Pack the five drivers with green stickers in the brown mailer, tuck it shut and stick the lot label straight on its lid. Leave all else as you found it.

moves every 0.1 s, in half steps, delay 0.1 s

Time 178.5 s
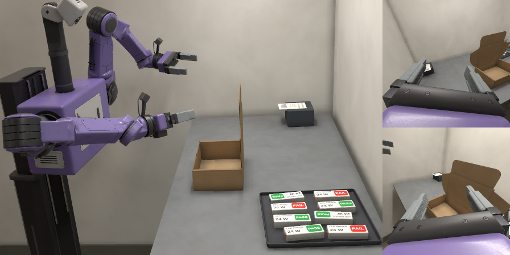C520 R484626622577507564562468428094e388598528 L492610734590507457457531415094e415556697

hold
R500494500 L500494500
R500480500e500482500 L500480500e500482500
R500462500e500462500 L500462500e499464498
R500444500e498446501 L500444500e497448499
R500434500e496438501 L500434500e494444496
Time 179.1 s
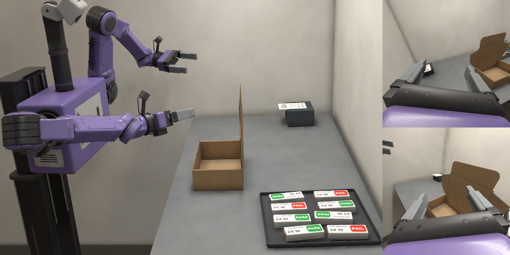C520 R485623622577507564562468428094e388593528 L492607734590507457457531415094e414552697

R500436500e498440501 L500436500e495444498
R500442500e500444500 L500442500e500444500
R500458500e504452499 L500458500e509444507
L500476500
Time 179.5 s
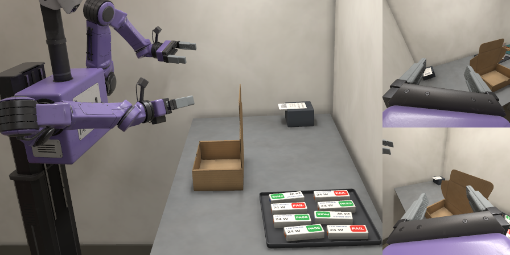C520 R484613622577507564562468428094e388584528 L492597734590507457457531415094e414543696

hold
hold
hold
hold
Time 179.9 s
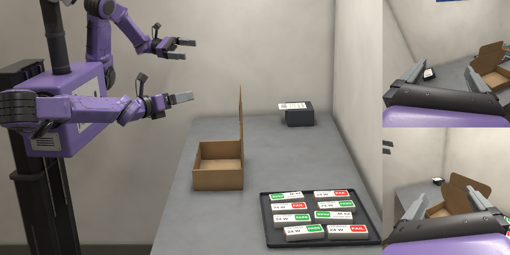C520 R485611622577507564562468428094e388582528 L492595734590507457457531415094e415540697

B505500497
B518500490
B534499480
R509504494 B548499472
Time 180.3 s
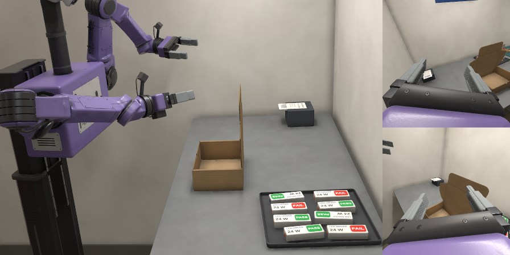C520 R490610617579507561559467426094e391582526 L502594728588506454454531417094e422540694

L514504492 B557498467
B560498466
B557498467
B549499473
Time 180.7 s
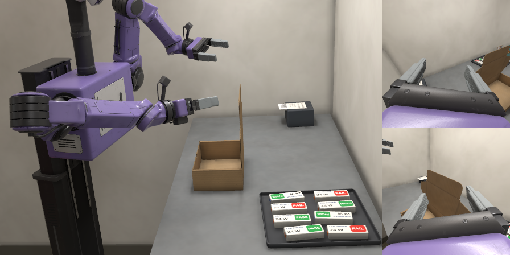C520 R508611599584507554553468421094e400582518 L530595709584507447447531421094e447540682

L494498502 B537499479
R497498503 B522500487
L493498505 B509500500
B505500519
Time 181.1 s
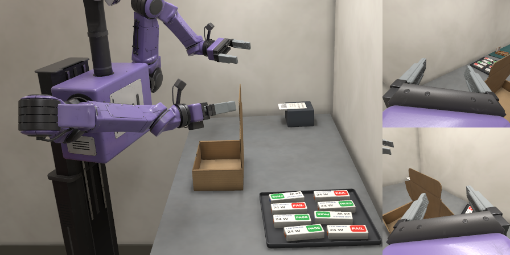C520 R517611591586507551550468419094e406582514 L542595700582507443444531423094e459540676

B509500539
R502500506 L500500506 B514501554
B517501561
B517501558
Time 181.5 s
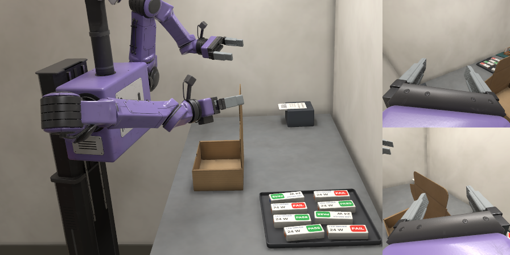C520 R526611605579507561560468427094e428582513 L537595716589507455455531416094e458540681

B514500547
B508500529
R495496498 L495498498
R496498495 L498498494
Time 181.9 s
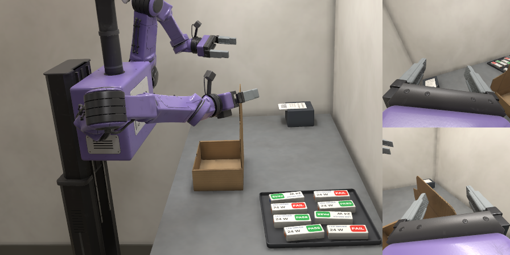C520 R533611615572507569567468433094e444582514 L534595727593507463463531412094e458540685

hold
hold
hold
hold
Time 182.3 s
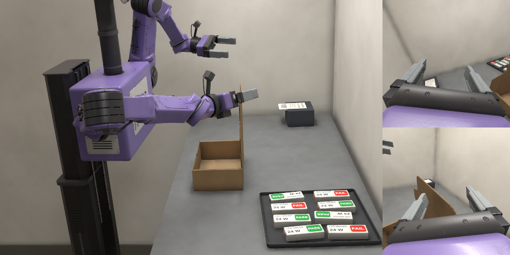C520 R533611614573507568567468433094e443582514 L534595726593507463463531413094e458540684

hold
hold
R497488499501504504479 L519500503503496503486
R495476498501510508463 L540502508505490507484
R493456492502520516500 L577504515509480512500
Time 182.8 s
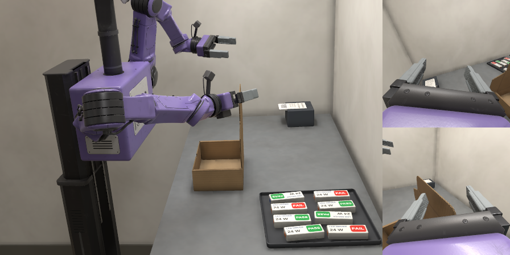C520 R533610614573507568566469432067e442580515 L535595726593508464463532412078e460541683

R492446486502526523500 L599504522512474515500e541524452
R494456485503524518500 L584504517511478513500e523514472
R496474489503516512500 L551502510e495498498
R500490489501510508493 L529502504504492505500e481492512
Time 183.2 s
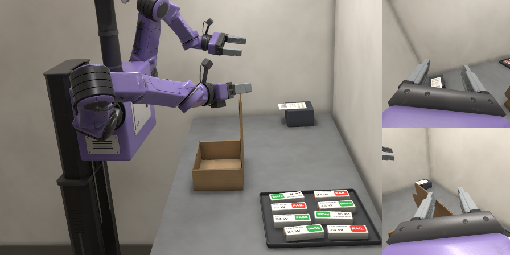C520 R532603612580514559560476424057e435566521 L548595729596516475471534411078e464543678

R510490470501516513500 L553506503506486510500e497500497
R520488452501522519500e463458532 L581512503508480514500e515510483
R519488456502520516500 L576512502508480514500e511506489
R512494472 Le494496511
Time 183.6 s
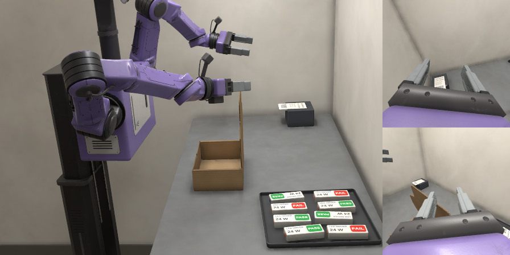C520 R533601608583520552555481419050e430561525 L557596730596522483476536410078e464543678

R511500479500508506500e493494505 L528506500502490506497e485490517
R524506452499516513500e495506493 L550514496504484511500e506502500
R543516419500526522500e497508493 L585530486505476519500e535518475
R561532392501534530500e502496506 L611550470504470526500e548526468
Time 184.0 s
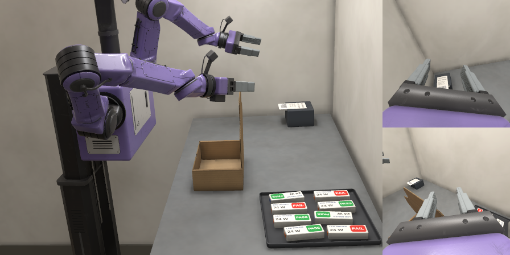C520 R536601602586524546550484415050e429561525 L564598730596527491481536409075e465543679

R573548385500536532500e515476526 L615568453501466530496e546522480
R576562391500538532500e533460547 L602580441497464531500e541516495
R572574405498538533500 L582586434492466533497
R572586416498538533500 L562592427487468533500
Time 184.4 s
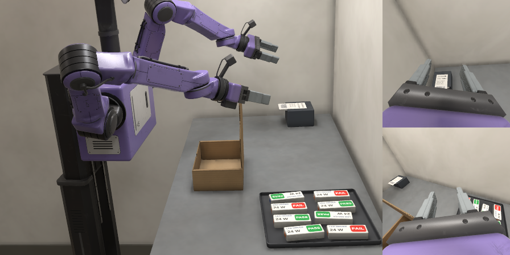C520 R547609585587539529535492407050e433556530 L582608723590542508492534406068e472546677

R575598423498538533500 L546594420482470535497
R577608429500536532500 L531590415477474535500
R580614435500536532500 L519578415474478534497
R578616442500534532500 L503562419470486533500
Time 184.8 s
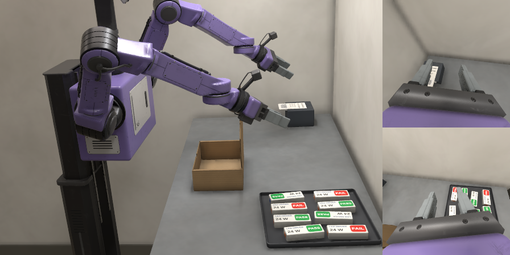C520 R561627570582557510514496401050e448552542 L590625708577562516502522403062e477545690

R574616447499530530500e627502661 L491550426469494531496
R572606453500524528500e627518710 L483538440470504529500
R568592459501520523500e621546721 L481528452473514524500
R572582463502514523500e613580684 L479522468478524520497
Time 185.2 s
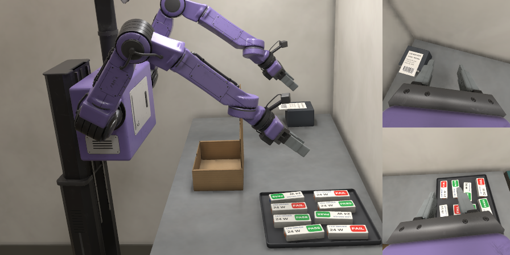C520 R573645562571570498500498400050e468554570 L588632698566575506501507400058e481548712

R579584467502510523500e606608613 L478520481482534514500
R576588470505508524500e595618551 L475520491488540509500
R564582473504506522500e577608515 L475524497495544504500
R545562478502504516500 L478522500498542501497
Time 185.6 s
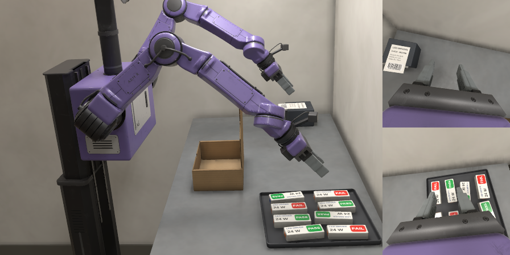C520 R584656557564577497496500400050e483571584 L585635696561579489484499401055e481555730

L480520504502536499500
R509514494500502504500 L485514506502526499500
L490510506502516499500
hold
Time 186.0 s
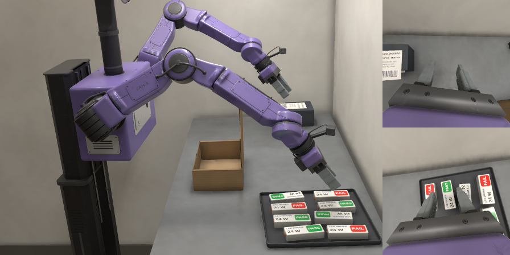C520 R588661555559581497494500400050e487577584 L582638696558579479466500406052e480561740

L497502499500504500500
hold
hold
hold
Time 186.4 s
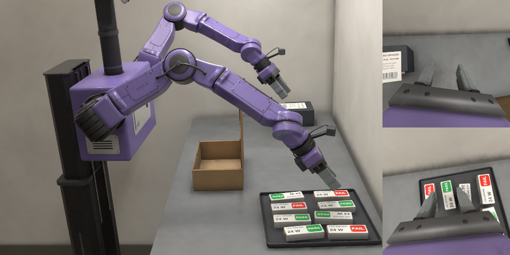C520 R588662555559581496494500400050e487577584 L582638696557579477463500407052e480562741

R504522500500498500500
R510546498 L500500500
R516572498500496500500
R522582496500496500500
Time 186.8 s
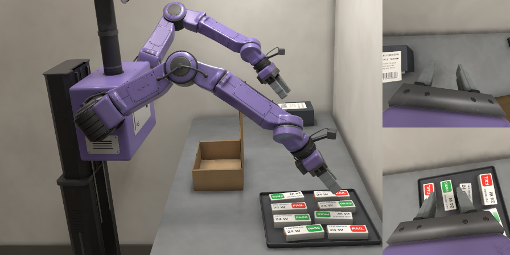C520 R589667555559581497495500400050e489581582 L581638696557579477463500407052e480562741

R521580498500496500500
R519570499
R513550499
R508534499
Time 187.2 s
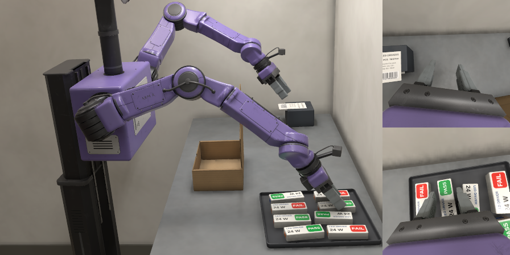C520 R592679555559581498497500400050e493590579 L582639696557579477463500407052e480562741

R506518500
hold
hold
hold
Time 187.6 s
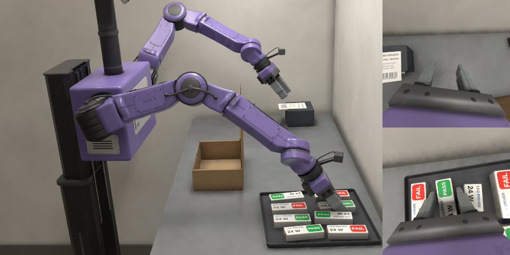C520 R593681555559581498497500400050e493592579 L582639696557579477463500407052e480562741

hold
R498500501500500500481
hold
hold
R500498500
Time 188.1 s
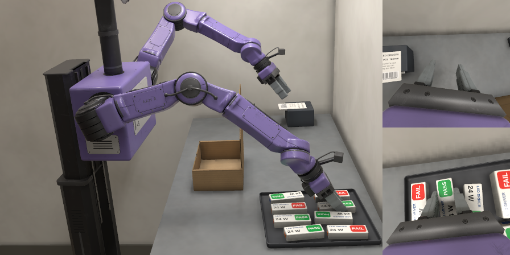C520 R593681555559581498497500400038e493592579 L582639696557579477463500407052e480562741

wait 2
R500500500500500500490
hold
R500494500
R500484500
R499460498
R497426497499498498500
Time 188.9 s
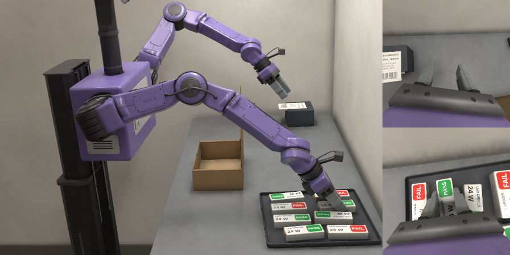C520 R593679555559581498497500400037e493591579 L582639696557579477463500407052e480562741

R487408490493496498500
R469414476485492500500
R452440459476486499500
R434466442467482498500
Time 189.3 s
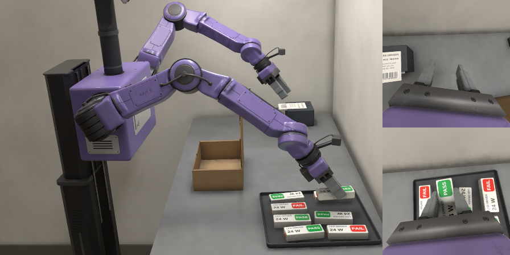C520 R588666551560580494502491400037e489580580 L582639696557579477463500407052e480562741

R423486434462480496500
R414494433461482494500
R406498440464486490500
R400494453470490484500
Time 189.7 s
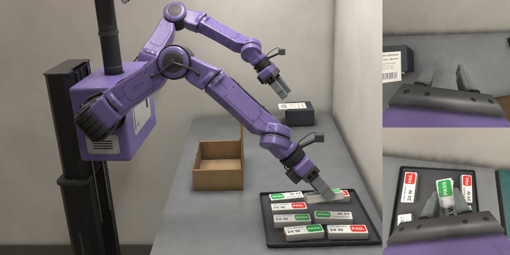C520 R577664541564576485509473404037e481568569 L582639696557579477463500407052e480562741

R395488468479496478500e386476285
R393478484488502468500e377502301
R389470502496510463500e386510351
R388470522501516465500
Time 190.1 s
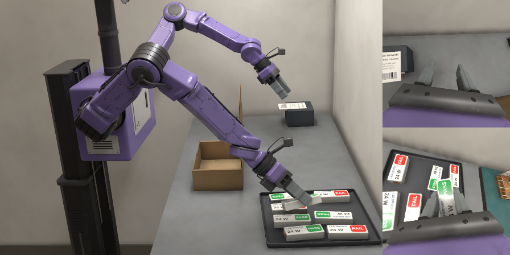C520 R560662537573564478505463407037e463565538 L582638696557579477463500407052e480562741

R387472542502524473500
R388478554502530484500
R390482564502534493500
R392484575502538499500
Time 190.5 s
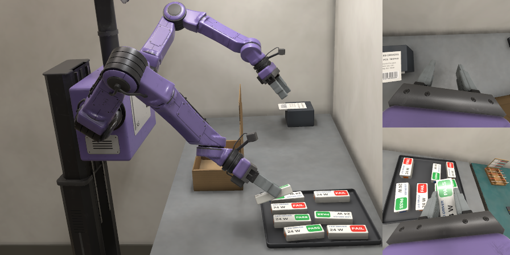C520 R542658545577555469488465407037e455563533 L582638696557579477463500407052e480562741

R392484581502540506500
R393486589503542512500
R397488594502542516500
R404490602503540518500e533472586
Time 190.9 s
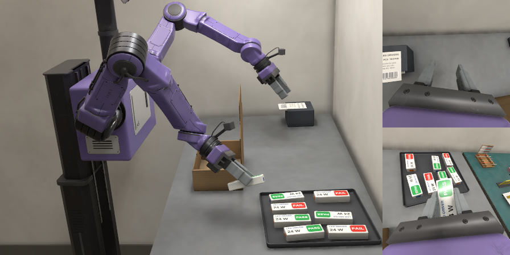C520 R524654561565559452468465412037e457556544 L582638696557579477463500407052e480562741

R416494608505534517500e536482581
R427498615508528516500e537492573
R443500619512520515500
R458504624514514514500
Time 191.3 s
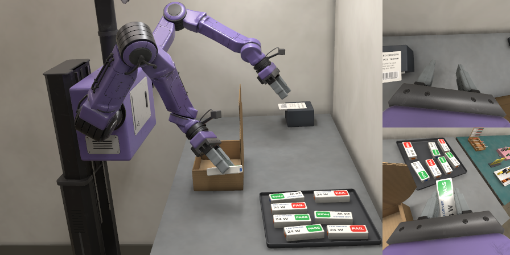C520 R512653579553566447458465416037e462554556 L582639696557579477463500407052e480562741

R473508629517506511500
R488512634519498510500 L500500500
R503514639522490506500
R516518644526484505500
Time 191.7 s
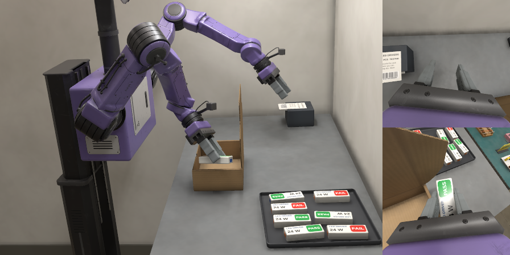C520 R510654597550572452460471413037e469556564 L582639696557579477463500407052e480562741

R528520648529478502500e546532546
R538522653530472501500e546536546
R542522651532470498500e543540545
R542522651532470498500e542544542
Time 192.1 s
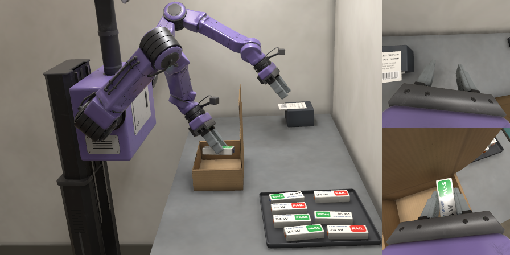C520 R515657620555578471473484405037e477562571 L582638696557579477463500407052e480562741

R538522635530472499500
R532518614523476499500
R524514583517482500500
R515510554511490500500
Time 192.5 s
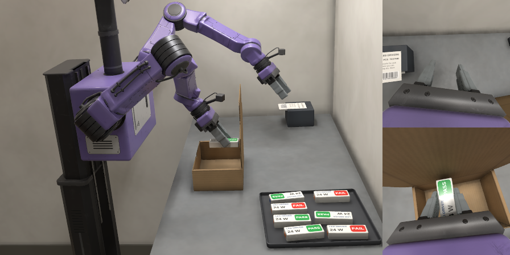C520 R520659639559580489486497401037e482568576 L582639696557579477463500407052e480562741

R508508531506494500500
R503504514504498500500
R500502506
hold
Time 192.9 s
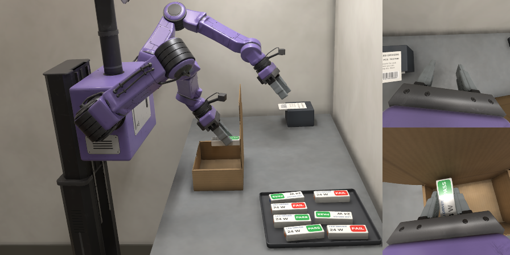C520 R522660643559581493488500401037e483569577 L582639696557579477463500407052e480562741

hold
hold
R498524501
R496550501500498500500
R494580502
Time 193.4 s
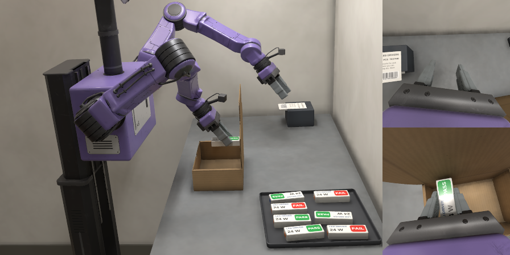C520 R521663643559581493488500401037e484571578 L581639696557579477463500407052e480562741

R494594502
R494590502
R496578501e519540531
R498554501
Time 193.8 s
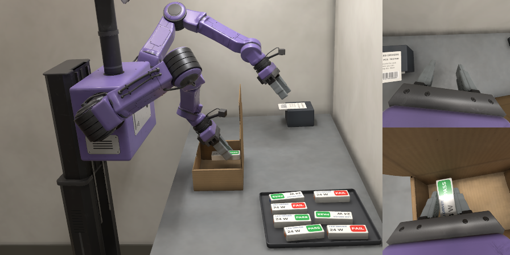C520 R521678644559581493489500401037e488578583 L582639696557579477463500407052e480562741

R497534499
hold
R499506498500500500510
R500500500500500500506
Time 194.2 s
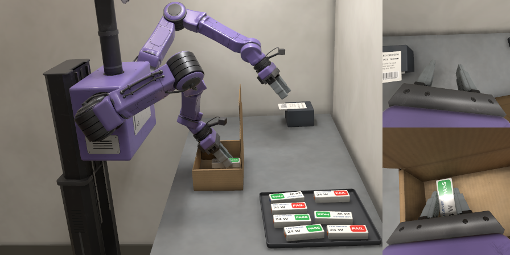C520 R520681644559581494489500401037e489580585 L582639696557579477463500407052e480562741

hold
R500500500
hold
hold
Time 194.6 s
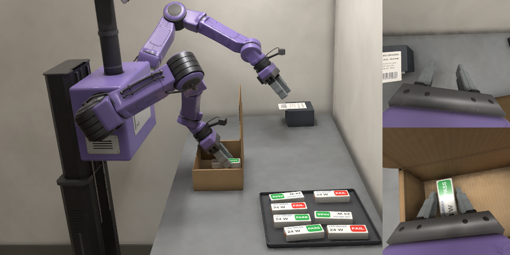C520 R520681644559581493489500401043e489581585 L582639696557579477463500407052e480562741

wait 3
R498488501
R494472500
R487438501
R480410497
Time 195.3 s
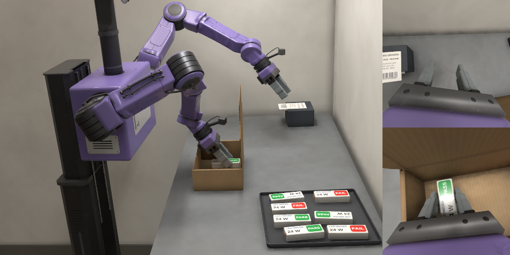C520 R520679644559581494489500401043e488578584 L582639696557579477463500407052e480562741

R476398483
R476404460499500503500
R482428426500498504500
R487452396498498507500e457458390
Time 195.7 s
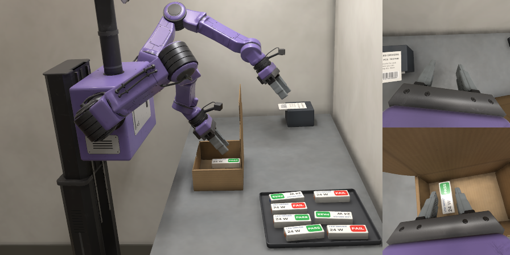C520 R517664641558581494489500401043e483569574 L581639696557579477463500407052e480562741

R491474373498498507500
R492486359497498510500
R493492355497496510500
R495494354498496511500
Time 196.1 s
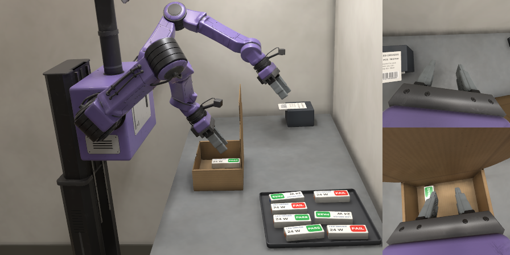C520 R515659621555583494491499400043e474565553 L582639696557579477463500407052e480562741

R497498355499494513500
R502500356500492515500
R506504356500490515500
R511508358500490517500
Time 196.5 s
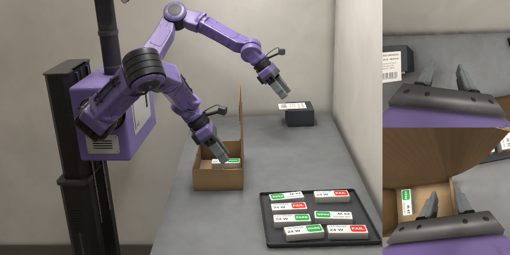C520 R515658598549587496495498400043e459568531 L582639696557579477463500407052e480562741

R522512363501488519500
R536514372502488521500
R562518396503488518500
R591520426502490516503
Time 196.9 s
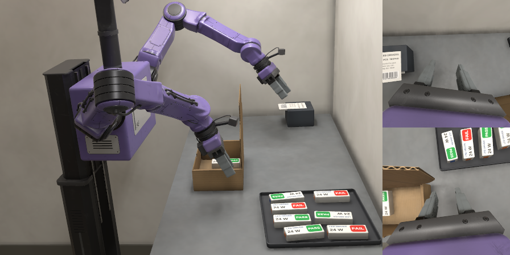C520 R519660577540591500502499400043e447576518 L581638696557579477463500407052e480562741

R617522459501492514500
R632522485500496511503
R639522504499498509500
R636522513498500507500
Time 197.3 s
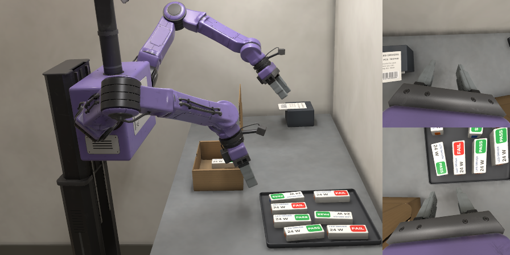C520 R540664569532595502506500400049e459578524 L582639696557579477463500407052e480562741

R618518516
R594514515500500504500
R558508512
hold
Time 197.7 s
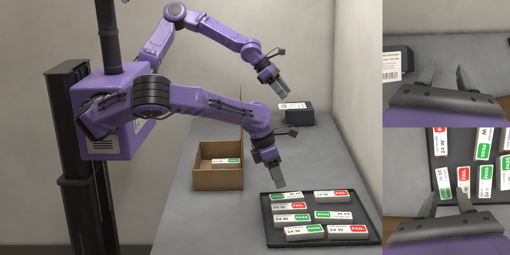C520 R555667571529596501506500400049e472582533 L582639696557579477463500407052e480562741

R510500505
hold
hold
hold
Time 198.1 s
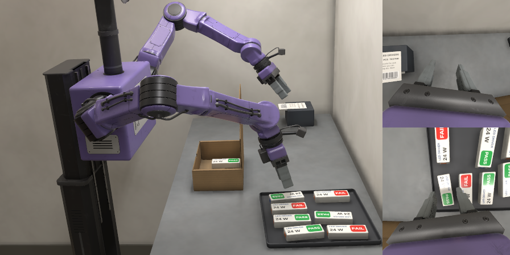C520 R557667572529596502506500400049e473582534 L582639696557579477463500407052e480562741

R499526503500502500503
R500552504
R501574504
R505578502
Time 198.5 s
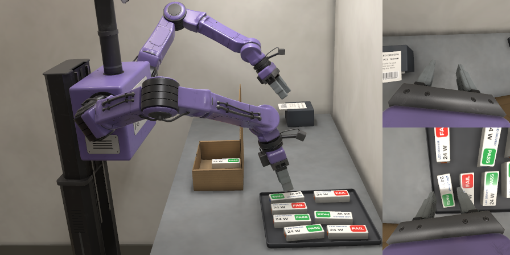C520 R557673573529596501505500400052e475585534 L581638696557579477463500407052e480562741

R504562500
R504542500
R503522501
hold
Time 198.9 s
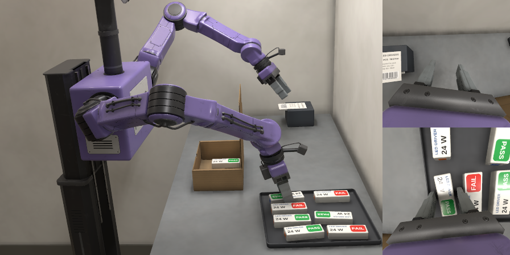C520 R558681573529596501505500400052e478589535 L582639696557579477463500407052e480562741

R500502500
hold
R500498500499500498479
hold
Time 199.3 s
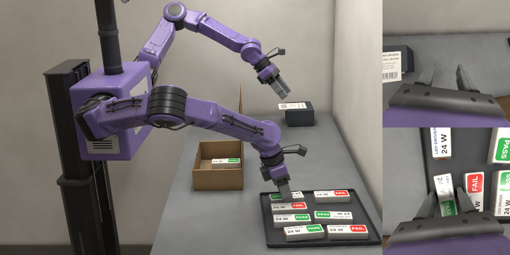C520 R558682573529596501505500400038e478589535 L582639696557579477463500407052e480562741

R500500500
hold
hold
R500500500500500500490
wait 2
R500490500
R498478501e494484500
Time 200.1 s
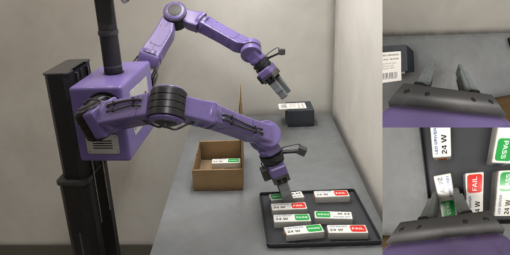C520 R558682573529596501505500400037e478589535 L582639696557579477463500407052e480562741

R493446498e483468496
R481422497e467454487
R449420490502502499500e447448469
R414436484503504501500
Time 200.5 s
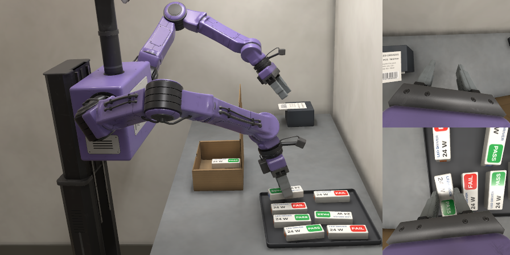C520 R554670572530595501505500400031e474583534 L582639696557579477463500407052e480562741

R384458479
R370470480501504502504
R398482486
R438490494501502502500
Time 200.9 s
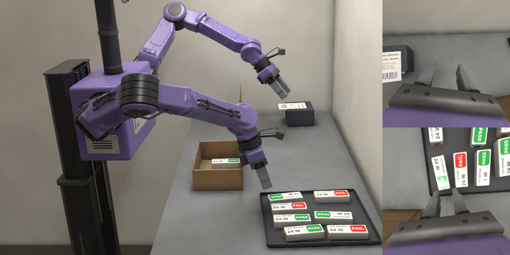C520 R538666569530595501503501400032e459577524 L581638696557579477463500407052e480562741

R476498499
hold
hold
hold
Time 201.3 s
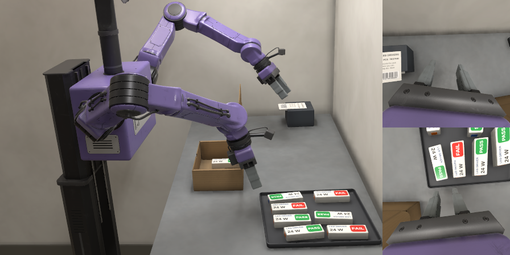C520 R535665569529596502502501400032e457577523 L582639696557579477463500407052e480562741

R502500499500500500516
R516502498
R538504498
R571506507500498500500
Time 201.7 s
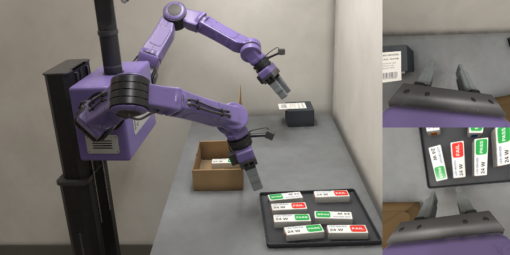C520 R537665569529596501502501400048e459577524 L581638696557579477463500407052e480562741

R597508518
R601506523498496501500
R586506522498494501500
R554502513
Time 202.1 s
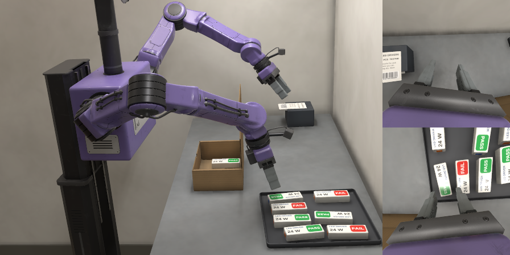C520 R552667571528596501504500400048e470580531 L582639696557579477463500407052e480562741

R526500507
hold
R502498499501500497500
hold
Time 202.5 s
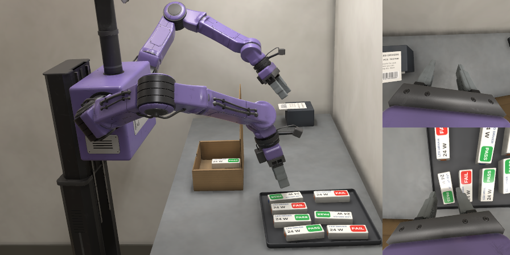C520 R555667572529596502506500400048e472581533 L581638696557579477463500407052e480562741

hold
R500500500
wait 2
R503526501
R506552500
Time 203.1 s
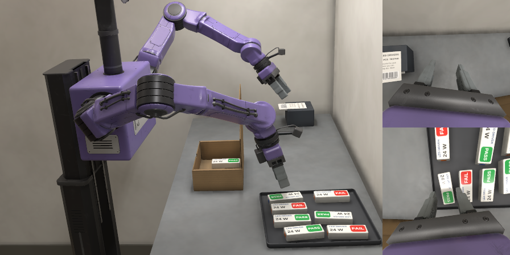C520 R555667572529596502505500400048e472581533 L582639696557579477463500407052e480562741

R509574501
R511578500
R507562502
R504542500
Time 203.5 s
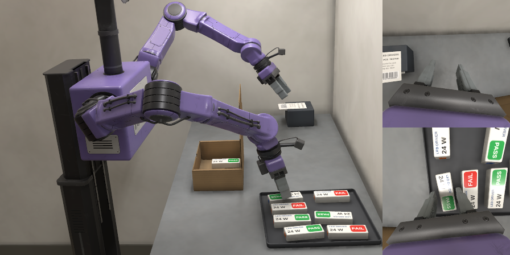C520 R557679572529596502505500400048e476587534 L582639696557579477463500407052e480562741

R502522499
hold
hold
hold
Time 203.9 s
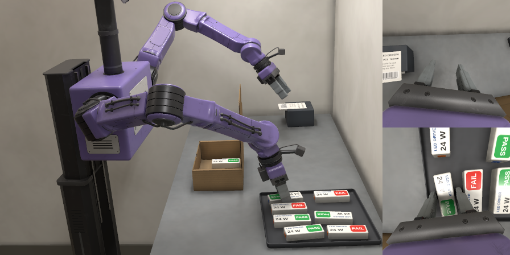C520 R557682572529596502505500400048e477588535 L582639696557579477463500407052e480562741

R500500500500500500484
hold
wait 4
R500490500500500500490
R498478501
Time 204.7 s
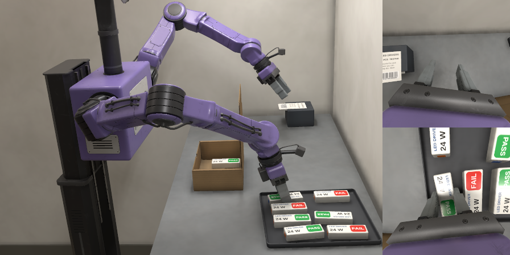C520 R557682572529596502505500400038e477588535 L582639696557579477463500407052e480562741

R494448500
R482422498
R451420491500498500500
R418434487
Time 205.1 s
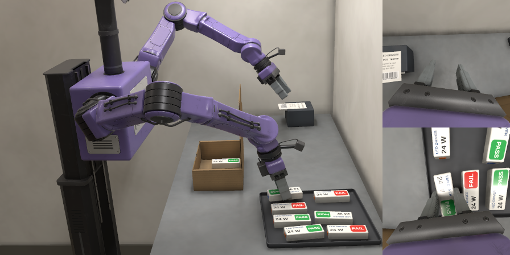C520 R556674572530596502505500400037e473583532 L582639696557579477463500407052e480562741

R388456482
R371468482e403464443
R364474487
R362474498501502502500
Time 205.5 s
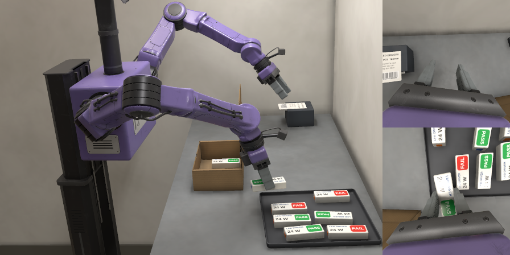C520 R539666569530595502506500400037e458577523 L582639696557579477463500407052e480562741

R365476518501508502500
R373474537501512502500
R389476563499516503500
R408478583499516503500
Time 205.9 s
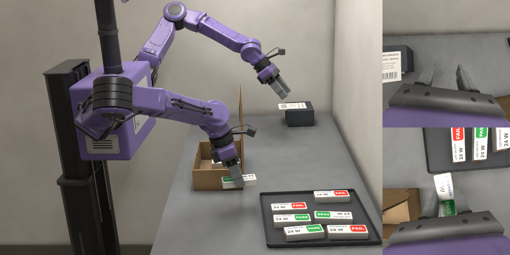C520 R518662572530595501502501400037e445575518 L581638696557579477463500407052e480562741

R429484605499516503500
R449488621501514502500
R468492633500512500500
R483496638500510500500
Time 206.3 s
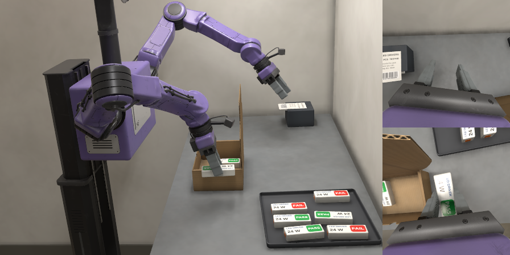C520 R507659588529596498493500400037e453568527 L582639696557579477463500407052e480562741

R497500641
R508506643503504501500
R517508642e589494622
R521510636
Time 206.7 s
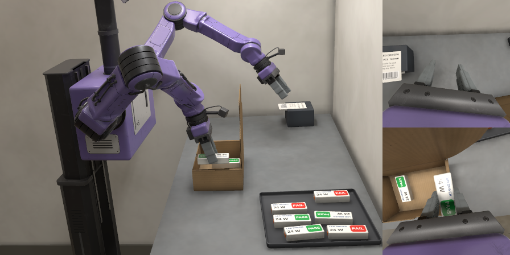C520 R506659609529596496490499401037e469565545 L582639696557579477463500407052e480562741

R520508617502500499500
R515506593
R511504562
R506502538
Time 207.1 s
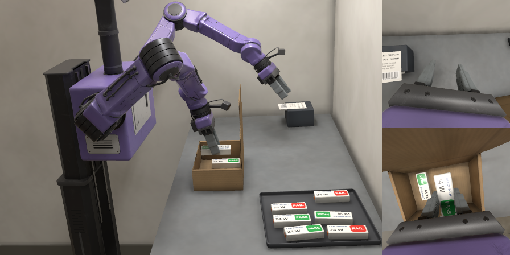C520 R509660628529596496489499401037e477565560 L582639697557579477463500407052e480562741

hold
R501500508
hold
hold
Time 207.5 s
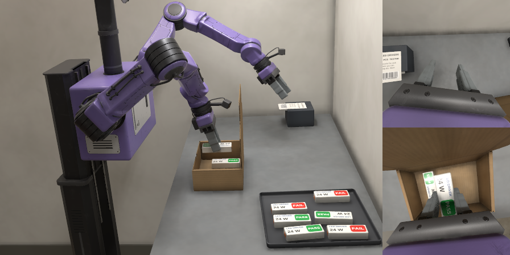C520 R510660631529596497489500401037e478566561 L582639696557579477463500407052e480562741

hold
hold
R500524500
R497550499500502500500
R497578499
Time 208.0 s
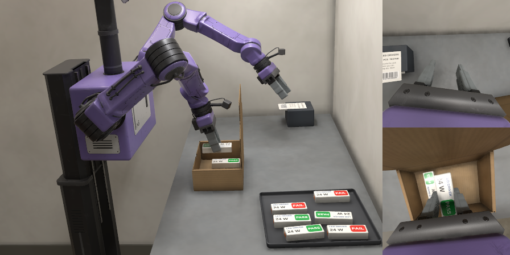C520 R510663631529596497489500401037e479567562 L581638696557579477463500407052e480562741

R497592499
R498590501
R498578501
R497554499
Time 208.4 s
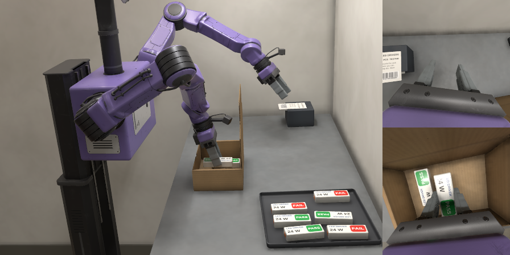C520 R510677631529596497488500401037e485574567 L582639696557579477463500407052e480562741

R499534498
hold
R500506500500500500510
R500502500500500500506
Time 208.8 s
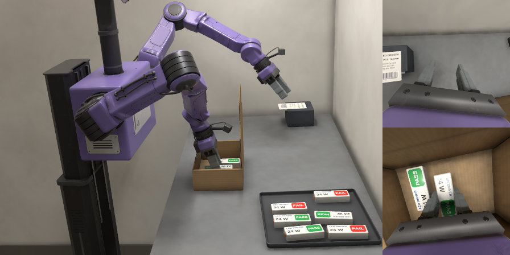C520 R510682631529596497489500401047e486576568 L582639696557579477463500407052e480562741

R498500501
hold
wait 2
R500488500
R498472501
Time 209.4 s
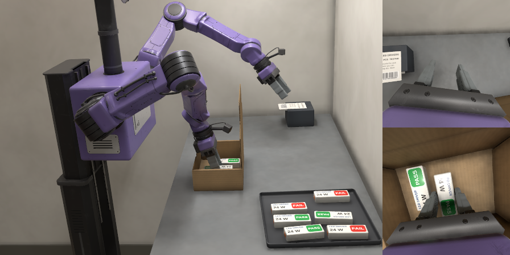C520 R510682631529596497489500401043e486576568 L582639696557579477463500407052e480562741

R494436500e475460484
R490404497
R486392480499500498500
R485402456500500496500
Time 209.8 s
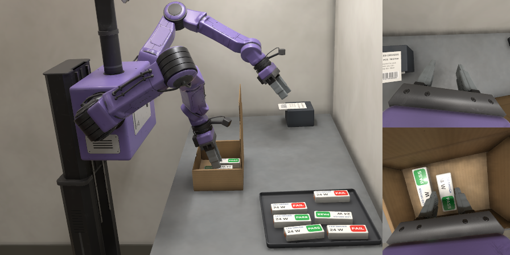C520 R509672631529596497489500401043e481569564 L582639696557579477463500407052e480562741

R486430420500500494500
R492458387499500492500
R498482363499500492500
R505494354499500492500
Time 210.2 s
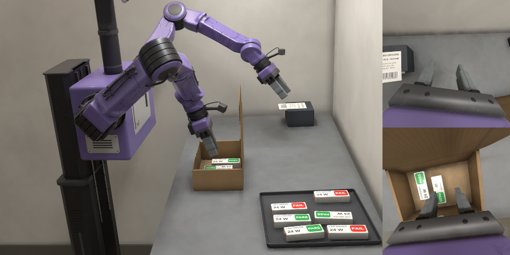C520 R507660618533594497489501401043e470564548 L582639696557579477463500407052e480562741

R515500350499500492500e406510386
R522504352e403518394
R531506355498500494500
R542506359498500494500
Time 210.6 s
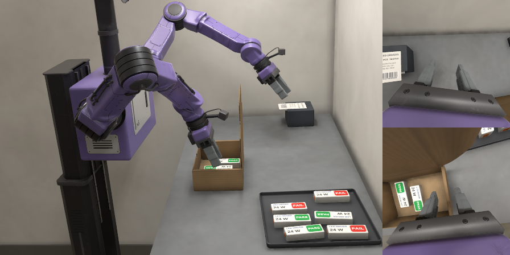C520 R510660595537593497489501401043e455566530 L582639696557579477463500407052e480562741

R556508364498500494500
R571510369498500494500
R587512376499500492500
R597514380498500490503
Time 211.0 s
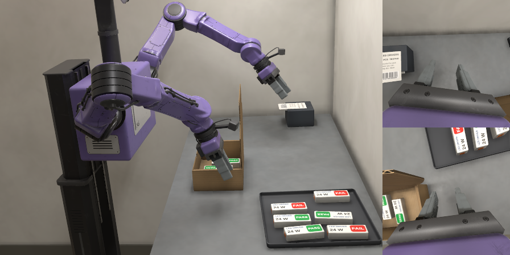C520 R520661571540592497489502401043e446573520 L581638696557579477463500407052e480562741

R606516386497500488500
R611516388496500489503
R615518393495500487500
R615520399495498487500
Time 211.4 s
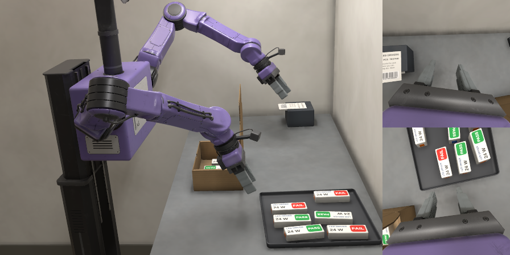C520 R535663556544590497490502401049e447578518 L581638696557579477463500407052e480562741

R601518413495498487500
R583514431496498489500
R553510455
R527504476498500494503
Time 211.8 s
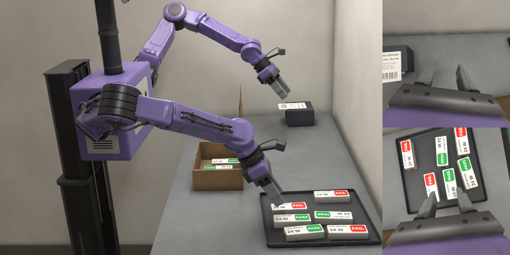C520 R551666543550587496491500400049e453582518 L582639696557579477463500407052e480562741

hold
R503500497
hold
hold
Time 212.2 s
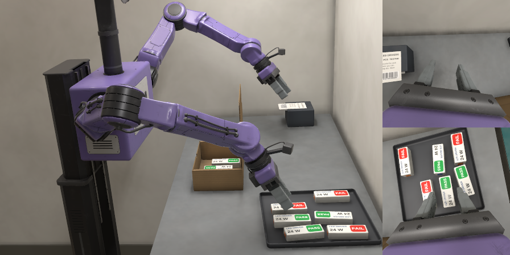C520 R553666541551586495491500400052e454582518 L582639696557579477463500407052e480562741

R508526499
R514552497500498500500
R518572497
R518576497
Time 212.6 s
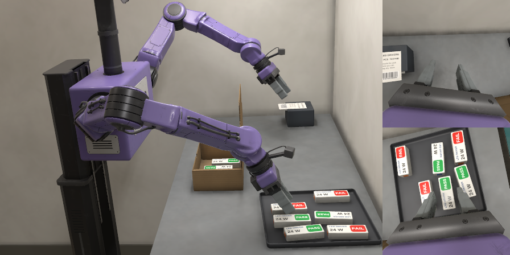C520 R554672541551586495491500400052e457585519 L581638696557579477463500407052e480562741

R514560499
R508542499
R504522500
hold
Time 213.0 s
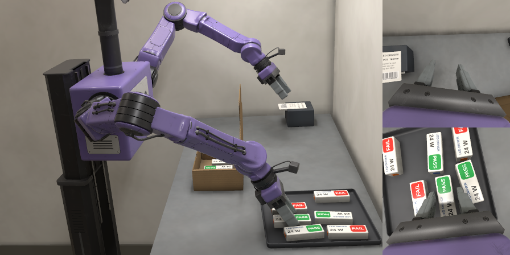C520 R556680541551586496492500400052e461588520 L582639696557579477463500407052e480562741

hold
hold
R500498500500500500479
hold
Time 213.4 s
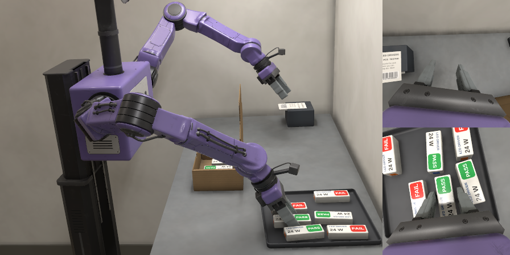C520 R557681541551586495492500400044e461589520 L582639696557579477463500407052e480562741

hold
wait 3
R500490500500500500490
R498476501
R493446505
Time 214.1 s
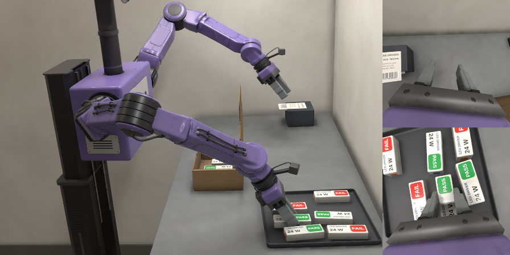C520 R557680541551586496492500400037e461588520 L582639696557579477463500407052e480562741

R484422513
R460418535498500501500e458450497
R433432559496502501500
R408454577495502504500
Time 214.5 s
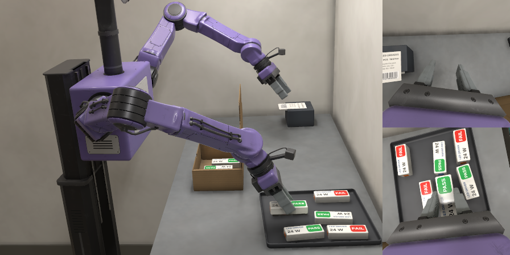C520 R552668545551586495492499400037e455582519 L582639696557579477463500407052e480562741

R394468586495502504500
R386478592496504506500
R384484593497504508500
R381490592500506511500
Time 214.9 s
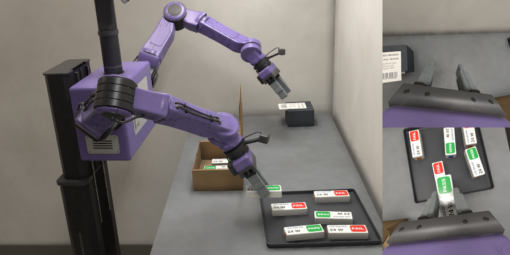C520 R535663559549587492490496401037e449575520 L582639696557579477463500407052e480562741

R381492592501506513500
R382490593501508514500
R390482597502508516500
R410476604501508514500
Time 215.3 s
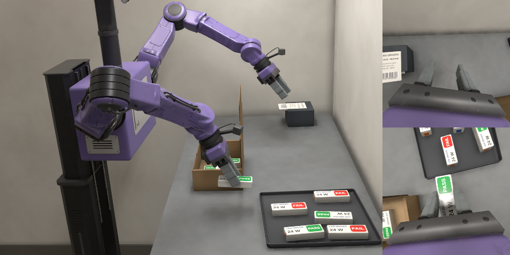C520 R516661573543590490486496401037e447570522 L582639696557579477463500407052e480562741

R435474613503506512500
R469482624503502501500
R498492632504498494500
R519502636503496486500e595476607
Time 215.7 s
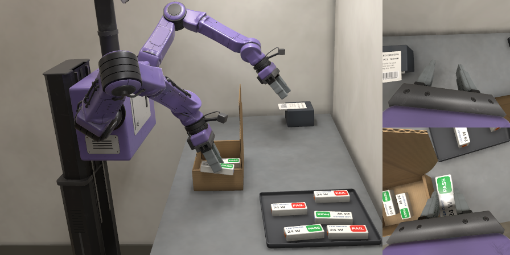C520 R509658592540591490484496401037e456564532 L581639696557579477463500407052e480562741

R530506637504492483500e593484612
R528508620503492481500
R523508598505492485500
R515506567505496490500
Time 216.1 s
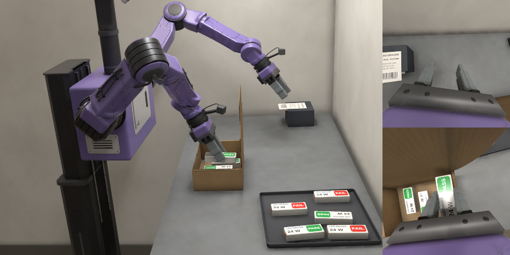C520 R514659612549587493488499401037e469562549 L582639697557579477463500407052e480562741

R509504539
R505502519
R501500508501498497500
hold
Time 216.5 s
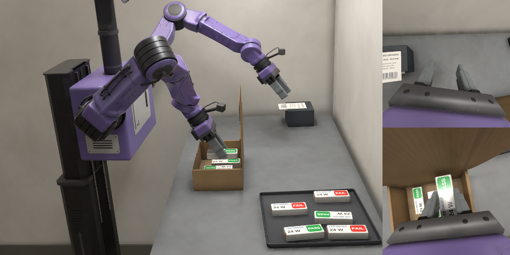C520 R515660616551586494488500401037e472563553 L582639696557579477463500407052e480562741

hold
hold
R500524500
R500550500
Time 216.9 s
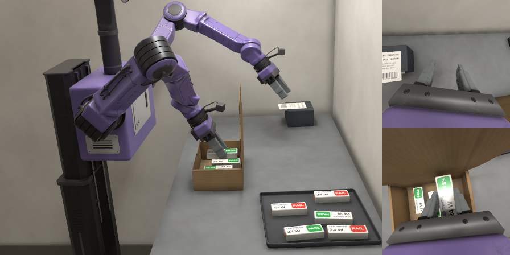C520 R515660616551586495489500401037e472563553 L582639696557579477463500407052e480562741

R501580502
R501594502
R501590502
R498578501
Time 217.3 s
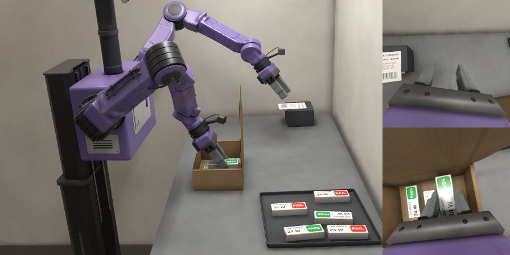C520 R515673616551586494489500401037e480570558 L582639696557579477463500407052e480562741

R497554499500498500500
R497534499
hold
R500506500500500500510
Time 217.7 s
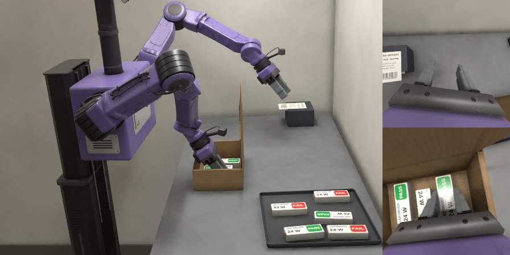C520 R515681616551586495490500401037e483574560 L582639696557579477463500407052e480562741

R500500500500500500506
hold
hold
hold
hold
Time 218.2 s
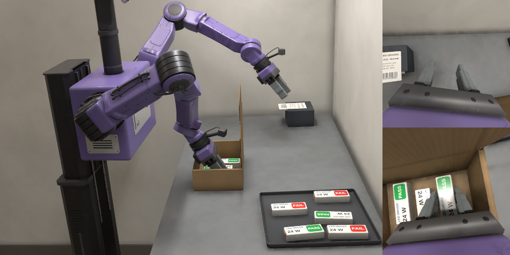C520 R515681616551586495490500401043e483574560 L582639696557579477463500407052e480562741

R497488499
R496472500e484478498
R489440500
R485410500
R483396483
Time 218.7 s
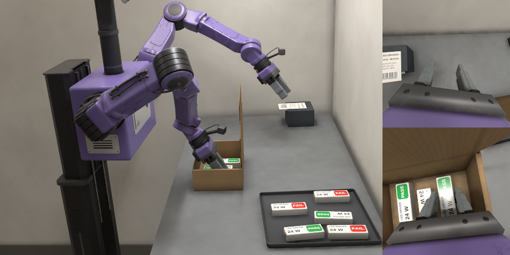C520 R514675616551586495490500401043e479569558 L582639696557579477463500407052e480562741

R488400458
R495424422499500503500
R505446393
R512464371498498505500
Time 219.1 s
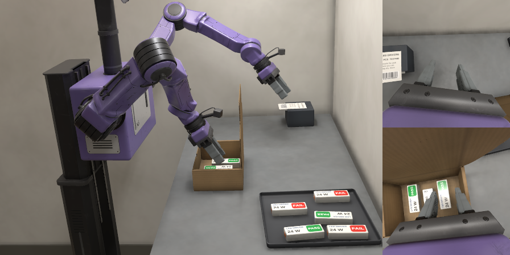C520 R512660607551586495490500401043e466562544 L582639696557579477463500407052e480562741

R515474361e390512388
R518478360e387520398
R523482362
R545488373499504498500
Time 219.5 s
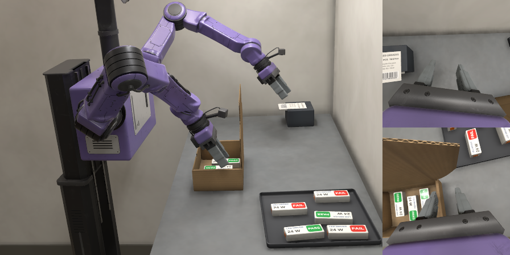C520 R515656588550587495491500400043e449565527 L582639696557579477463500407052e480562741

R568496383498508494500
R596506400496510491500
R617512414496512489500
R629516424496510489500
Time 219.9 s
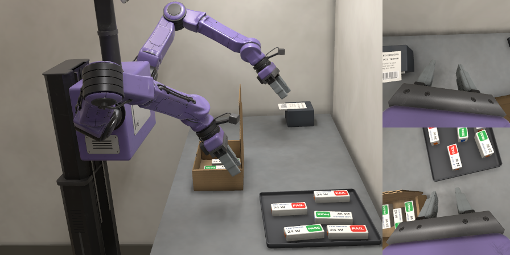C520 R526655570552585493487500401043e445570521 L581638696557579477463500407052e480562741

R633518429498508490503
R634520431499506492500
R632524431499506492504
R633528433
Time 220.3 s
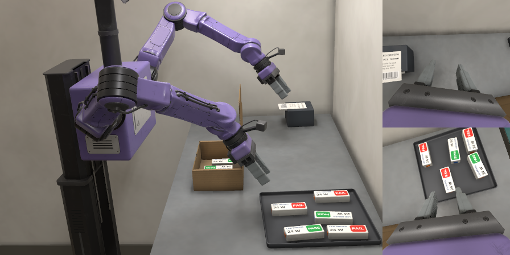C520 R549658557556583490483500402049e455574524 L582638696557579477463500407052e480562741

R632530436
R632530436500502496500
R628530437500502496504
R612528446
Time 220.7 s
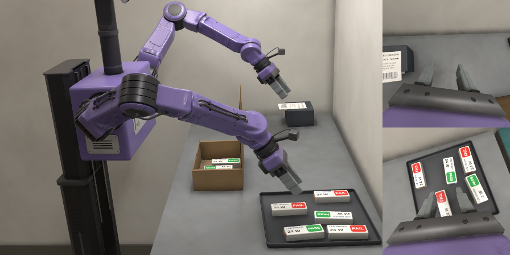C520 R570663547557582489481500402053e467582528 L582639696557579477463500407052e480562741

R588522457
R554514474
R528506489
hold
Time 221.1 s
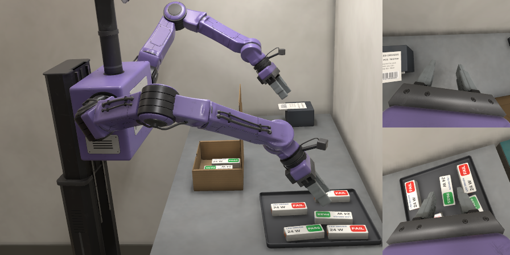C520 R581666541557581489481500402053e474588531 L582639696557579477463500407052e480562741

hold
hold
hold
hold
R506526500
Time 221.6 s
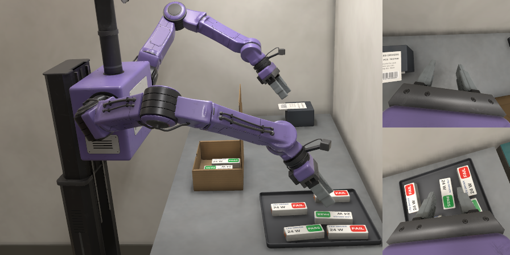C520 R581666542558581489481500402053e474588531 L582639696557579477463500407052e480562741

R511550500
R516572498
R520574496
R516560496
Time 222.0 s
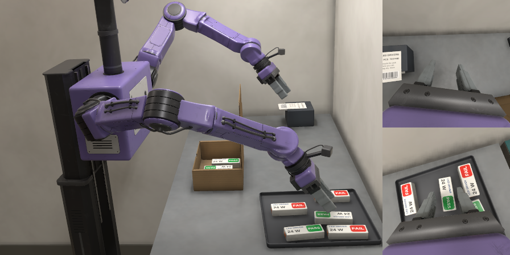C520 R583674541558581489481500402053e478594533 L582639696557579477463500407052e480562741

R510542498
hold
hold
hold
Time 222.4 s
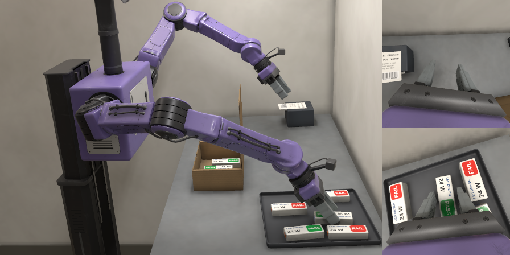C520 R585680541558581489481500402053e479597534 L582639696557579477463500407052e480562741

hold
R500500500500500500479
hold
hold
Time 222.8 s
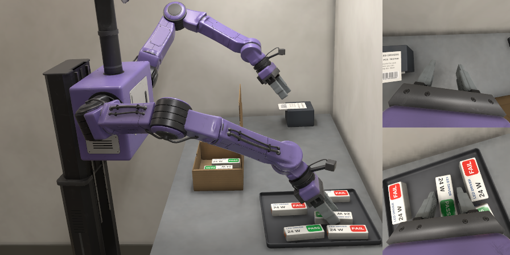C520 R585680541558581489481500402038e479597534 L582639696557579477463500407052e480562741

hold
hold
R500500500500500500490
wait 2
R500490500
R500476500
R495442504
R485410510
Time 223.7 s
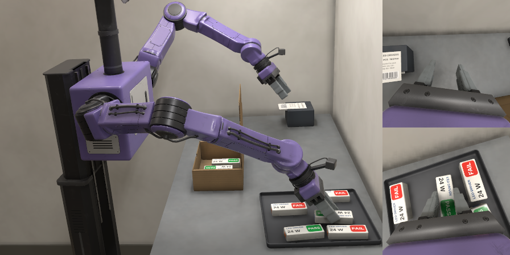C520 R585678541558581489481500402037e479596534 L582639696557579477463500407052e480562741

R460392524500498500500e456422481
R433392537500498500500
R412402549499496498500
R400408556
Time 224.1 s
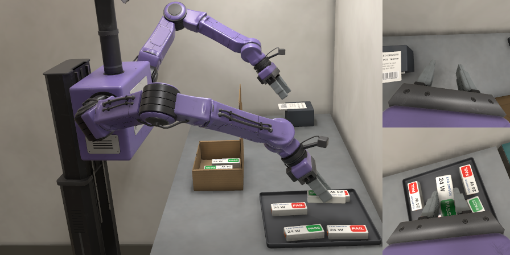C520 R577661546558580489482500402037e471583530 L582639696557579477463500407052e480562741

R394410559
R393412561500498500500
R391414562
R392416564501496502500
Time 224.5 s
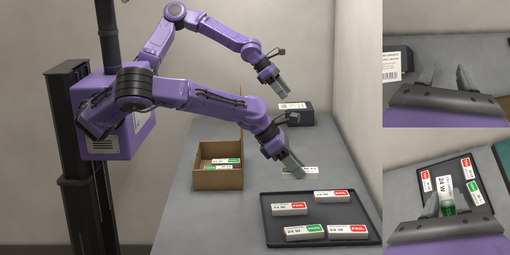C520 R560647555559580490483500401037e457572526 L582639696557579477463500407052e480562741

R391420566
R390424569
R388428572e426458503
R385434575500500504500e435470499
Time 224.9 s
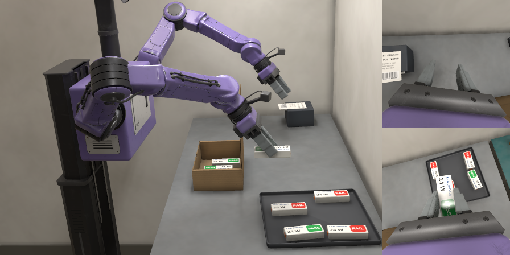C520 R543634566559580491484500401037e444566524 L582639696557579477463500407052e480562741

R385440579e449492490
R386450583500502506500e469512482
R390460586500502506500e493520483
R396474592500502506500e510508498
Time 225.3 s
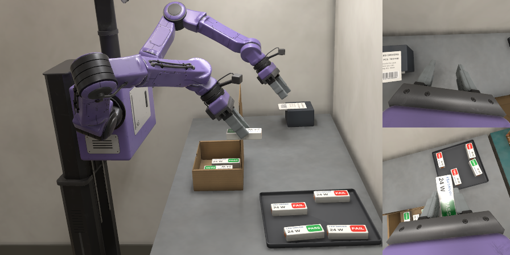C520 R525625578558581490484500401037e438565523 L581639696557579477463500407052e480562741

R409496602500500506500e530486521
R425518611500500506500
R447544617500498506500
R467564620501496504500
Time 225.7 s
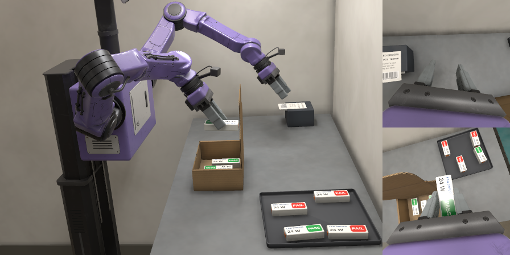C520 R512626595555583489483499401037e444561528 L581638696557579477463500407052e480562741

R486580619
R499588618501494497500
R507594617503494497500
R512596618502494495500
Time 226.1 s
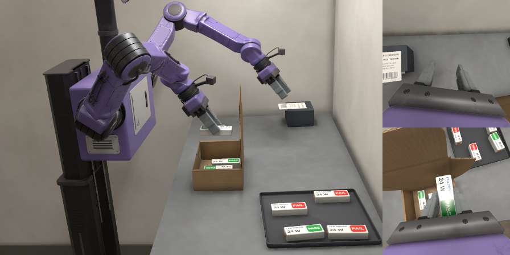C520 R511639613556583490485498401037e461557545 L582639696557579477463500407052e480562741

R514596617503494497500
R514592613502494495500
R510578597
R508564576503496497500
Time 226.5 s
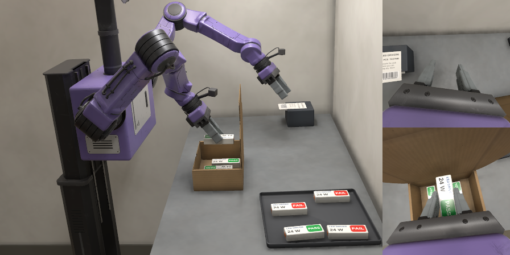C520 R513654630558581492488499401037e475561566 L582639696557579477463500407052e480562741

R505542552
R503526531
R500512515
hold
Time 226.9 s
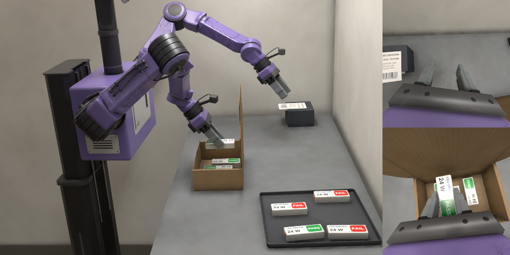C520 R514659637558581494489500401037e480565573 L582639696557579477463500407052e480562741

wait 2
R500500500
hold
R500510500
R499528498
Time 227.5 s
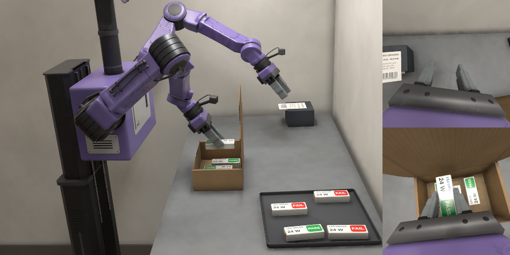C520 R514660637558581494489500401037e480565573 L582639696557579477463500407052e480562741

R499548498e514518525
R499566498
R499568498
R499562498
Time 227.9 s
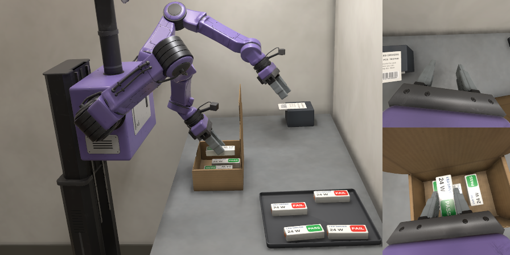C520 R514668637558581494489500401037e483569577 L582639696557579477463500407052e480562741

R500546500
R498530501
R500516500
hold
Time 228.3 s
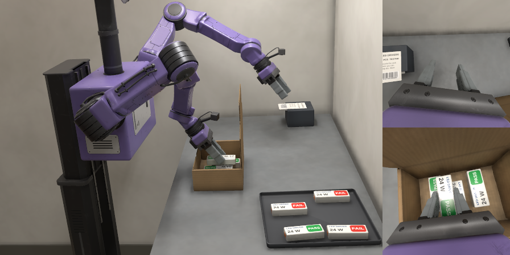C520 R514675637558581494489500401037e485572580 L582639696557579477463500407052e480562741

R500502500500500500510
R498500501500500500507
hold
hold
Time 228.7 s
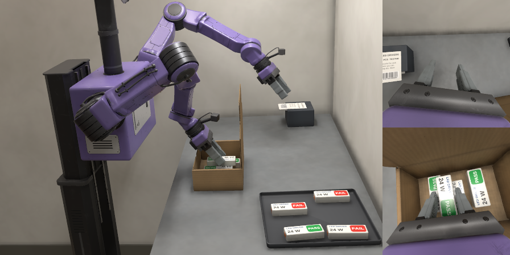C520 R514675637558581494489500401044e485573580 L582639696557579477463500407052e480562741

R499500498
hold
hold
R500500500
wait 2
R498490501
R494474500
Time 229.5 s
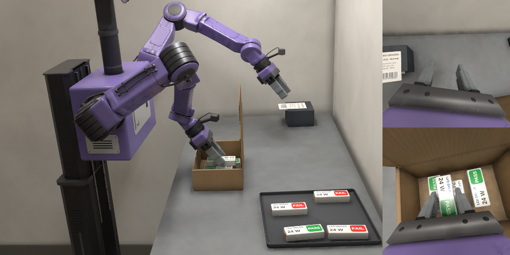C520 R514675637558581494489500401044e485573580 L582639696557579477463500407052e480562741

R489444498
R483420489
R487418462501498502500
R492434430500496506500
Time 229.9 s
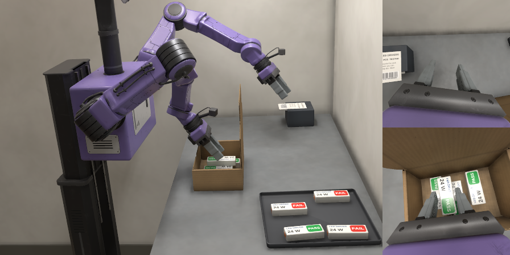C520 R512666637558581494489501401044e481567574 L582639696557579477463500407052e480562741

R500460397502494510500e449472370
R507476375503492514500e439486354
R509488363505492513500
R508490362505492513500
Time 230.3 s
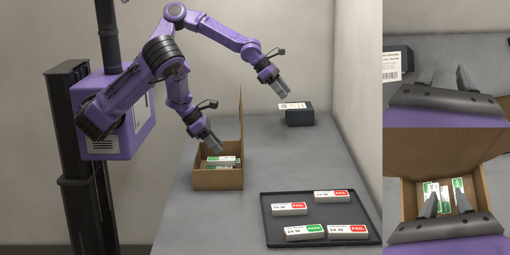C520 R512659621554584497493501400044e472564552 L582639696557579477463500407052e480562741

R506496362503490512500
R506498362500490511500
R508504362497488510500
R512508360493488509500
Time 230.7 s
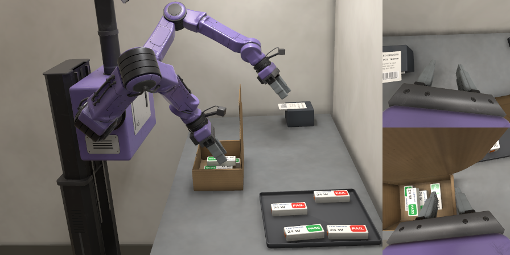C520 R514658599549587501498503400044e457568529 L582639696557579477463500407052e480562741

R518514360490488508500
R526518363487490505500
R543520367486494503500
R562518373487500501500e473518480
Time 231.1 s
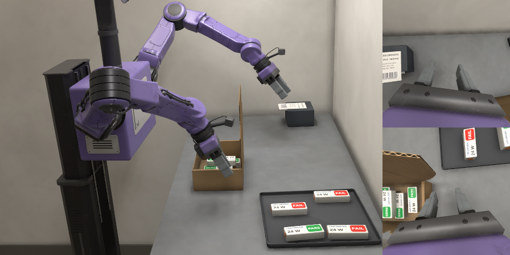C520 R517661577545589501505499400044e443574518 L581638696557579477463500407052e480562741

R577516380490502497500
R590512383495502493503
R593512386499502492500
R596510388502502489500
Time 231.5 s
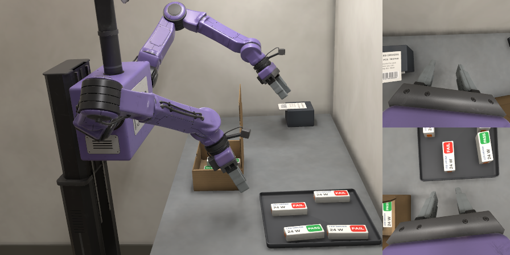C520 R529663558546589497505495400047e442578516 L582639696557579477463500407052e480562741

R594510390504502488500
R597508391506502487503
R597508391506502487500
R594508395506502487500
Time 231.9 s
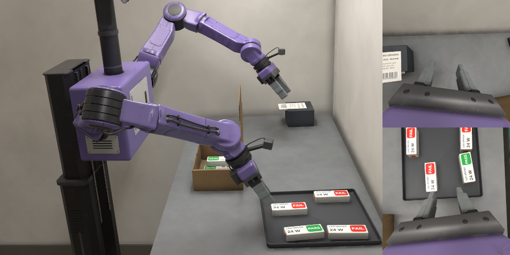C520 R544665541551586500504497400050e445583514 L582638696557579477463500407052e480562741

R580506409506502487500
R563504430505500490500
R539500457
R520498479500500496500
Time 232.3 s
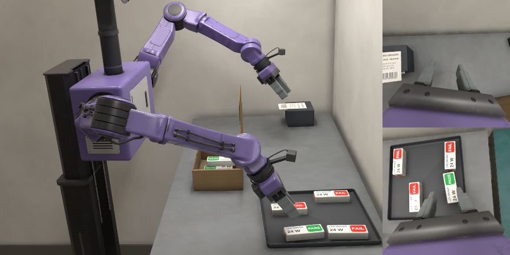C520 R556666527556583502504500400050e449588514 L582639696557579477463500407052e480562741

R509498494
hold
hold
hold
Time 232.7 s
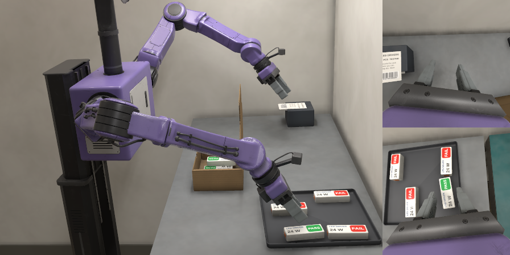C520 R558666526557582502504500400050e449589514 L582639696557579477463500407052e480562741

hold
R505526502500500500503
R512550504
R519572503
R520576503
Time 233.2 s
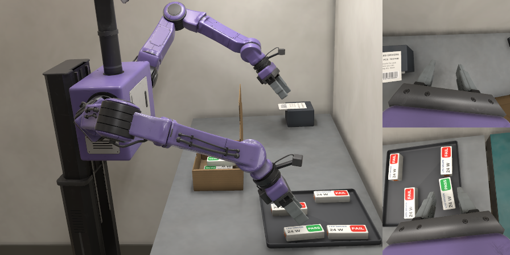C520 R559672526557582502504500400053e453591515 L581638696557579477463500407052e480562741

R515562500
R511542500
hold
hold
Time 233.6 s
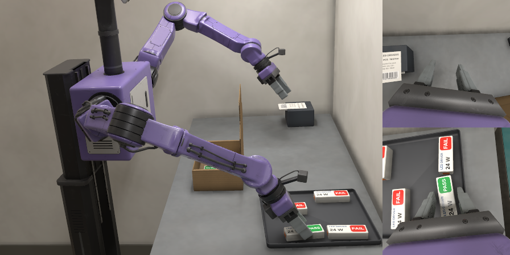C520 R561680526557582502504500400053e457594516 L582639696557579477463500407052e480562741

hold
hold
R500500500500500500478
hold
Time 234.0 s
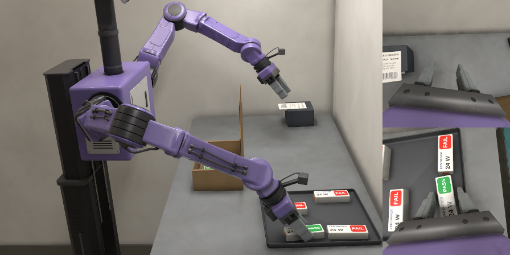C520 R562681526557582502504500400048e457594516 L582639696557579477463500407052e480562741

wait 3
R500500500500500500490
hold
hold
R500490500
R498478501
R495446504
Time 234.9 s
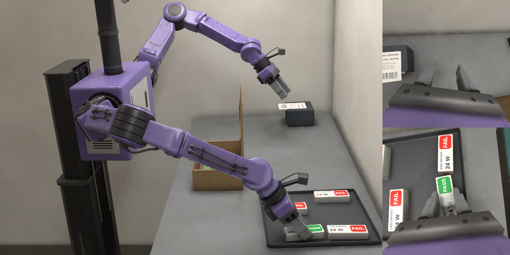C520 R562680526557582502503500400037e457594516 L582639696557579477463500407052e480562741

R486420514
R464412535496498500500
R440424560494498500500
R417442580490498502500
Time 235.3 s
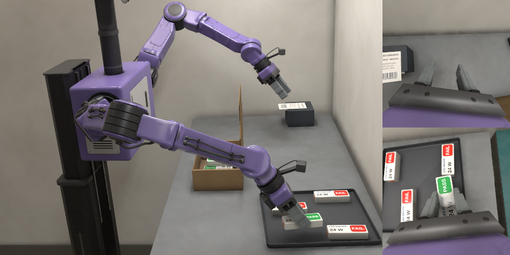C520 R559669529557582502504499400037e451588515 L582639696557579477463500407052e480562741

R406454590491500504500e446448500
R400464595492502507500
R395470595495506508500
R391474594495508510500
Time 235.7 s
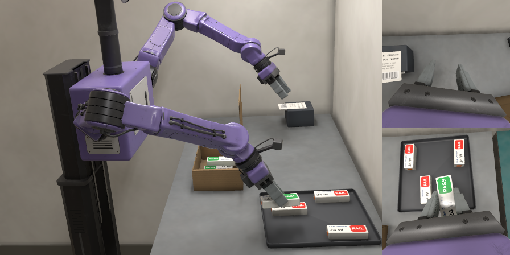C520 R544661543556583497504494400037e442580515 L582638696557579477463500407052e480562741

R389476595496508512500
R389476595497510514500
R390480597498510516500
R394484602498512518500
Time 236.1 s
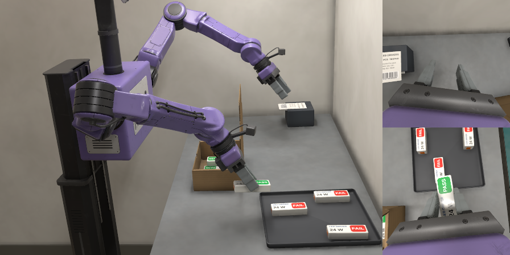C520 R527657557551586493499492400037e437574516 L582639696557579477463500407052e480562741

R401488605497512520500
R416494614499512520500
R434498622500512517500
R457506633501510508500
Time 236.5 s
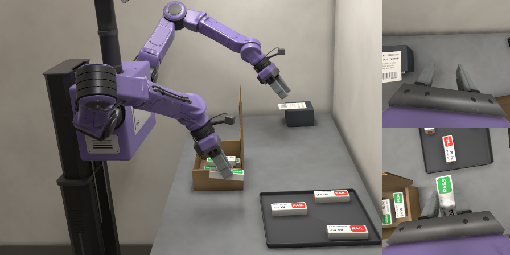C520 R512655574542590489493491401037e444566524 L581638696557579477463500407052e480562741

R479510639504508499500
R496514643506504489500e604470606
R508516647510502481500
R514516647510500477500
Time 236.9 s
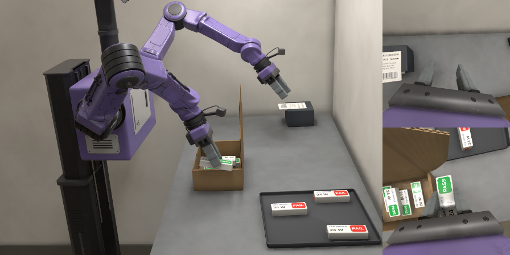C520 R509656595542590488489492401037e460560540 L582639696557579477463500407052e480562741

R517516642509498475500
R516514623508498477500
R513510598508498482500
R507506566506498487500
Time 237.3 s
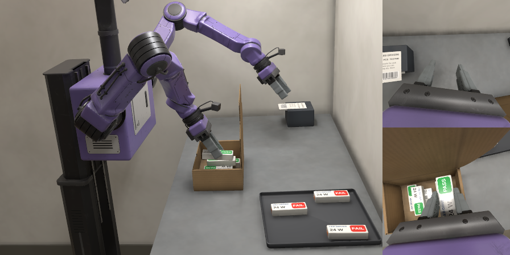C520 R511659616553584491488497401037e472560558 L582639696557579477463500407052e480562741

R503504540
R502502521503500497500
hold
R501500504502500499500
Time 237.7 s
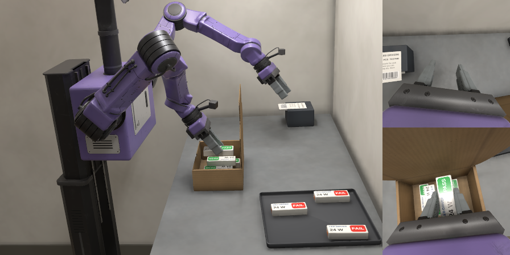C520 R512659623557582493489500401037e474561562 L582639696557579477463500407052e480562741

R500500500
hold
hold
R500518500
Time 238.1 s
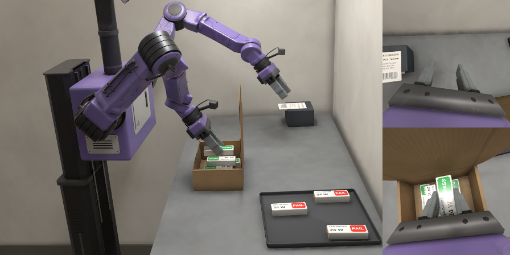C520 R512659623557582494489500401037e474561562 L582639696557579477463500407052e480562741

R501538502
R501560502
R501570502e534530536
R500566500
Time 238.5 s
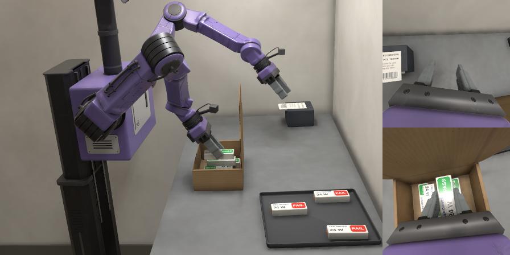C520 R512665623557582494489500401037e478565565 L582639696557579477463500407052e480562741

R500556500
R499538498
R497524499
hold
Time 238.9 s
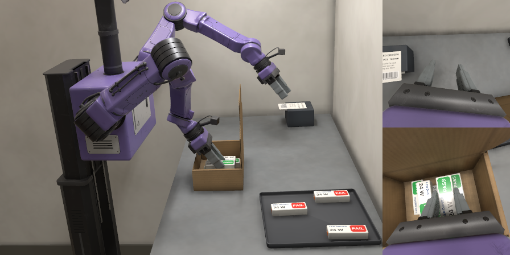C520 R512675623557582494489500401037e482568569 L582639696557579477463500407052e480562741

R498504501500500500510
R500500500500500500506
hold
R500500500
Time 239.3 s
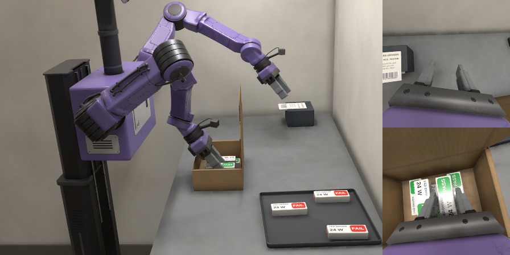C520 R512675623557582494489500401043e482569569 L582639696557579477463500407052e480562741

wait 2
R496480500
R492456501
R486422501
R479402502
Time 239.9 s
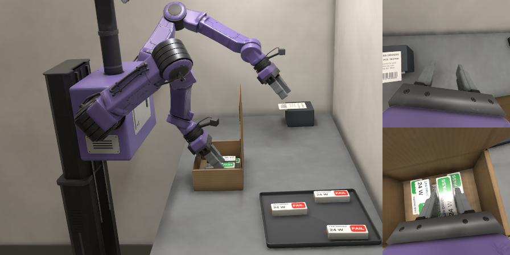C520 R512671624557582494489500401043e479566567 L582639696557579477463500407052e480562741

R481410501
R486434501
R492464501
hold
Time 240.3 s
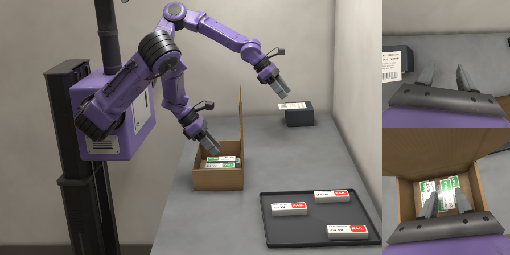C520 R509658624557582494489500401043e473560562 L581638696557579477463500407052e480562741

hold
hold
R500500500
hold
B496500500
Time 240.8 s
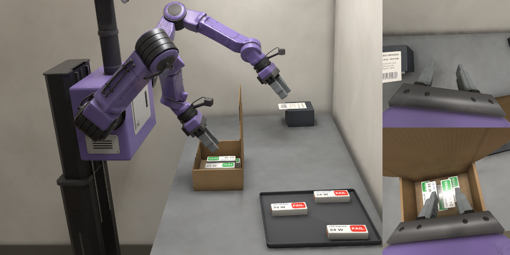C520 R508657624557582494489500401043e473560562 L582639696557579477463500407052e480562741

B486500501
B471500502
B456500502
B445500502
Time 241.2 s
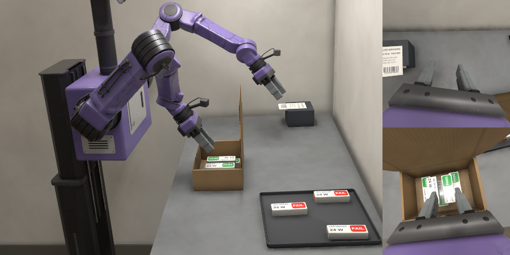C520 R500658627557582494490500401043e464560564 L572639700557579478464499407052e469562744

B439500503
B438500504
B442500504
B451500504
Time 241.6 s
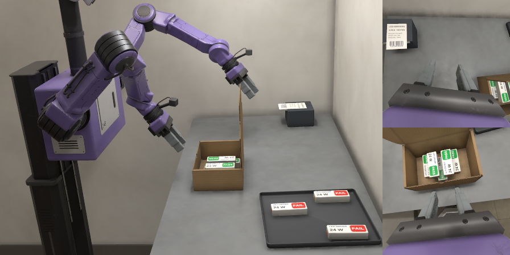C520 R474657632557582495491500400043e440560569 L546638706558579478465500406052e444562748

B464500503
B480500502
hold
hold
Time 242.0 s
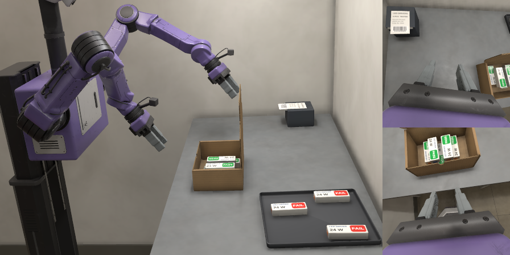C520 R464657634558582495491500400043e430560571 L535638708558578478466500406052e433562750

hold
hold
hold
hold
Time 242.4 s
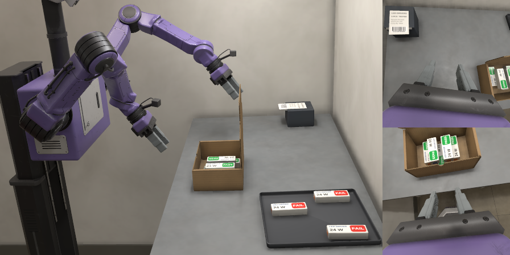C520 R465657634557582495491500400043e431560571 L536638708558579479466500406052e434562750

hold
hold
hold
hold
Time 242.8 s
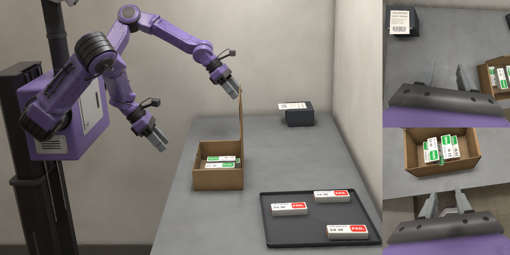C520 R465657634557582495491500400043e431560571 L536639708558579479466500406052e433562750

R508486503501494502530 L498498494503504501526
R519470510501488504512 L499496487505510502522
R540442519504476509500 L501494474508522505500
R554418524505468513482 L499490464511530506494
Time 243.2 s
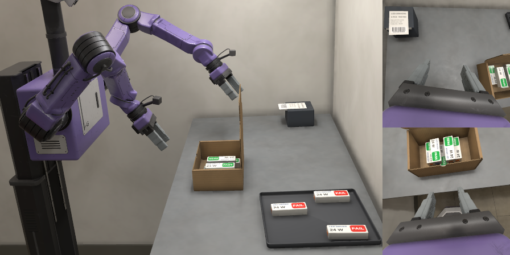C520 R467653635556583499497501400055e430560567 L536638707556580478462501408074e434563750

R565402524508460514500 L498488458512536508500
R570398515509456512495 L500488455514538509496
R573404499508454510500 L499488453514540509500
R576410481509452507500 L499488453516540509496
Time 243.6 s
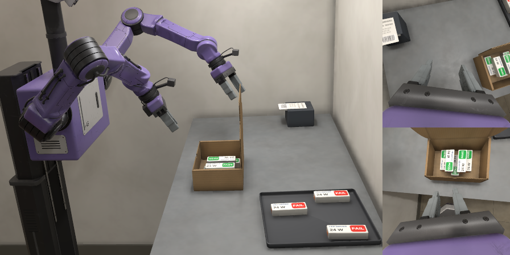C520 R478638638548587514519505402033e426562556 L536636700547584474444506418066e438565750

R579418461510452505500 L500488455516540509500
R579424443511452500500 L500488455514540509496
R580436430509452496500 L500488455514540509500
R578446420510452494500 L498488456514540509496
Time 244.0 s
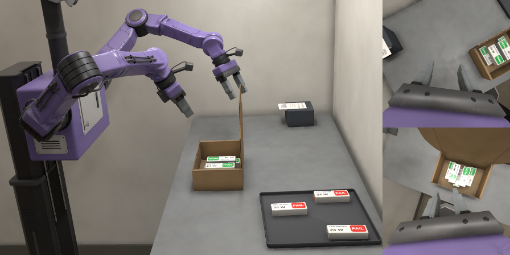C520 R492624629540586532546511412033e424569544 L536634692535589472425509435054e443567746

R577458416510452492500 L498488456514540509500
R573468411509454490500 L498488458516540509496
R570478410506454489500 L498488456516538509500
R569484408506454487500 L498488458516538509496
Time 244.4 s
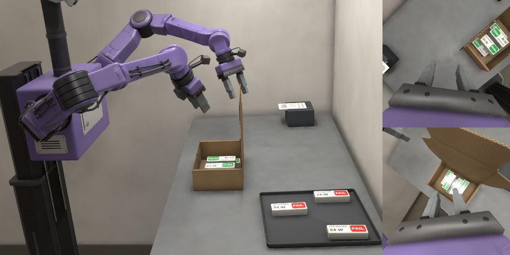C520 R504619616534582545568512427033e423578536 L536632685525593474412510454046e449567740

R567492407506454487500 L498486458514538509500
R566498405506454487500 L501486459515540511496
R562506407505452485500 L499488460515540511500
R561512408505452485500 L500486457516540509496
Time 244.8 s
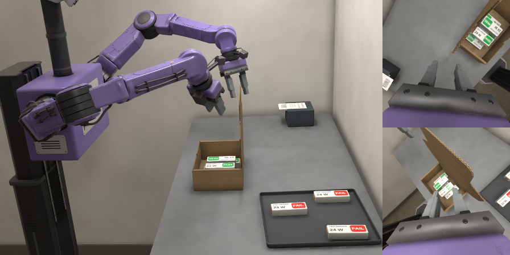C520 R513619603527579555582510444033e425585533 L536631679515596477404508472042e454567731

R556522412505452485500 L499488460516540509500
R551534416503454486500 L499486460516540509496
R542554426501454487500 L500488461514538509500
R535570435498456490500 L500488461514536509500
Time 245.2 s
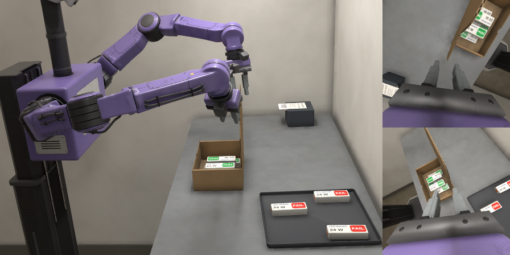C520 R522623589518576562595504468033e431591536 L536628673506598483400505494034e458569721

R523574450497462493500 L500490468512530508500
R515566462498470494500 L498490473508524505500
R508548476498480494500 L498494484506518504500
R503530486499488496500 L498496490503510503497
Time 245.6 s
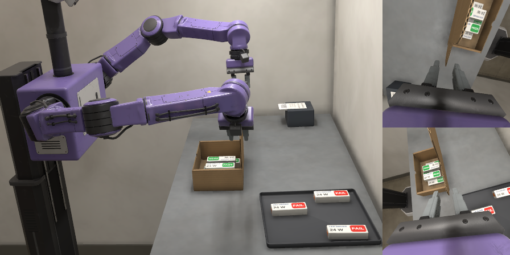C520 R525635581508576564599500487033e436596541 L536627668499599489401500510034e461570712

L499498496503506501497
hold
R500502500
hold
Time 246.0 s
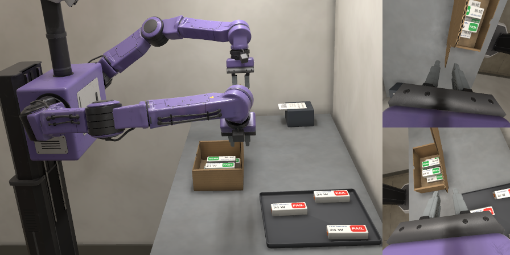C520 R525636581508576564599500488033e437597542 L535627668499599490401500512031e461571711

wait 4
Le504508511
Le510518520
Le514526525
Le514530525
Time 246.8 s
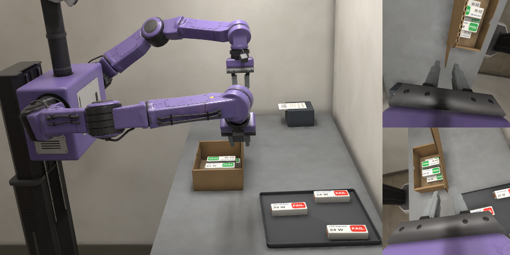C520 R525636581508576564599500488033e437597542 L535627667499599490401500512031e462573713

hold
hold
hold
hold
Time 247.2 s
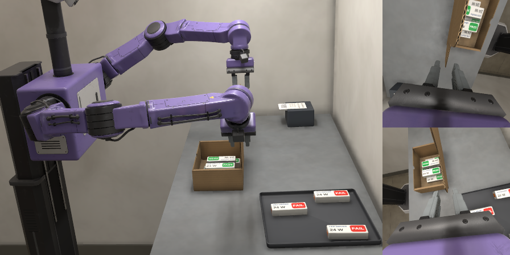C520 R525636581508576564599500488033e437597542 L536627668499599490401500512031e463576715

hold
R503514512 L499514498
R502528523500500500497 L500530496
R504546537 L499550492
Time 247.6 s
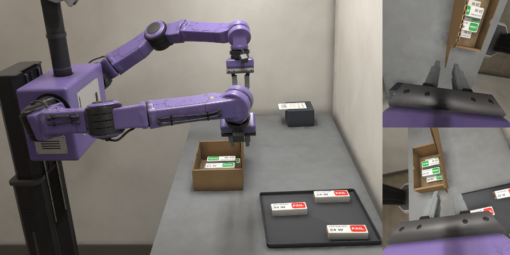C520 R525638582508576564599500488030e437598542 L535628667499599490401500512031e464576715

R504556543 L499560492
R505552541 L499556492
R504542533 L500544494
L499526496
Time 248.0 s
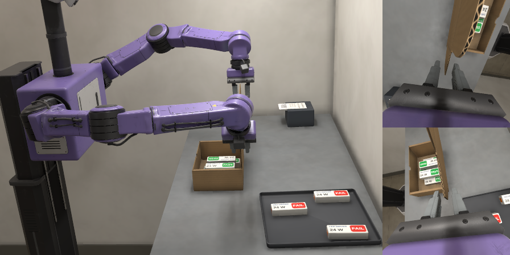C520 R526646589508576564599500488030e439601543 L535637666499599490401500512031e465579717

hold
R499504503
hold
hold
R500500500500500500471 L500500500500500500469
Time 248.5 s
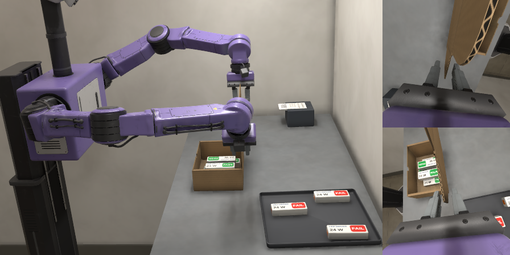C520 R526647590508576564599500488030e439602543 L535639666499599490401500512031e465580717

hold
hold
hold
hold
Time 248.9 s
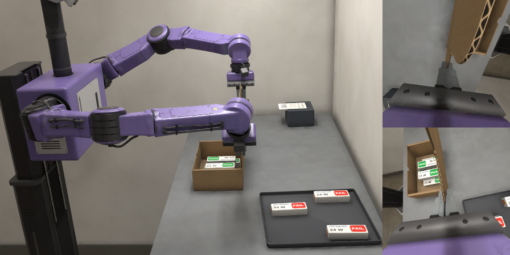C520 R526647590508576564599500488006e439602543 L535639666499599490401500512002e465580717

hold
R496498500500510500500 L496502500500490500500
R492500501499520498500 L491502499499480498500
R486500503499534498500 L487502499499466498500
R483500505499542498500 L482502498499456498500
R481500505499548498500 L480502497499450498500
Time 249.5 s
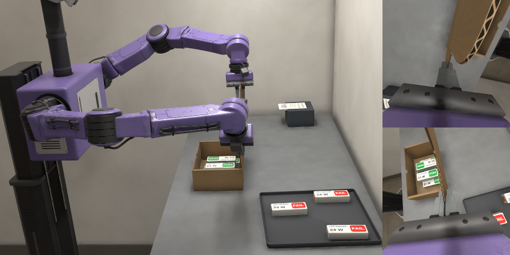C520 R525647590516576563597499476006e433601536 L534639666501599489400501501002e464578720

R480500508500550496500 L480502497499448498500
R480500510500550496500 L477502496499448496500
R480500510500552496500 L476502494499448496500
R481500512502552495500 L476504494498448494500
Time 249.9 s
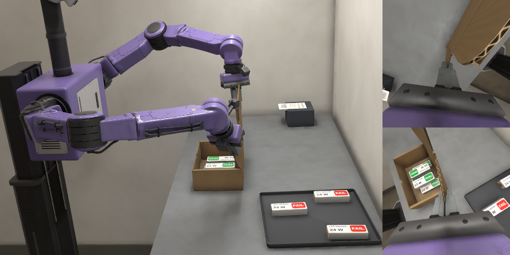C520 R522647591534576556587497451006e424599529 L531639666506599490404503473002e462576724

R482502514502552495500 L477504492496448495500
R482502514502552493500 L477504492496448495500
R482502515502552493500 L479504489496448495500
R484504515502550493500 L479504489495448493500
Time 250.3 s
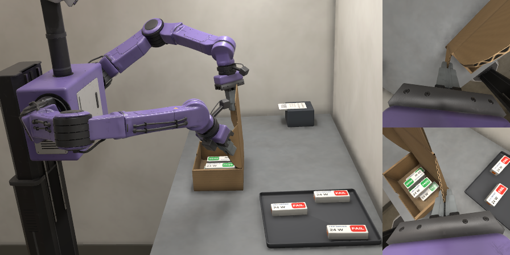C520 R519648593551574544569495428006e419595526 L527639665512599490415505447002e460574727

R485504517503550492500 L479506489495448493500
R485506517505550492500 L478506487493448492500
R486506518505552492500 L478506487493448492500
R488506518505552490500 L480506486492450490500
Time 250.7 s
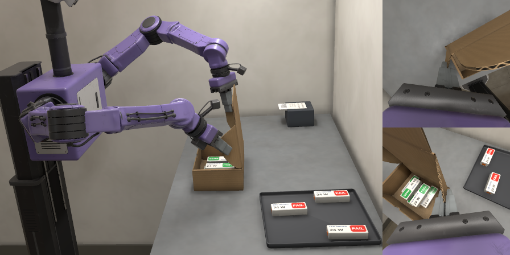C520 R516648595565570529547494412006e418592526 L523640663519598492434507425002e458571729

R490506519505550490500 L482508486492450490500
R492506518506550487500 L482508486489450489500
R493506520508550486500 L482508486489450489500
R493508520509550484500 L482510486489450487500
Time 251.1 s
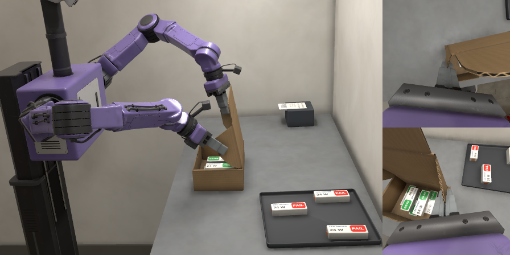C520 R514649598576564510517495402006e422591529 L520641660528596494461506408002e456569729

R493508520509550484500 L481510484486452486500
R490510519509546479500 L477514485485454482500
R489514517509544475500 L476516488485458478500
R486518514509538469500 L472522489485464472500
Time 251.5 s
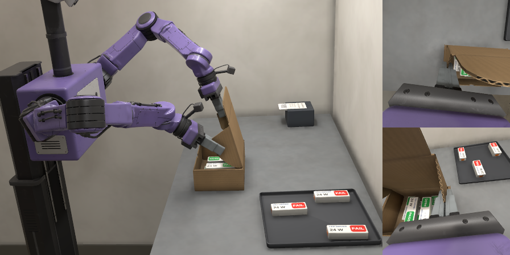C520 R512651601582556494494498400006e430590536 L518642658537593495483502401002e454567729

R485522512507530463500 L469526493484470465500
R482526509503520458500 L469532497487480460500
R483528505498510456500 L467534502490492457500
R483528500492498458500 L470536505494504457500
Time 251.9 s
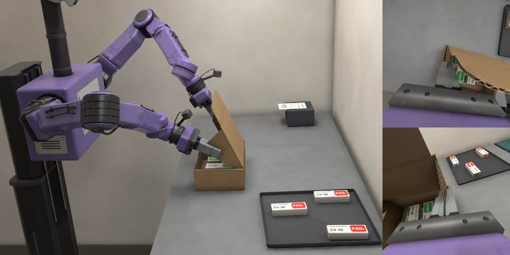C520 R510654603591538482479505402006e438592544 L513646657556583496498496400002e452564729

R484528498487490462500 L473536508500512461500
R487522494486488471500 L480528508504512471500
R492516495488490479500 L483522507505510479500
R495508498
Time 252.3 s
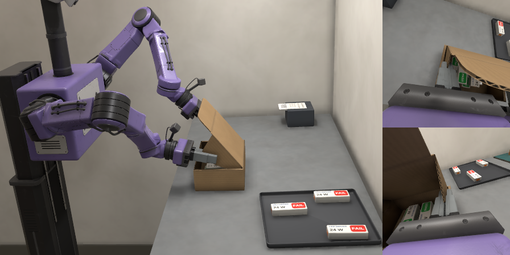C520 R508658603597517486485503401006e441594549 L509651658572569492492497400002e452563727

R497504499496498495500 L493506503503504497520
hold
hold
hold
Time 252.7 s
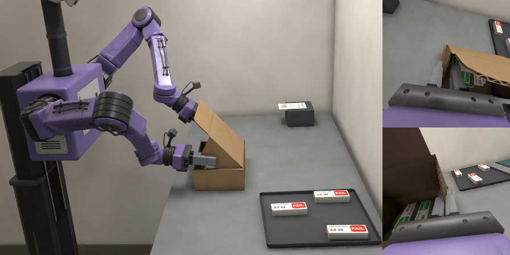C520 R507659603598514487487501401006e441595549 L508653659574567492489499401022e452563726

L502500499
hold
hold
hold
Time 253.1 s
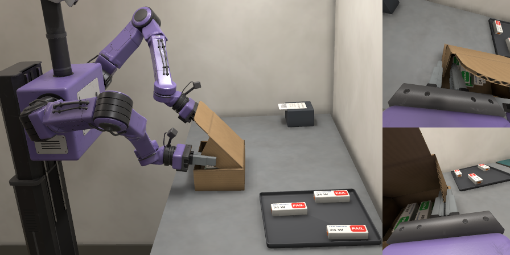C520 R507659603598514487487501401006e441595549 L508653658574567492489499401022e452563726

L482484503
L464466506
L441438508499500503500
L428416507500500506500
L426398503502500510500
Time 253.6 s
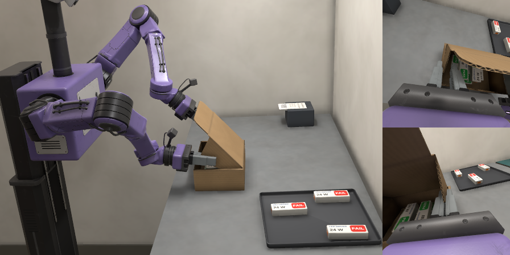C520 R507659603598514487487501401006e441595549 L503647659574567491489499401022e446559731

L432392496503500514500
L457392478504500522500
L485398456505500528492
R500500500500500500500 L521416432506502536500
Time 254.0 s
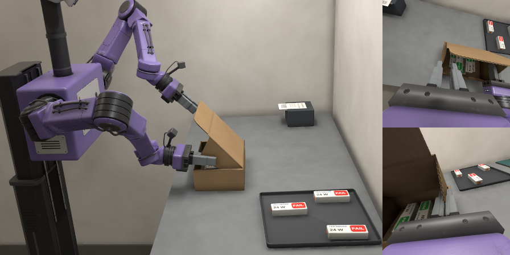C520 R507659603598514487487501401006e441595549 L493630658568573493490500401017e437554735

L546438415505504539486
R500500500 L562476411504504533500
L562508418502502523500
L531534443
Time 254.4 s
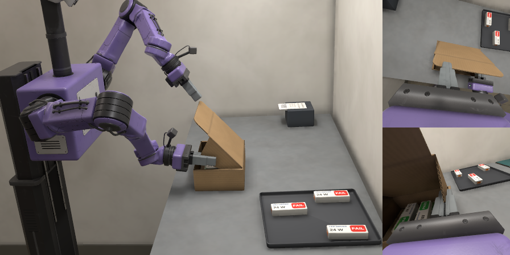C520 R507659603598514487487501401006e441594549 L501621644551586495488501401000e444554724

L497546469
L471552492e505502490
L463558504e501500497
L472566505499500496500
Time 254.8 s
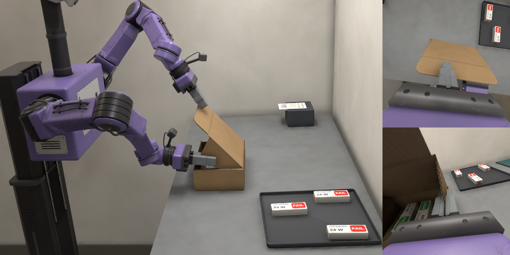C520 R507659603598514487487501401006e442595549 L500628640550586494488500401000e447556719

L480572504499500492500
L493566503499500481500
L501552502496500467500
L504538500495500459500
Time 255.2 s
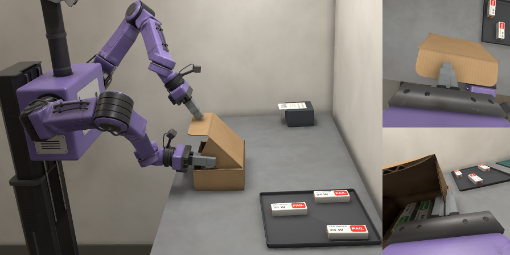C520 R507659603598513487487501401006e442595549 L498638640556583494488500401000e447556717

L504526500494500453500
L507522502494500453500
L507518502494500451500
L509516501494500451500
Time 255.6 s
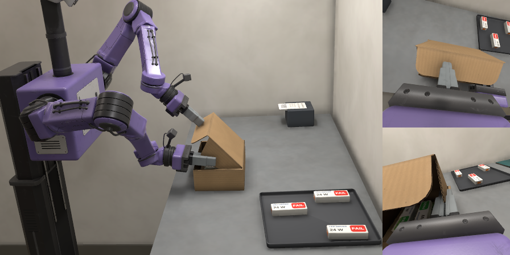C520 R507659603598513487487501401006e442595549 L499641640575566492489501401000e445553709

L511514500494502451500
L511514500494502453500e489504406
L510512498493502455500
L508510499495500465500
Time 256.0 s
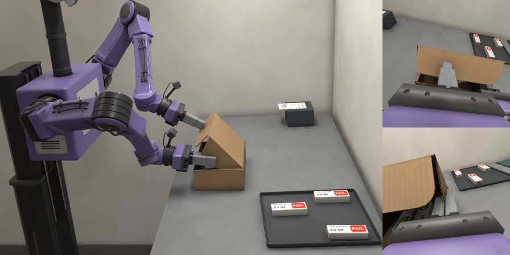C520 R507659603598514487487501401006e442595549 L500644640591541490488501401000e444553695

L506506498495500476500
hold
R500500500500500500514
hold
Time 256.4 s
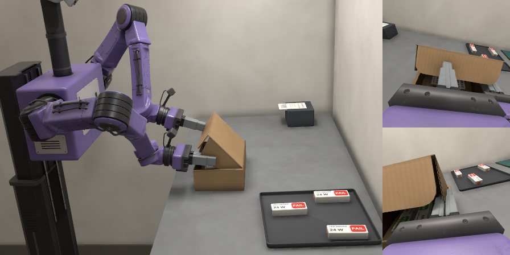C520 R507659603598514487487501401006e442595549 L500644640594531489489500401000e443555688

hold
hold
R496500500
R477498502
R453494506e501482508
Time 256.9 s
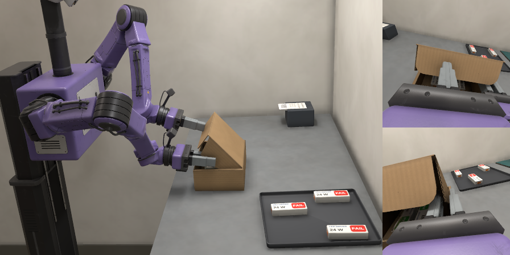C520 R507659603598513487487501401020e441594549 L500644640594531489489500401000e443555688

R423492513499500503500e502472516
R406488517500498504500
R413480525500494515500
R438468528499490526500
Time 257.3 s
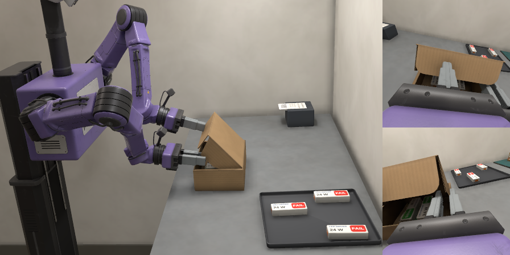C520 R495657605598515488488501401020e441590551 L501644640594531489489500401000e443555688

R479442530499486537500
R516418524497482542500
R543398522497480542500
R556392521497478542480
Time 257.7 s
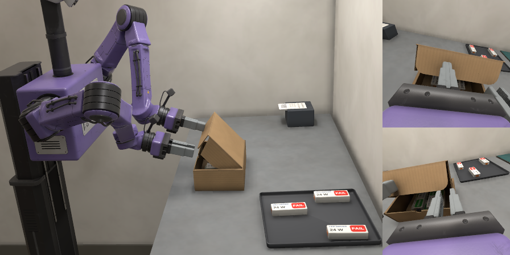C520 R492648609594533494495498400020e431585540 L501644640594531489488500401000e443555688

R560398526498478544500
R560412532498476544500
R560434543497476546500
R559456552497476546500
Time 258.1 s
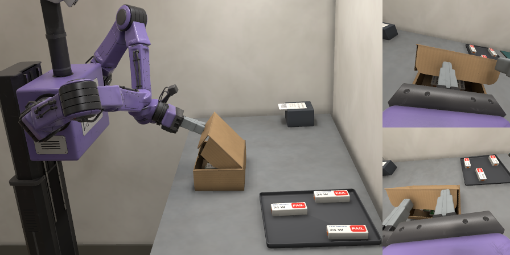C520 R502632614582557505509495401000e425580537 L500644640594531489488500401000e443555688

R556482562497476546500
R554504567497476546500
R550532567497476546500
R543552561498478544500
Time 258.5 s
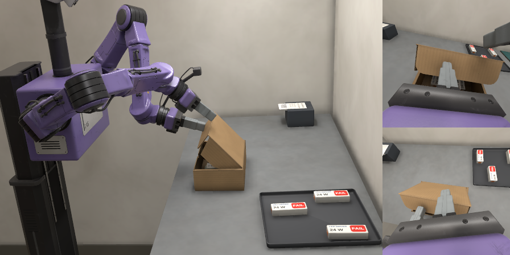C520 R510630622566574511521496402000e432578546 L500644640594531489488500401000e443555688

R524560544499482535500
R505556528498488522500
R491540514498494511500
R488526507
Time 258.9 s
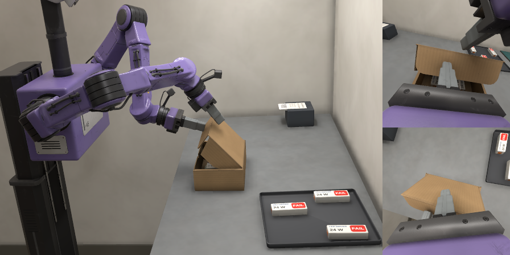C520 R514638629550585516531500405000e439582553 L501644640594531489488500401000e443555688

hold
hold
hold
hold
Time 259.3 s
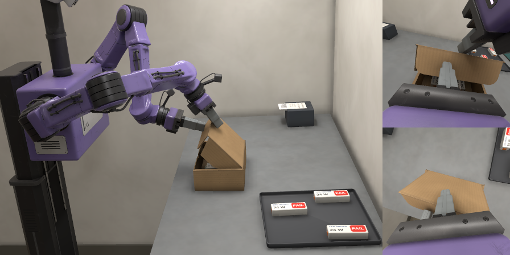C520 R513640630550585516531500405000e439582553 L500644640594531489488500401000e443555688

Le517508511
Le546526540
Le573546566
L504502500e584566583
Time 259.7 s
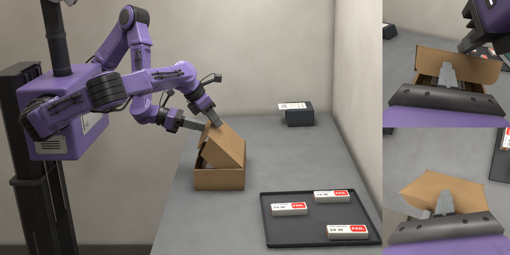C520 R513640630549585516531500405000e439582553 L500644640594531489488500401000e448557693

Le584578588
Le578588585
Le571596582
R498504501 L505504502500502496500e558594565
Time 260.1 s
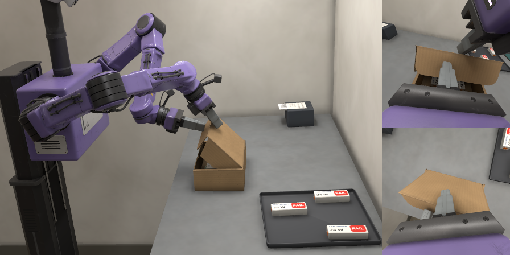C520 R513640630549586516531500405000e439582553 L500644640594531489488500401000e461570706

R494510500500502500500 L503510503499504487500e538568530
R488514503500504500500 L500518504498504479500e518536486
R482520503 L495526504497502469500
R478524504 L493532505494500464500
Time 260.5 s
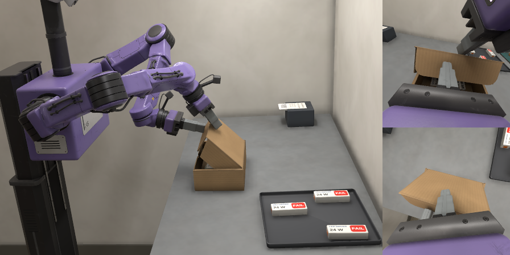C520 R511641630550585515530500404000e439582552 L500646640596523487486500401000e465578707

R478526504 L493534503495500459500
R479526506 L493536503494500464500
R479528506 L493536503496500474500
R481528505 L494536502
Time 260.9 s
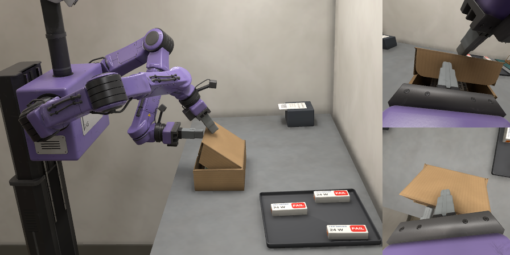C520 R508645631550585515529500404000e439583552 L498652641599503486486501401000e464580690

R481530507 L496536501498500494500
R483530507 L496536501
R483530507 L494534502
R487528505 L494530502
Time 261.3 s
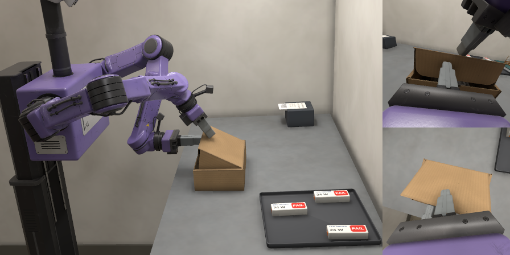C520 R505650631550585515529499404000e439584551 L497658641599500486486500401000e464584684

R489522504 L494524502
L496516501
R496510501
hold
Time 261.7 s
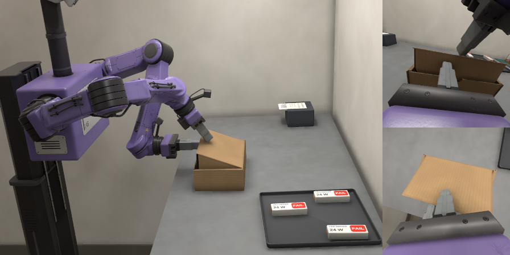C520 R504653632550585515529500404000e439585551 L496661641599500486486500401000e464587681

L503502501
hold
hold
L490498502
L479496506502500499510
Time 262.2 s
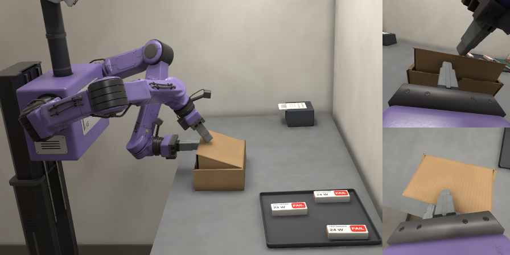C520 R504653632550585515529500404000e439585551 L496661641599500486486500401000e463587681

R498514501 L474488521506500500508
R494526502 L482480537513502499518
R491544504 L511470562525502499500
R489554504 L544464584536504499512
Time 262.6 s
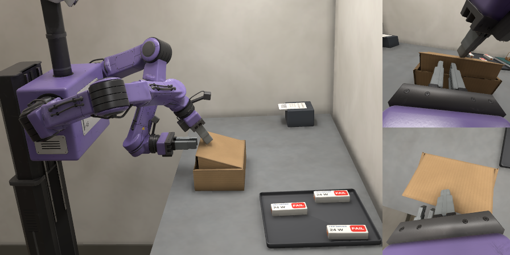C520 R503656632550585515529500404000e440586551 L493658646599501485485506401018e462582682

R491556504 L570462602545504500500
R495550504 L581466608548504501500e492432617
R497538503 L582472612548504501500e483438610
R498526501 L582478612548506501500e474444598
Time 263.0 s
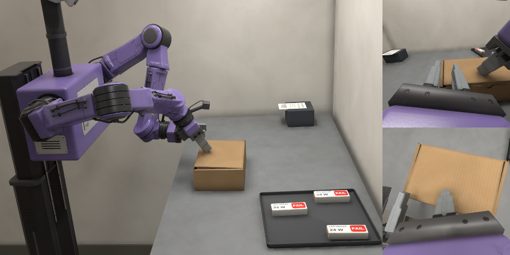C520 R502664633550585515529500404000e442589552 L504653662599505483483531406030e461572699

L581486614548506501500e471452586
R500508500 L582492616548506501500e470460572
L582494616548504501500
L584496615548504501500
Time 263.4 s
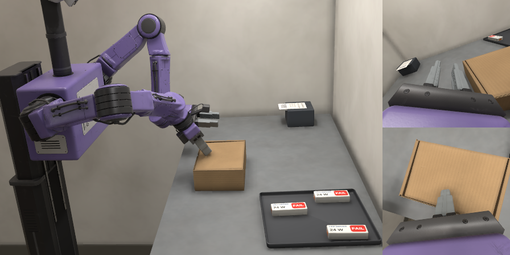C520 R502665633550585515529500404000e442590552 L517651680598509482480554418030e457565712

L586496615548504501500
L587498614548504501500e484486525
L587496614549504500500e491492516
L589496613549504500500e497500510
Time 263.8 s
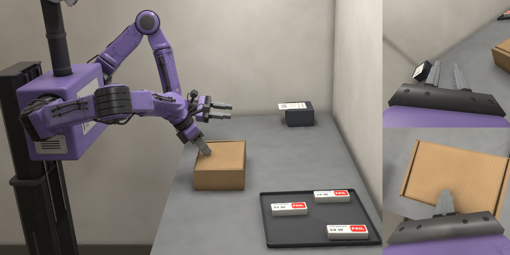C520 R502665633550585515529500404000e442590552 L531650698597514482478573436030e454563717

L591498613549504500500e504506511
L591500613548504501500e513516510
L593504612548504501500e519524510
L592506610548504501500e524534508
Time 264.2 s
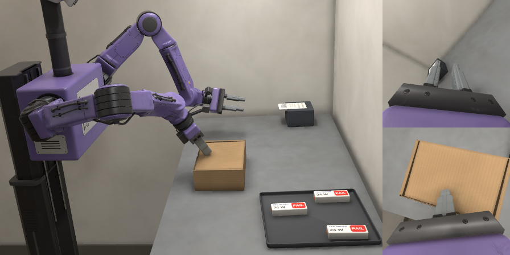C520 R502665633550585515529500404000e442590552 L546650716597519484476588458030e456565719

L592508608548504501500e530542510
L592512608548504501500e532552511
L594514609546504501500e536560514
L591516606546504501500
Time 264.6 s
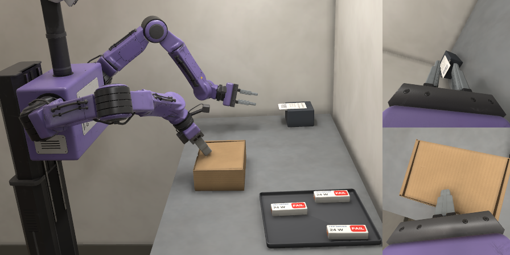C520 R502665633550585515529500404000e442590552 L561652734596523487475595483030e461572721

L578512590539504502500
L559510567530502501500
L535506540
hold
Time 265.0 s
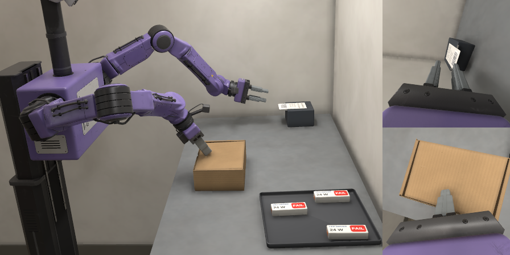C520 R502665633550585515529500404000e442590552 L571653747596526490474597502030e465581724

hold
hold
L502502499500500500500
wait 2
L502500499
hold
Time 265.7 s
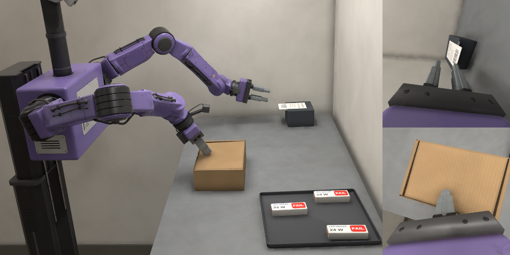C520 R502665633550585515529500404000e442590552 L572653747596526490474597502030e465582724

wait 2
R500486500 L509524496
R504468494 L519546493
R522448468 L533566491
R542438438 L543566490
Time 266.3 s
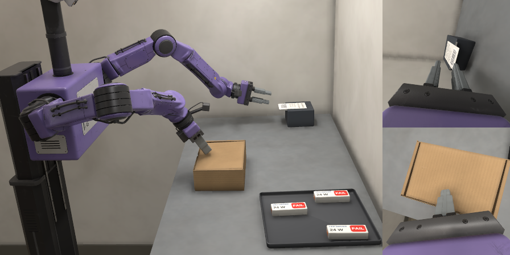C520 R502662632550586515530500404000e441588551 L575659747596526490474597502030e467587724

R559438410 L552546490
R566442399 L555522492500500500496
R560454406 L546502493
R550464425 L533494496
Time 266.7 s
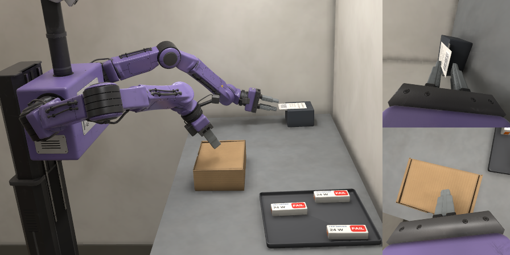C520 R512652617549586515530500404000e435587544 L583664745596526490474597503026e470598724

R532476449 L519492499
R520484469
hold
hold
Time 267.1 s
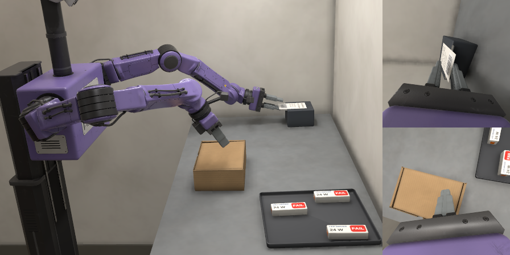C520 R517649610549586515530500404000e433587541 L585664745596526490474597502026e470600724

hold
L500500500500500500474
hold
hold
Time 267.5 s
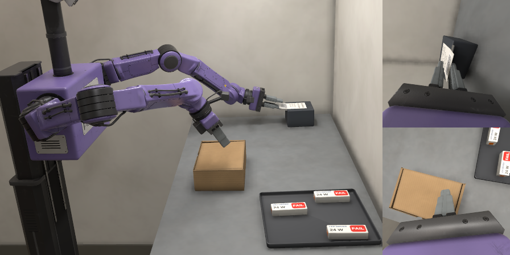C520 R517649610550586515529500404000e433587541 L585664745596526490474596502000e470600724

hold
hold
hold
hold
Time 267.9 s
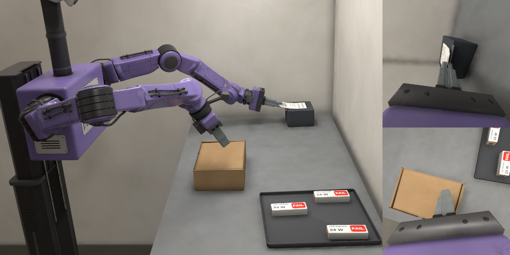C520 R517649610550586515529500404000e433587541 L585664745596526490474597503000e470600724

L500488500
L497472499
L495446498
L492428495
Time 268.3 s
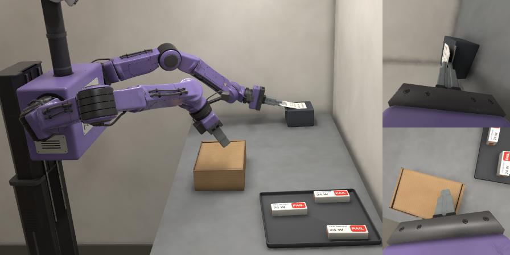C520 R517649610549586515529500404000e433587541 L585660745596526490474597502000e469597724

L482420481
L470432462
L452454433e477414451
L435474410e476418434
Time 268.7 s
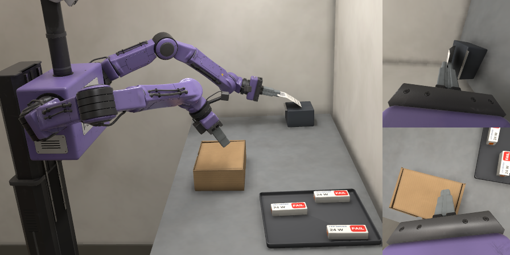C520 R517649610550586515529500404000e433587541 L581649740596526490474597502000e466584721

L423488391e475426420
L416496385e472434417
L416500383502502499500e470442413
L416502383e467450410
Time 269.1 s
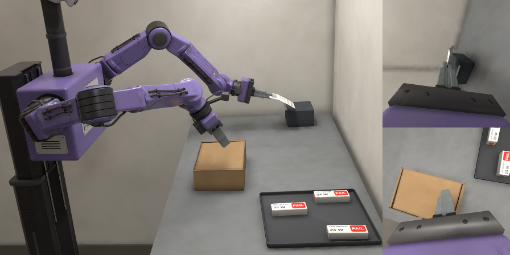C520 R517649610550586515529500404000e433587541 L567648720596526490474597503000e462572708

L417502380e464458409
L416502378e460464408
L416500378e455468408
L414502379500502500500e454468426
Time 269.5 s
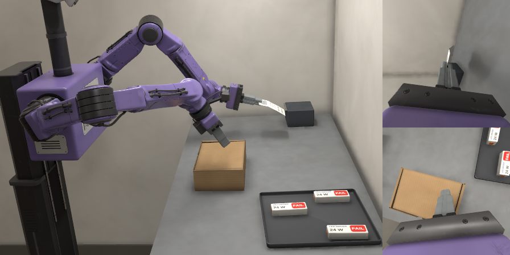C520 R517649610549586515529500404000e433587541 L554648701596526489474597503000e456566694

L415502381e457466457
L415502381e460466475
L417502380e465468492
L416502378500502500500e471472498
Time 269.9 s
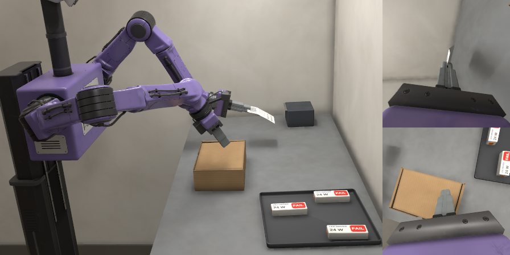C520 R517649610550586515529500404000e433587541 L542648685596526489475597503000e449560687

L416502378e477478502
L416500378e481484497
L416500378e487490494
L417500380500502500500e487496484
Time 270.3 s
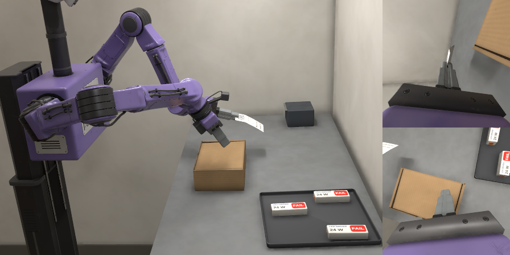C520 R517649610550586515529500404000e433587541 L529648666596526489475597504000e445557687

L417500380e493502483
L417500380500504500500e499508481
L417500382e503512480
L422500389e506518476
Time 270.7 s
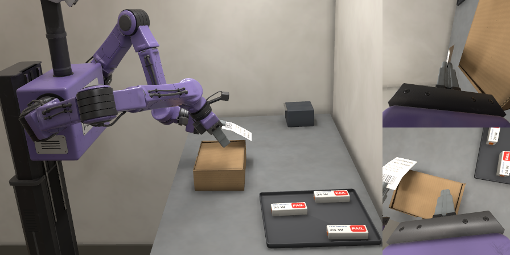C520 R517649610550586515529500404000e433587541 L516648646596526487475597504000e445558684

L433502406e510520477
L447500426e506518478
L465500449e508514486
L479500469e509510494
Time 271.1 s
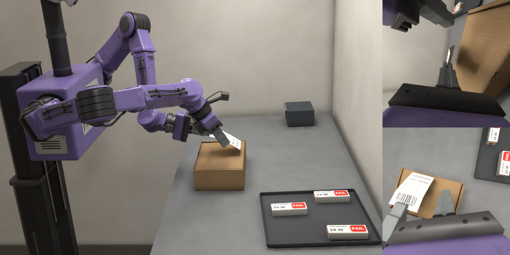C520 R517649610550586515529500404000e433587541 L506648632596526487475597504000e446560680

hold
L496500495
hold
hold
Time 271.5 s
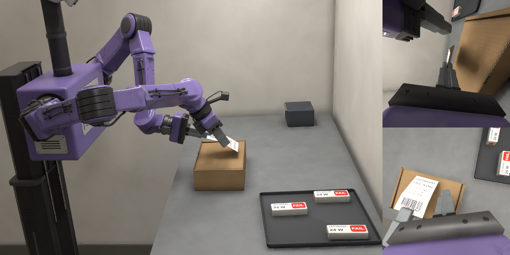C520 R517649610550586515529500404000e433587541 L505648631596526487475597504000e447561680

L496514500
R501502502 L494530500e518524491
R510508513 L490548502e531540490
R520518529 L486556503e540550493
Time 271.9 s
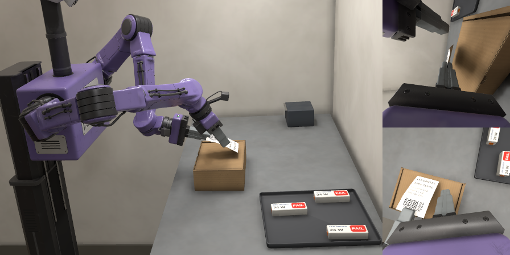C520 R517649611550585515529500404000e434587542 L504651631596526487475597504000e449564679

R532528548 L486558503e541552495
R535534562 L486554503e536550494
R532538571 L488542503e532544500
R522538573 L493530503e523532504
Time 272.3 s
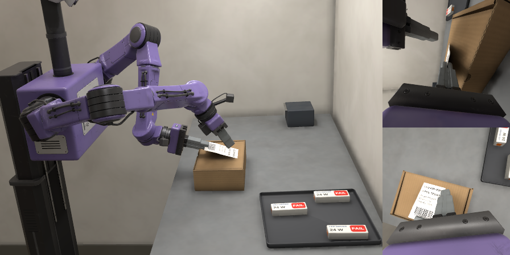C520 R522655621549586515529500404000e440589550 L502661632596526487475597504000e455572678

R515538567 Le515520505
R509538557 L498508501
R506540536
R501542519
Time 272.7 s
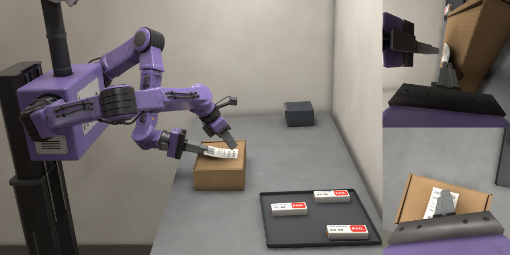C520 R524661629549586515529500404000e445592558 L501662632596526487475597504000e457575679

R500534506
R501524502
R500512500
hold
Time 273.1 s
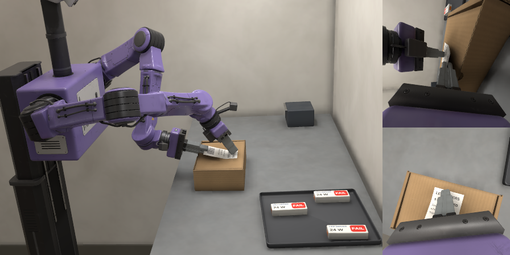C520 R524664629550585515529500404000e446594558 L501662632596526487475597504000e457575679

hold
L500500500500500500510
hold
L496500501
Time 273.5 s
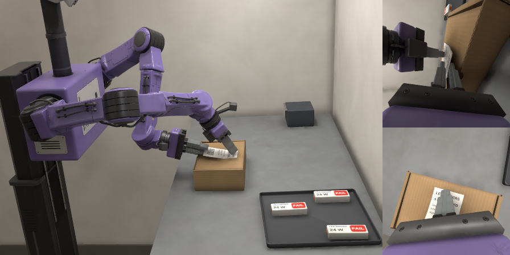C520 R524664629550585515529500404000e446594558 L501662632596526487475597504010e457575679

L486498503
L472496506
L462492517
R500508500 L457490534500500500503
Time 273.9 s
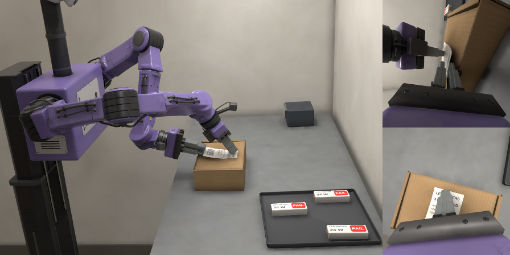C520 R524664629550585515529500404000e446594558 L498662633596526487475597504010e456574678

R494498502 L461486558
R486488503 L471484574
R465484505 L481486567
R451482506 L487490550
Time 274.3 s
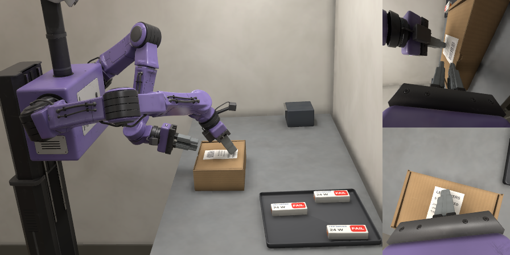C520 R521663630550585515529500404000e446593558 L492659643596526486475597504013e454569681

R449498507 L493494526
R461514505
R477522502
R488522503
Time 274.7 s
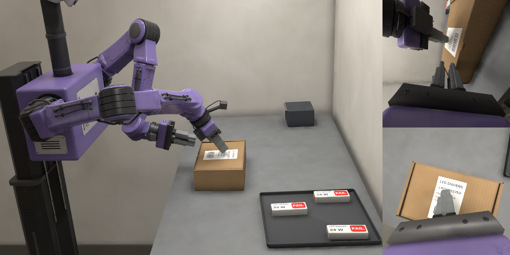C520 R515664631550585515529500404000e444592555 L492659646596526487475597504013e453567683

R494514502
R494508500
R486496501
R474486504
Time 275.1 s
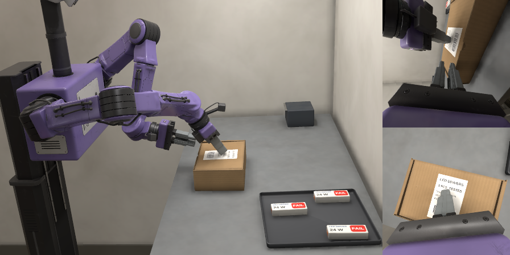C520 R515665631550585515529499404000e444592555 L492659646596526487475597504013e453567683

R457490506
R452498508
R457514506
R474518504
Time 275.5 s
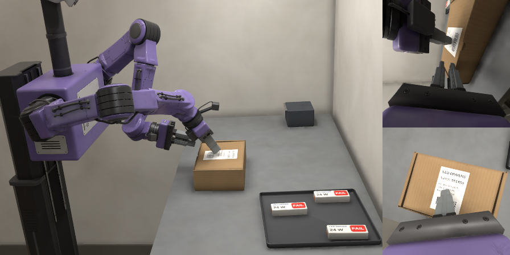C520 R508664632550585515529500404000e443590554 L492659646596526487475597504013e453567683

R488516503
hold
hold
hold
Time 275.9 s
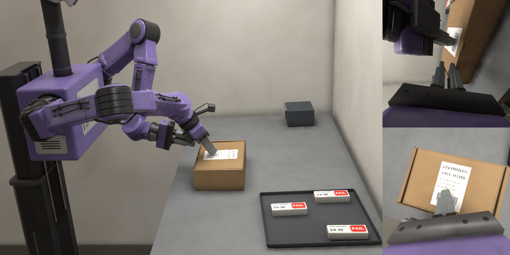C520 R507665632551585515529499404000e443590553 L492659646596526487475597504013e453567683

R493492498 L505492507495498504500
R488474492500500504515 L510480513490494506500
R478444472 L518462525481486512500
R471418449500500500538 L524448534474480515519
R459410424500500500500 L525442537467476519500
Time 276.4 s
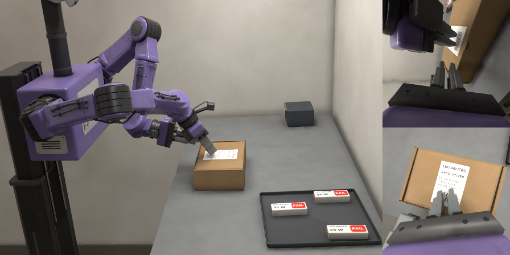C520 R505660630549586515529500404030e439587549 L494655648595529489471596497014e454564692

R455412406500500500524 L525444537465474520523
R452418399 L525448535463472521500
R453422400500500500512 L524452534463472521518
R458434415 L521454532465472520500
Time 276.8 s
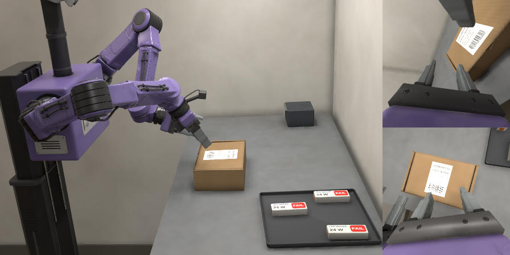C520 R498646615550585515529500404077e425582536 L498647654592538496463589474065e454562712

R467448433501500502503 L520456529467474519509
R478466455 L516464524472478517500
R489480472 L514474520477484513500
R494490485498500501500 L510482513484490508500
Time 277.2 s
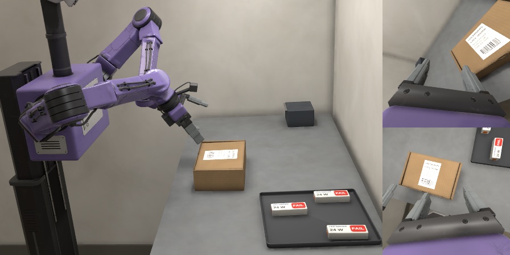C520 R493638605549585516529500404080e416582529 L500640658588547501459578453078e453563726

L506488509491494506500
hold
L501498502498498501503
hold
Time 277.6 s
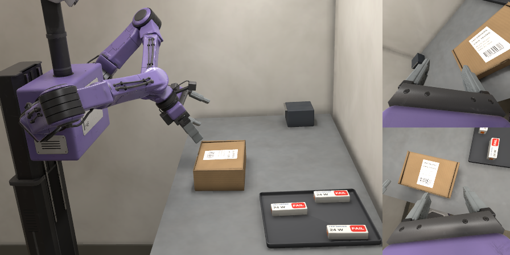C520 R492637604549586515529500404080e415582528 L501638660586550502458574448078e452564729

hold
L500500500
hold
hold
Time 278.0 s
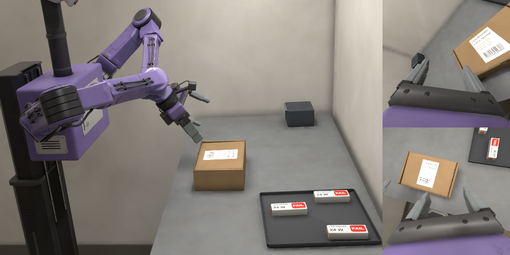C520 R492637604549586515529500404080e415582528 L501638660587550502458574447081e452564729

hold
hold
hold
hold
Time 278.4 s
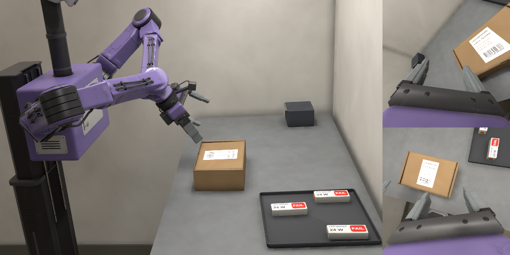C520 R492637604549586515529500404080e415582528 L501638660587550502458574447081e452564729

hold
hold
hold
hold
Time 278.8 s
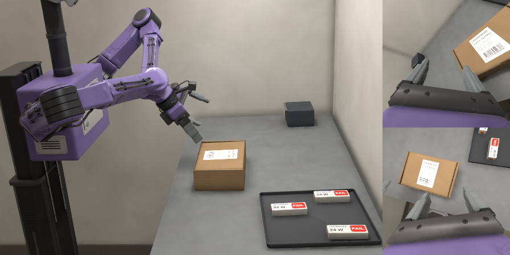C520 R492637604549586515529500404080e415582528 L501638660587550502458574447081e452564729

done
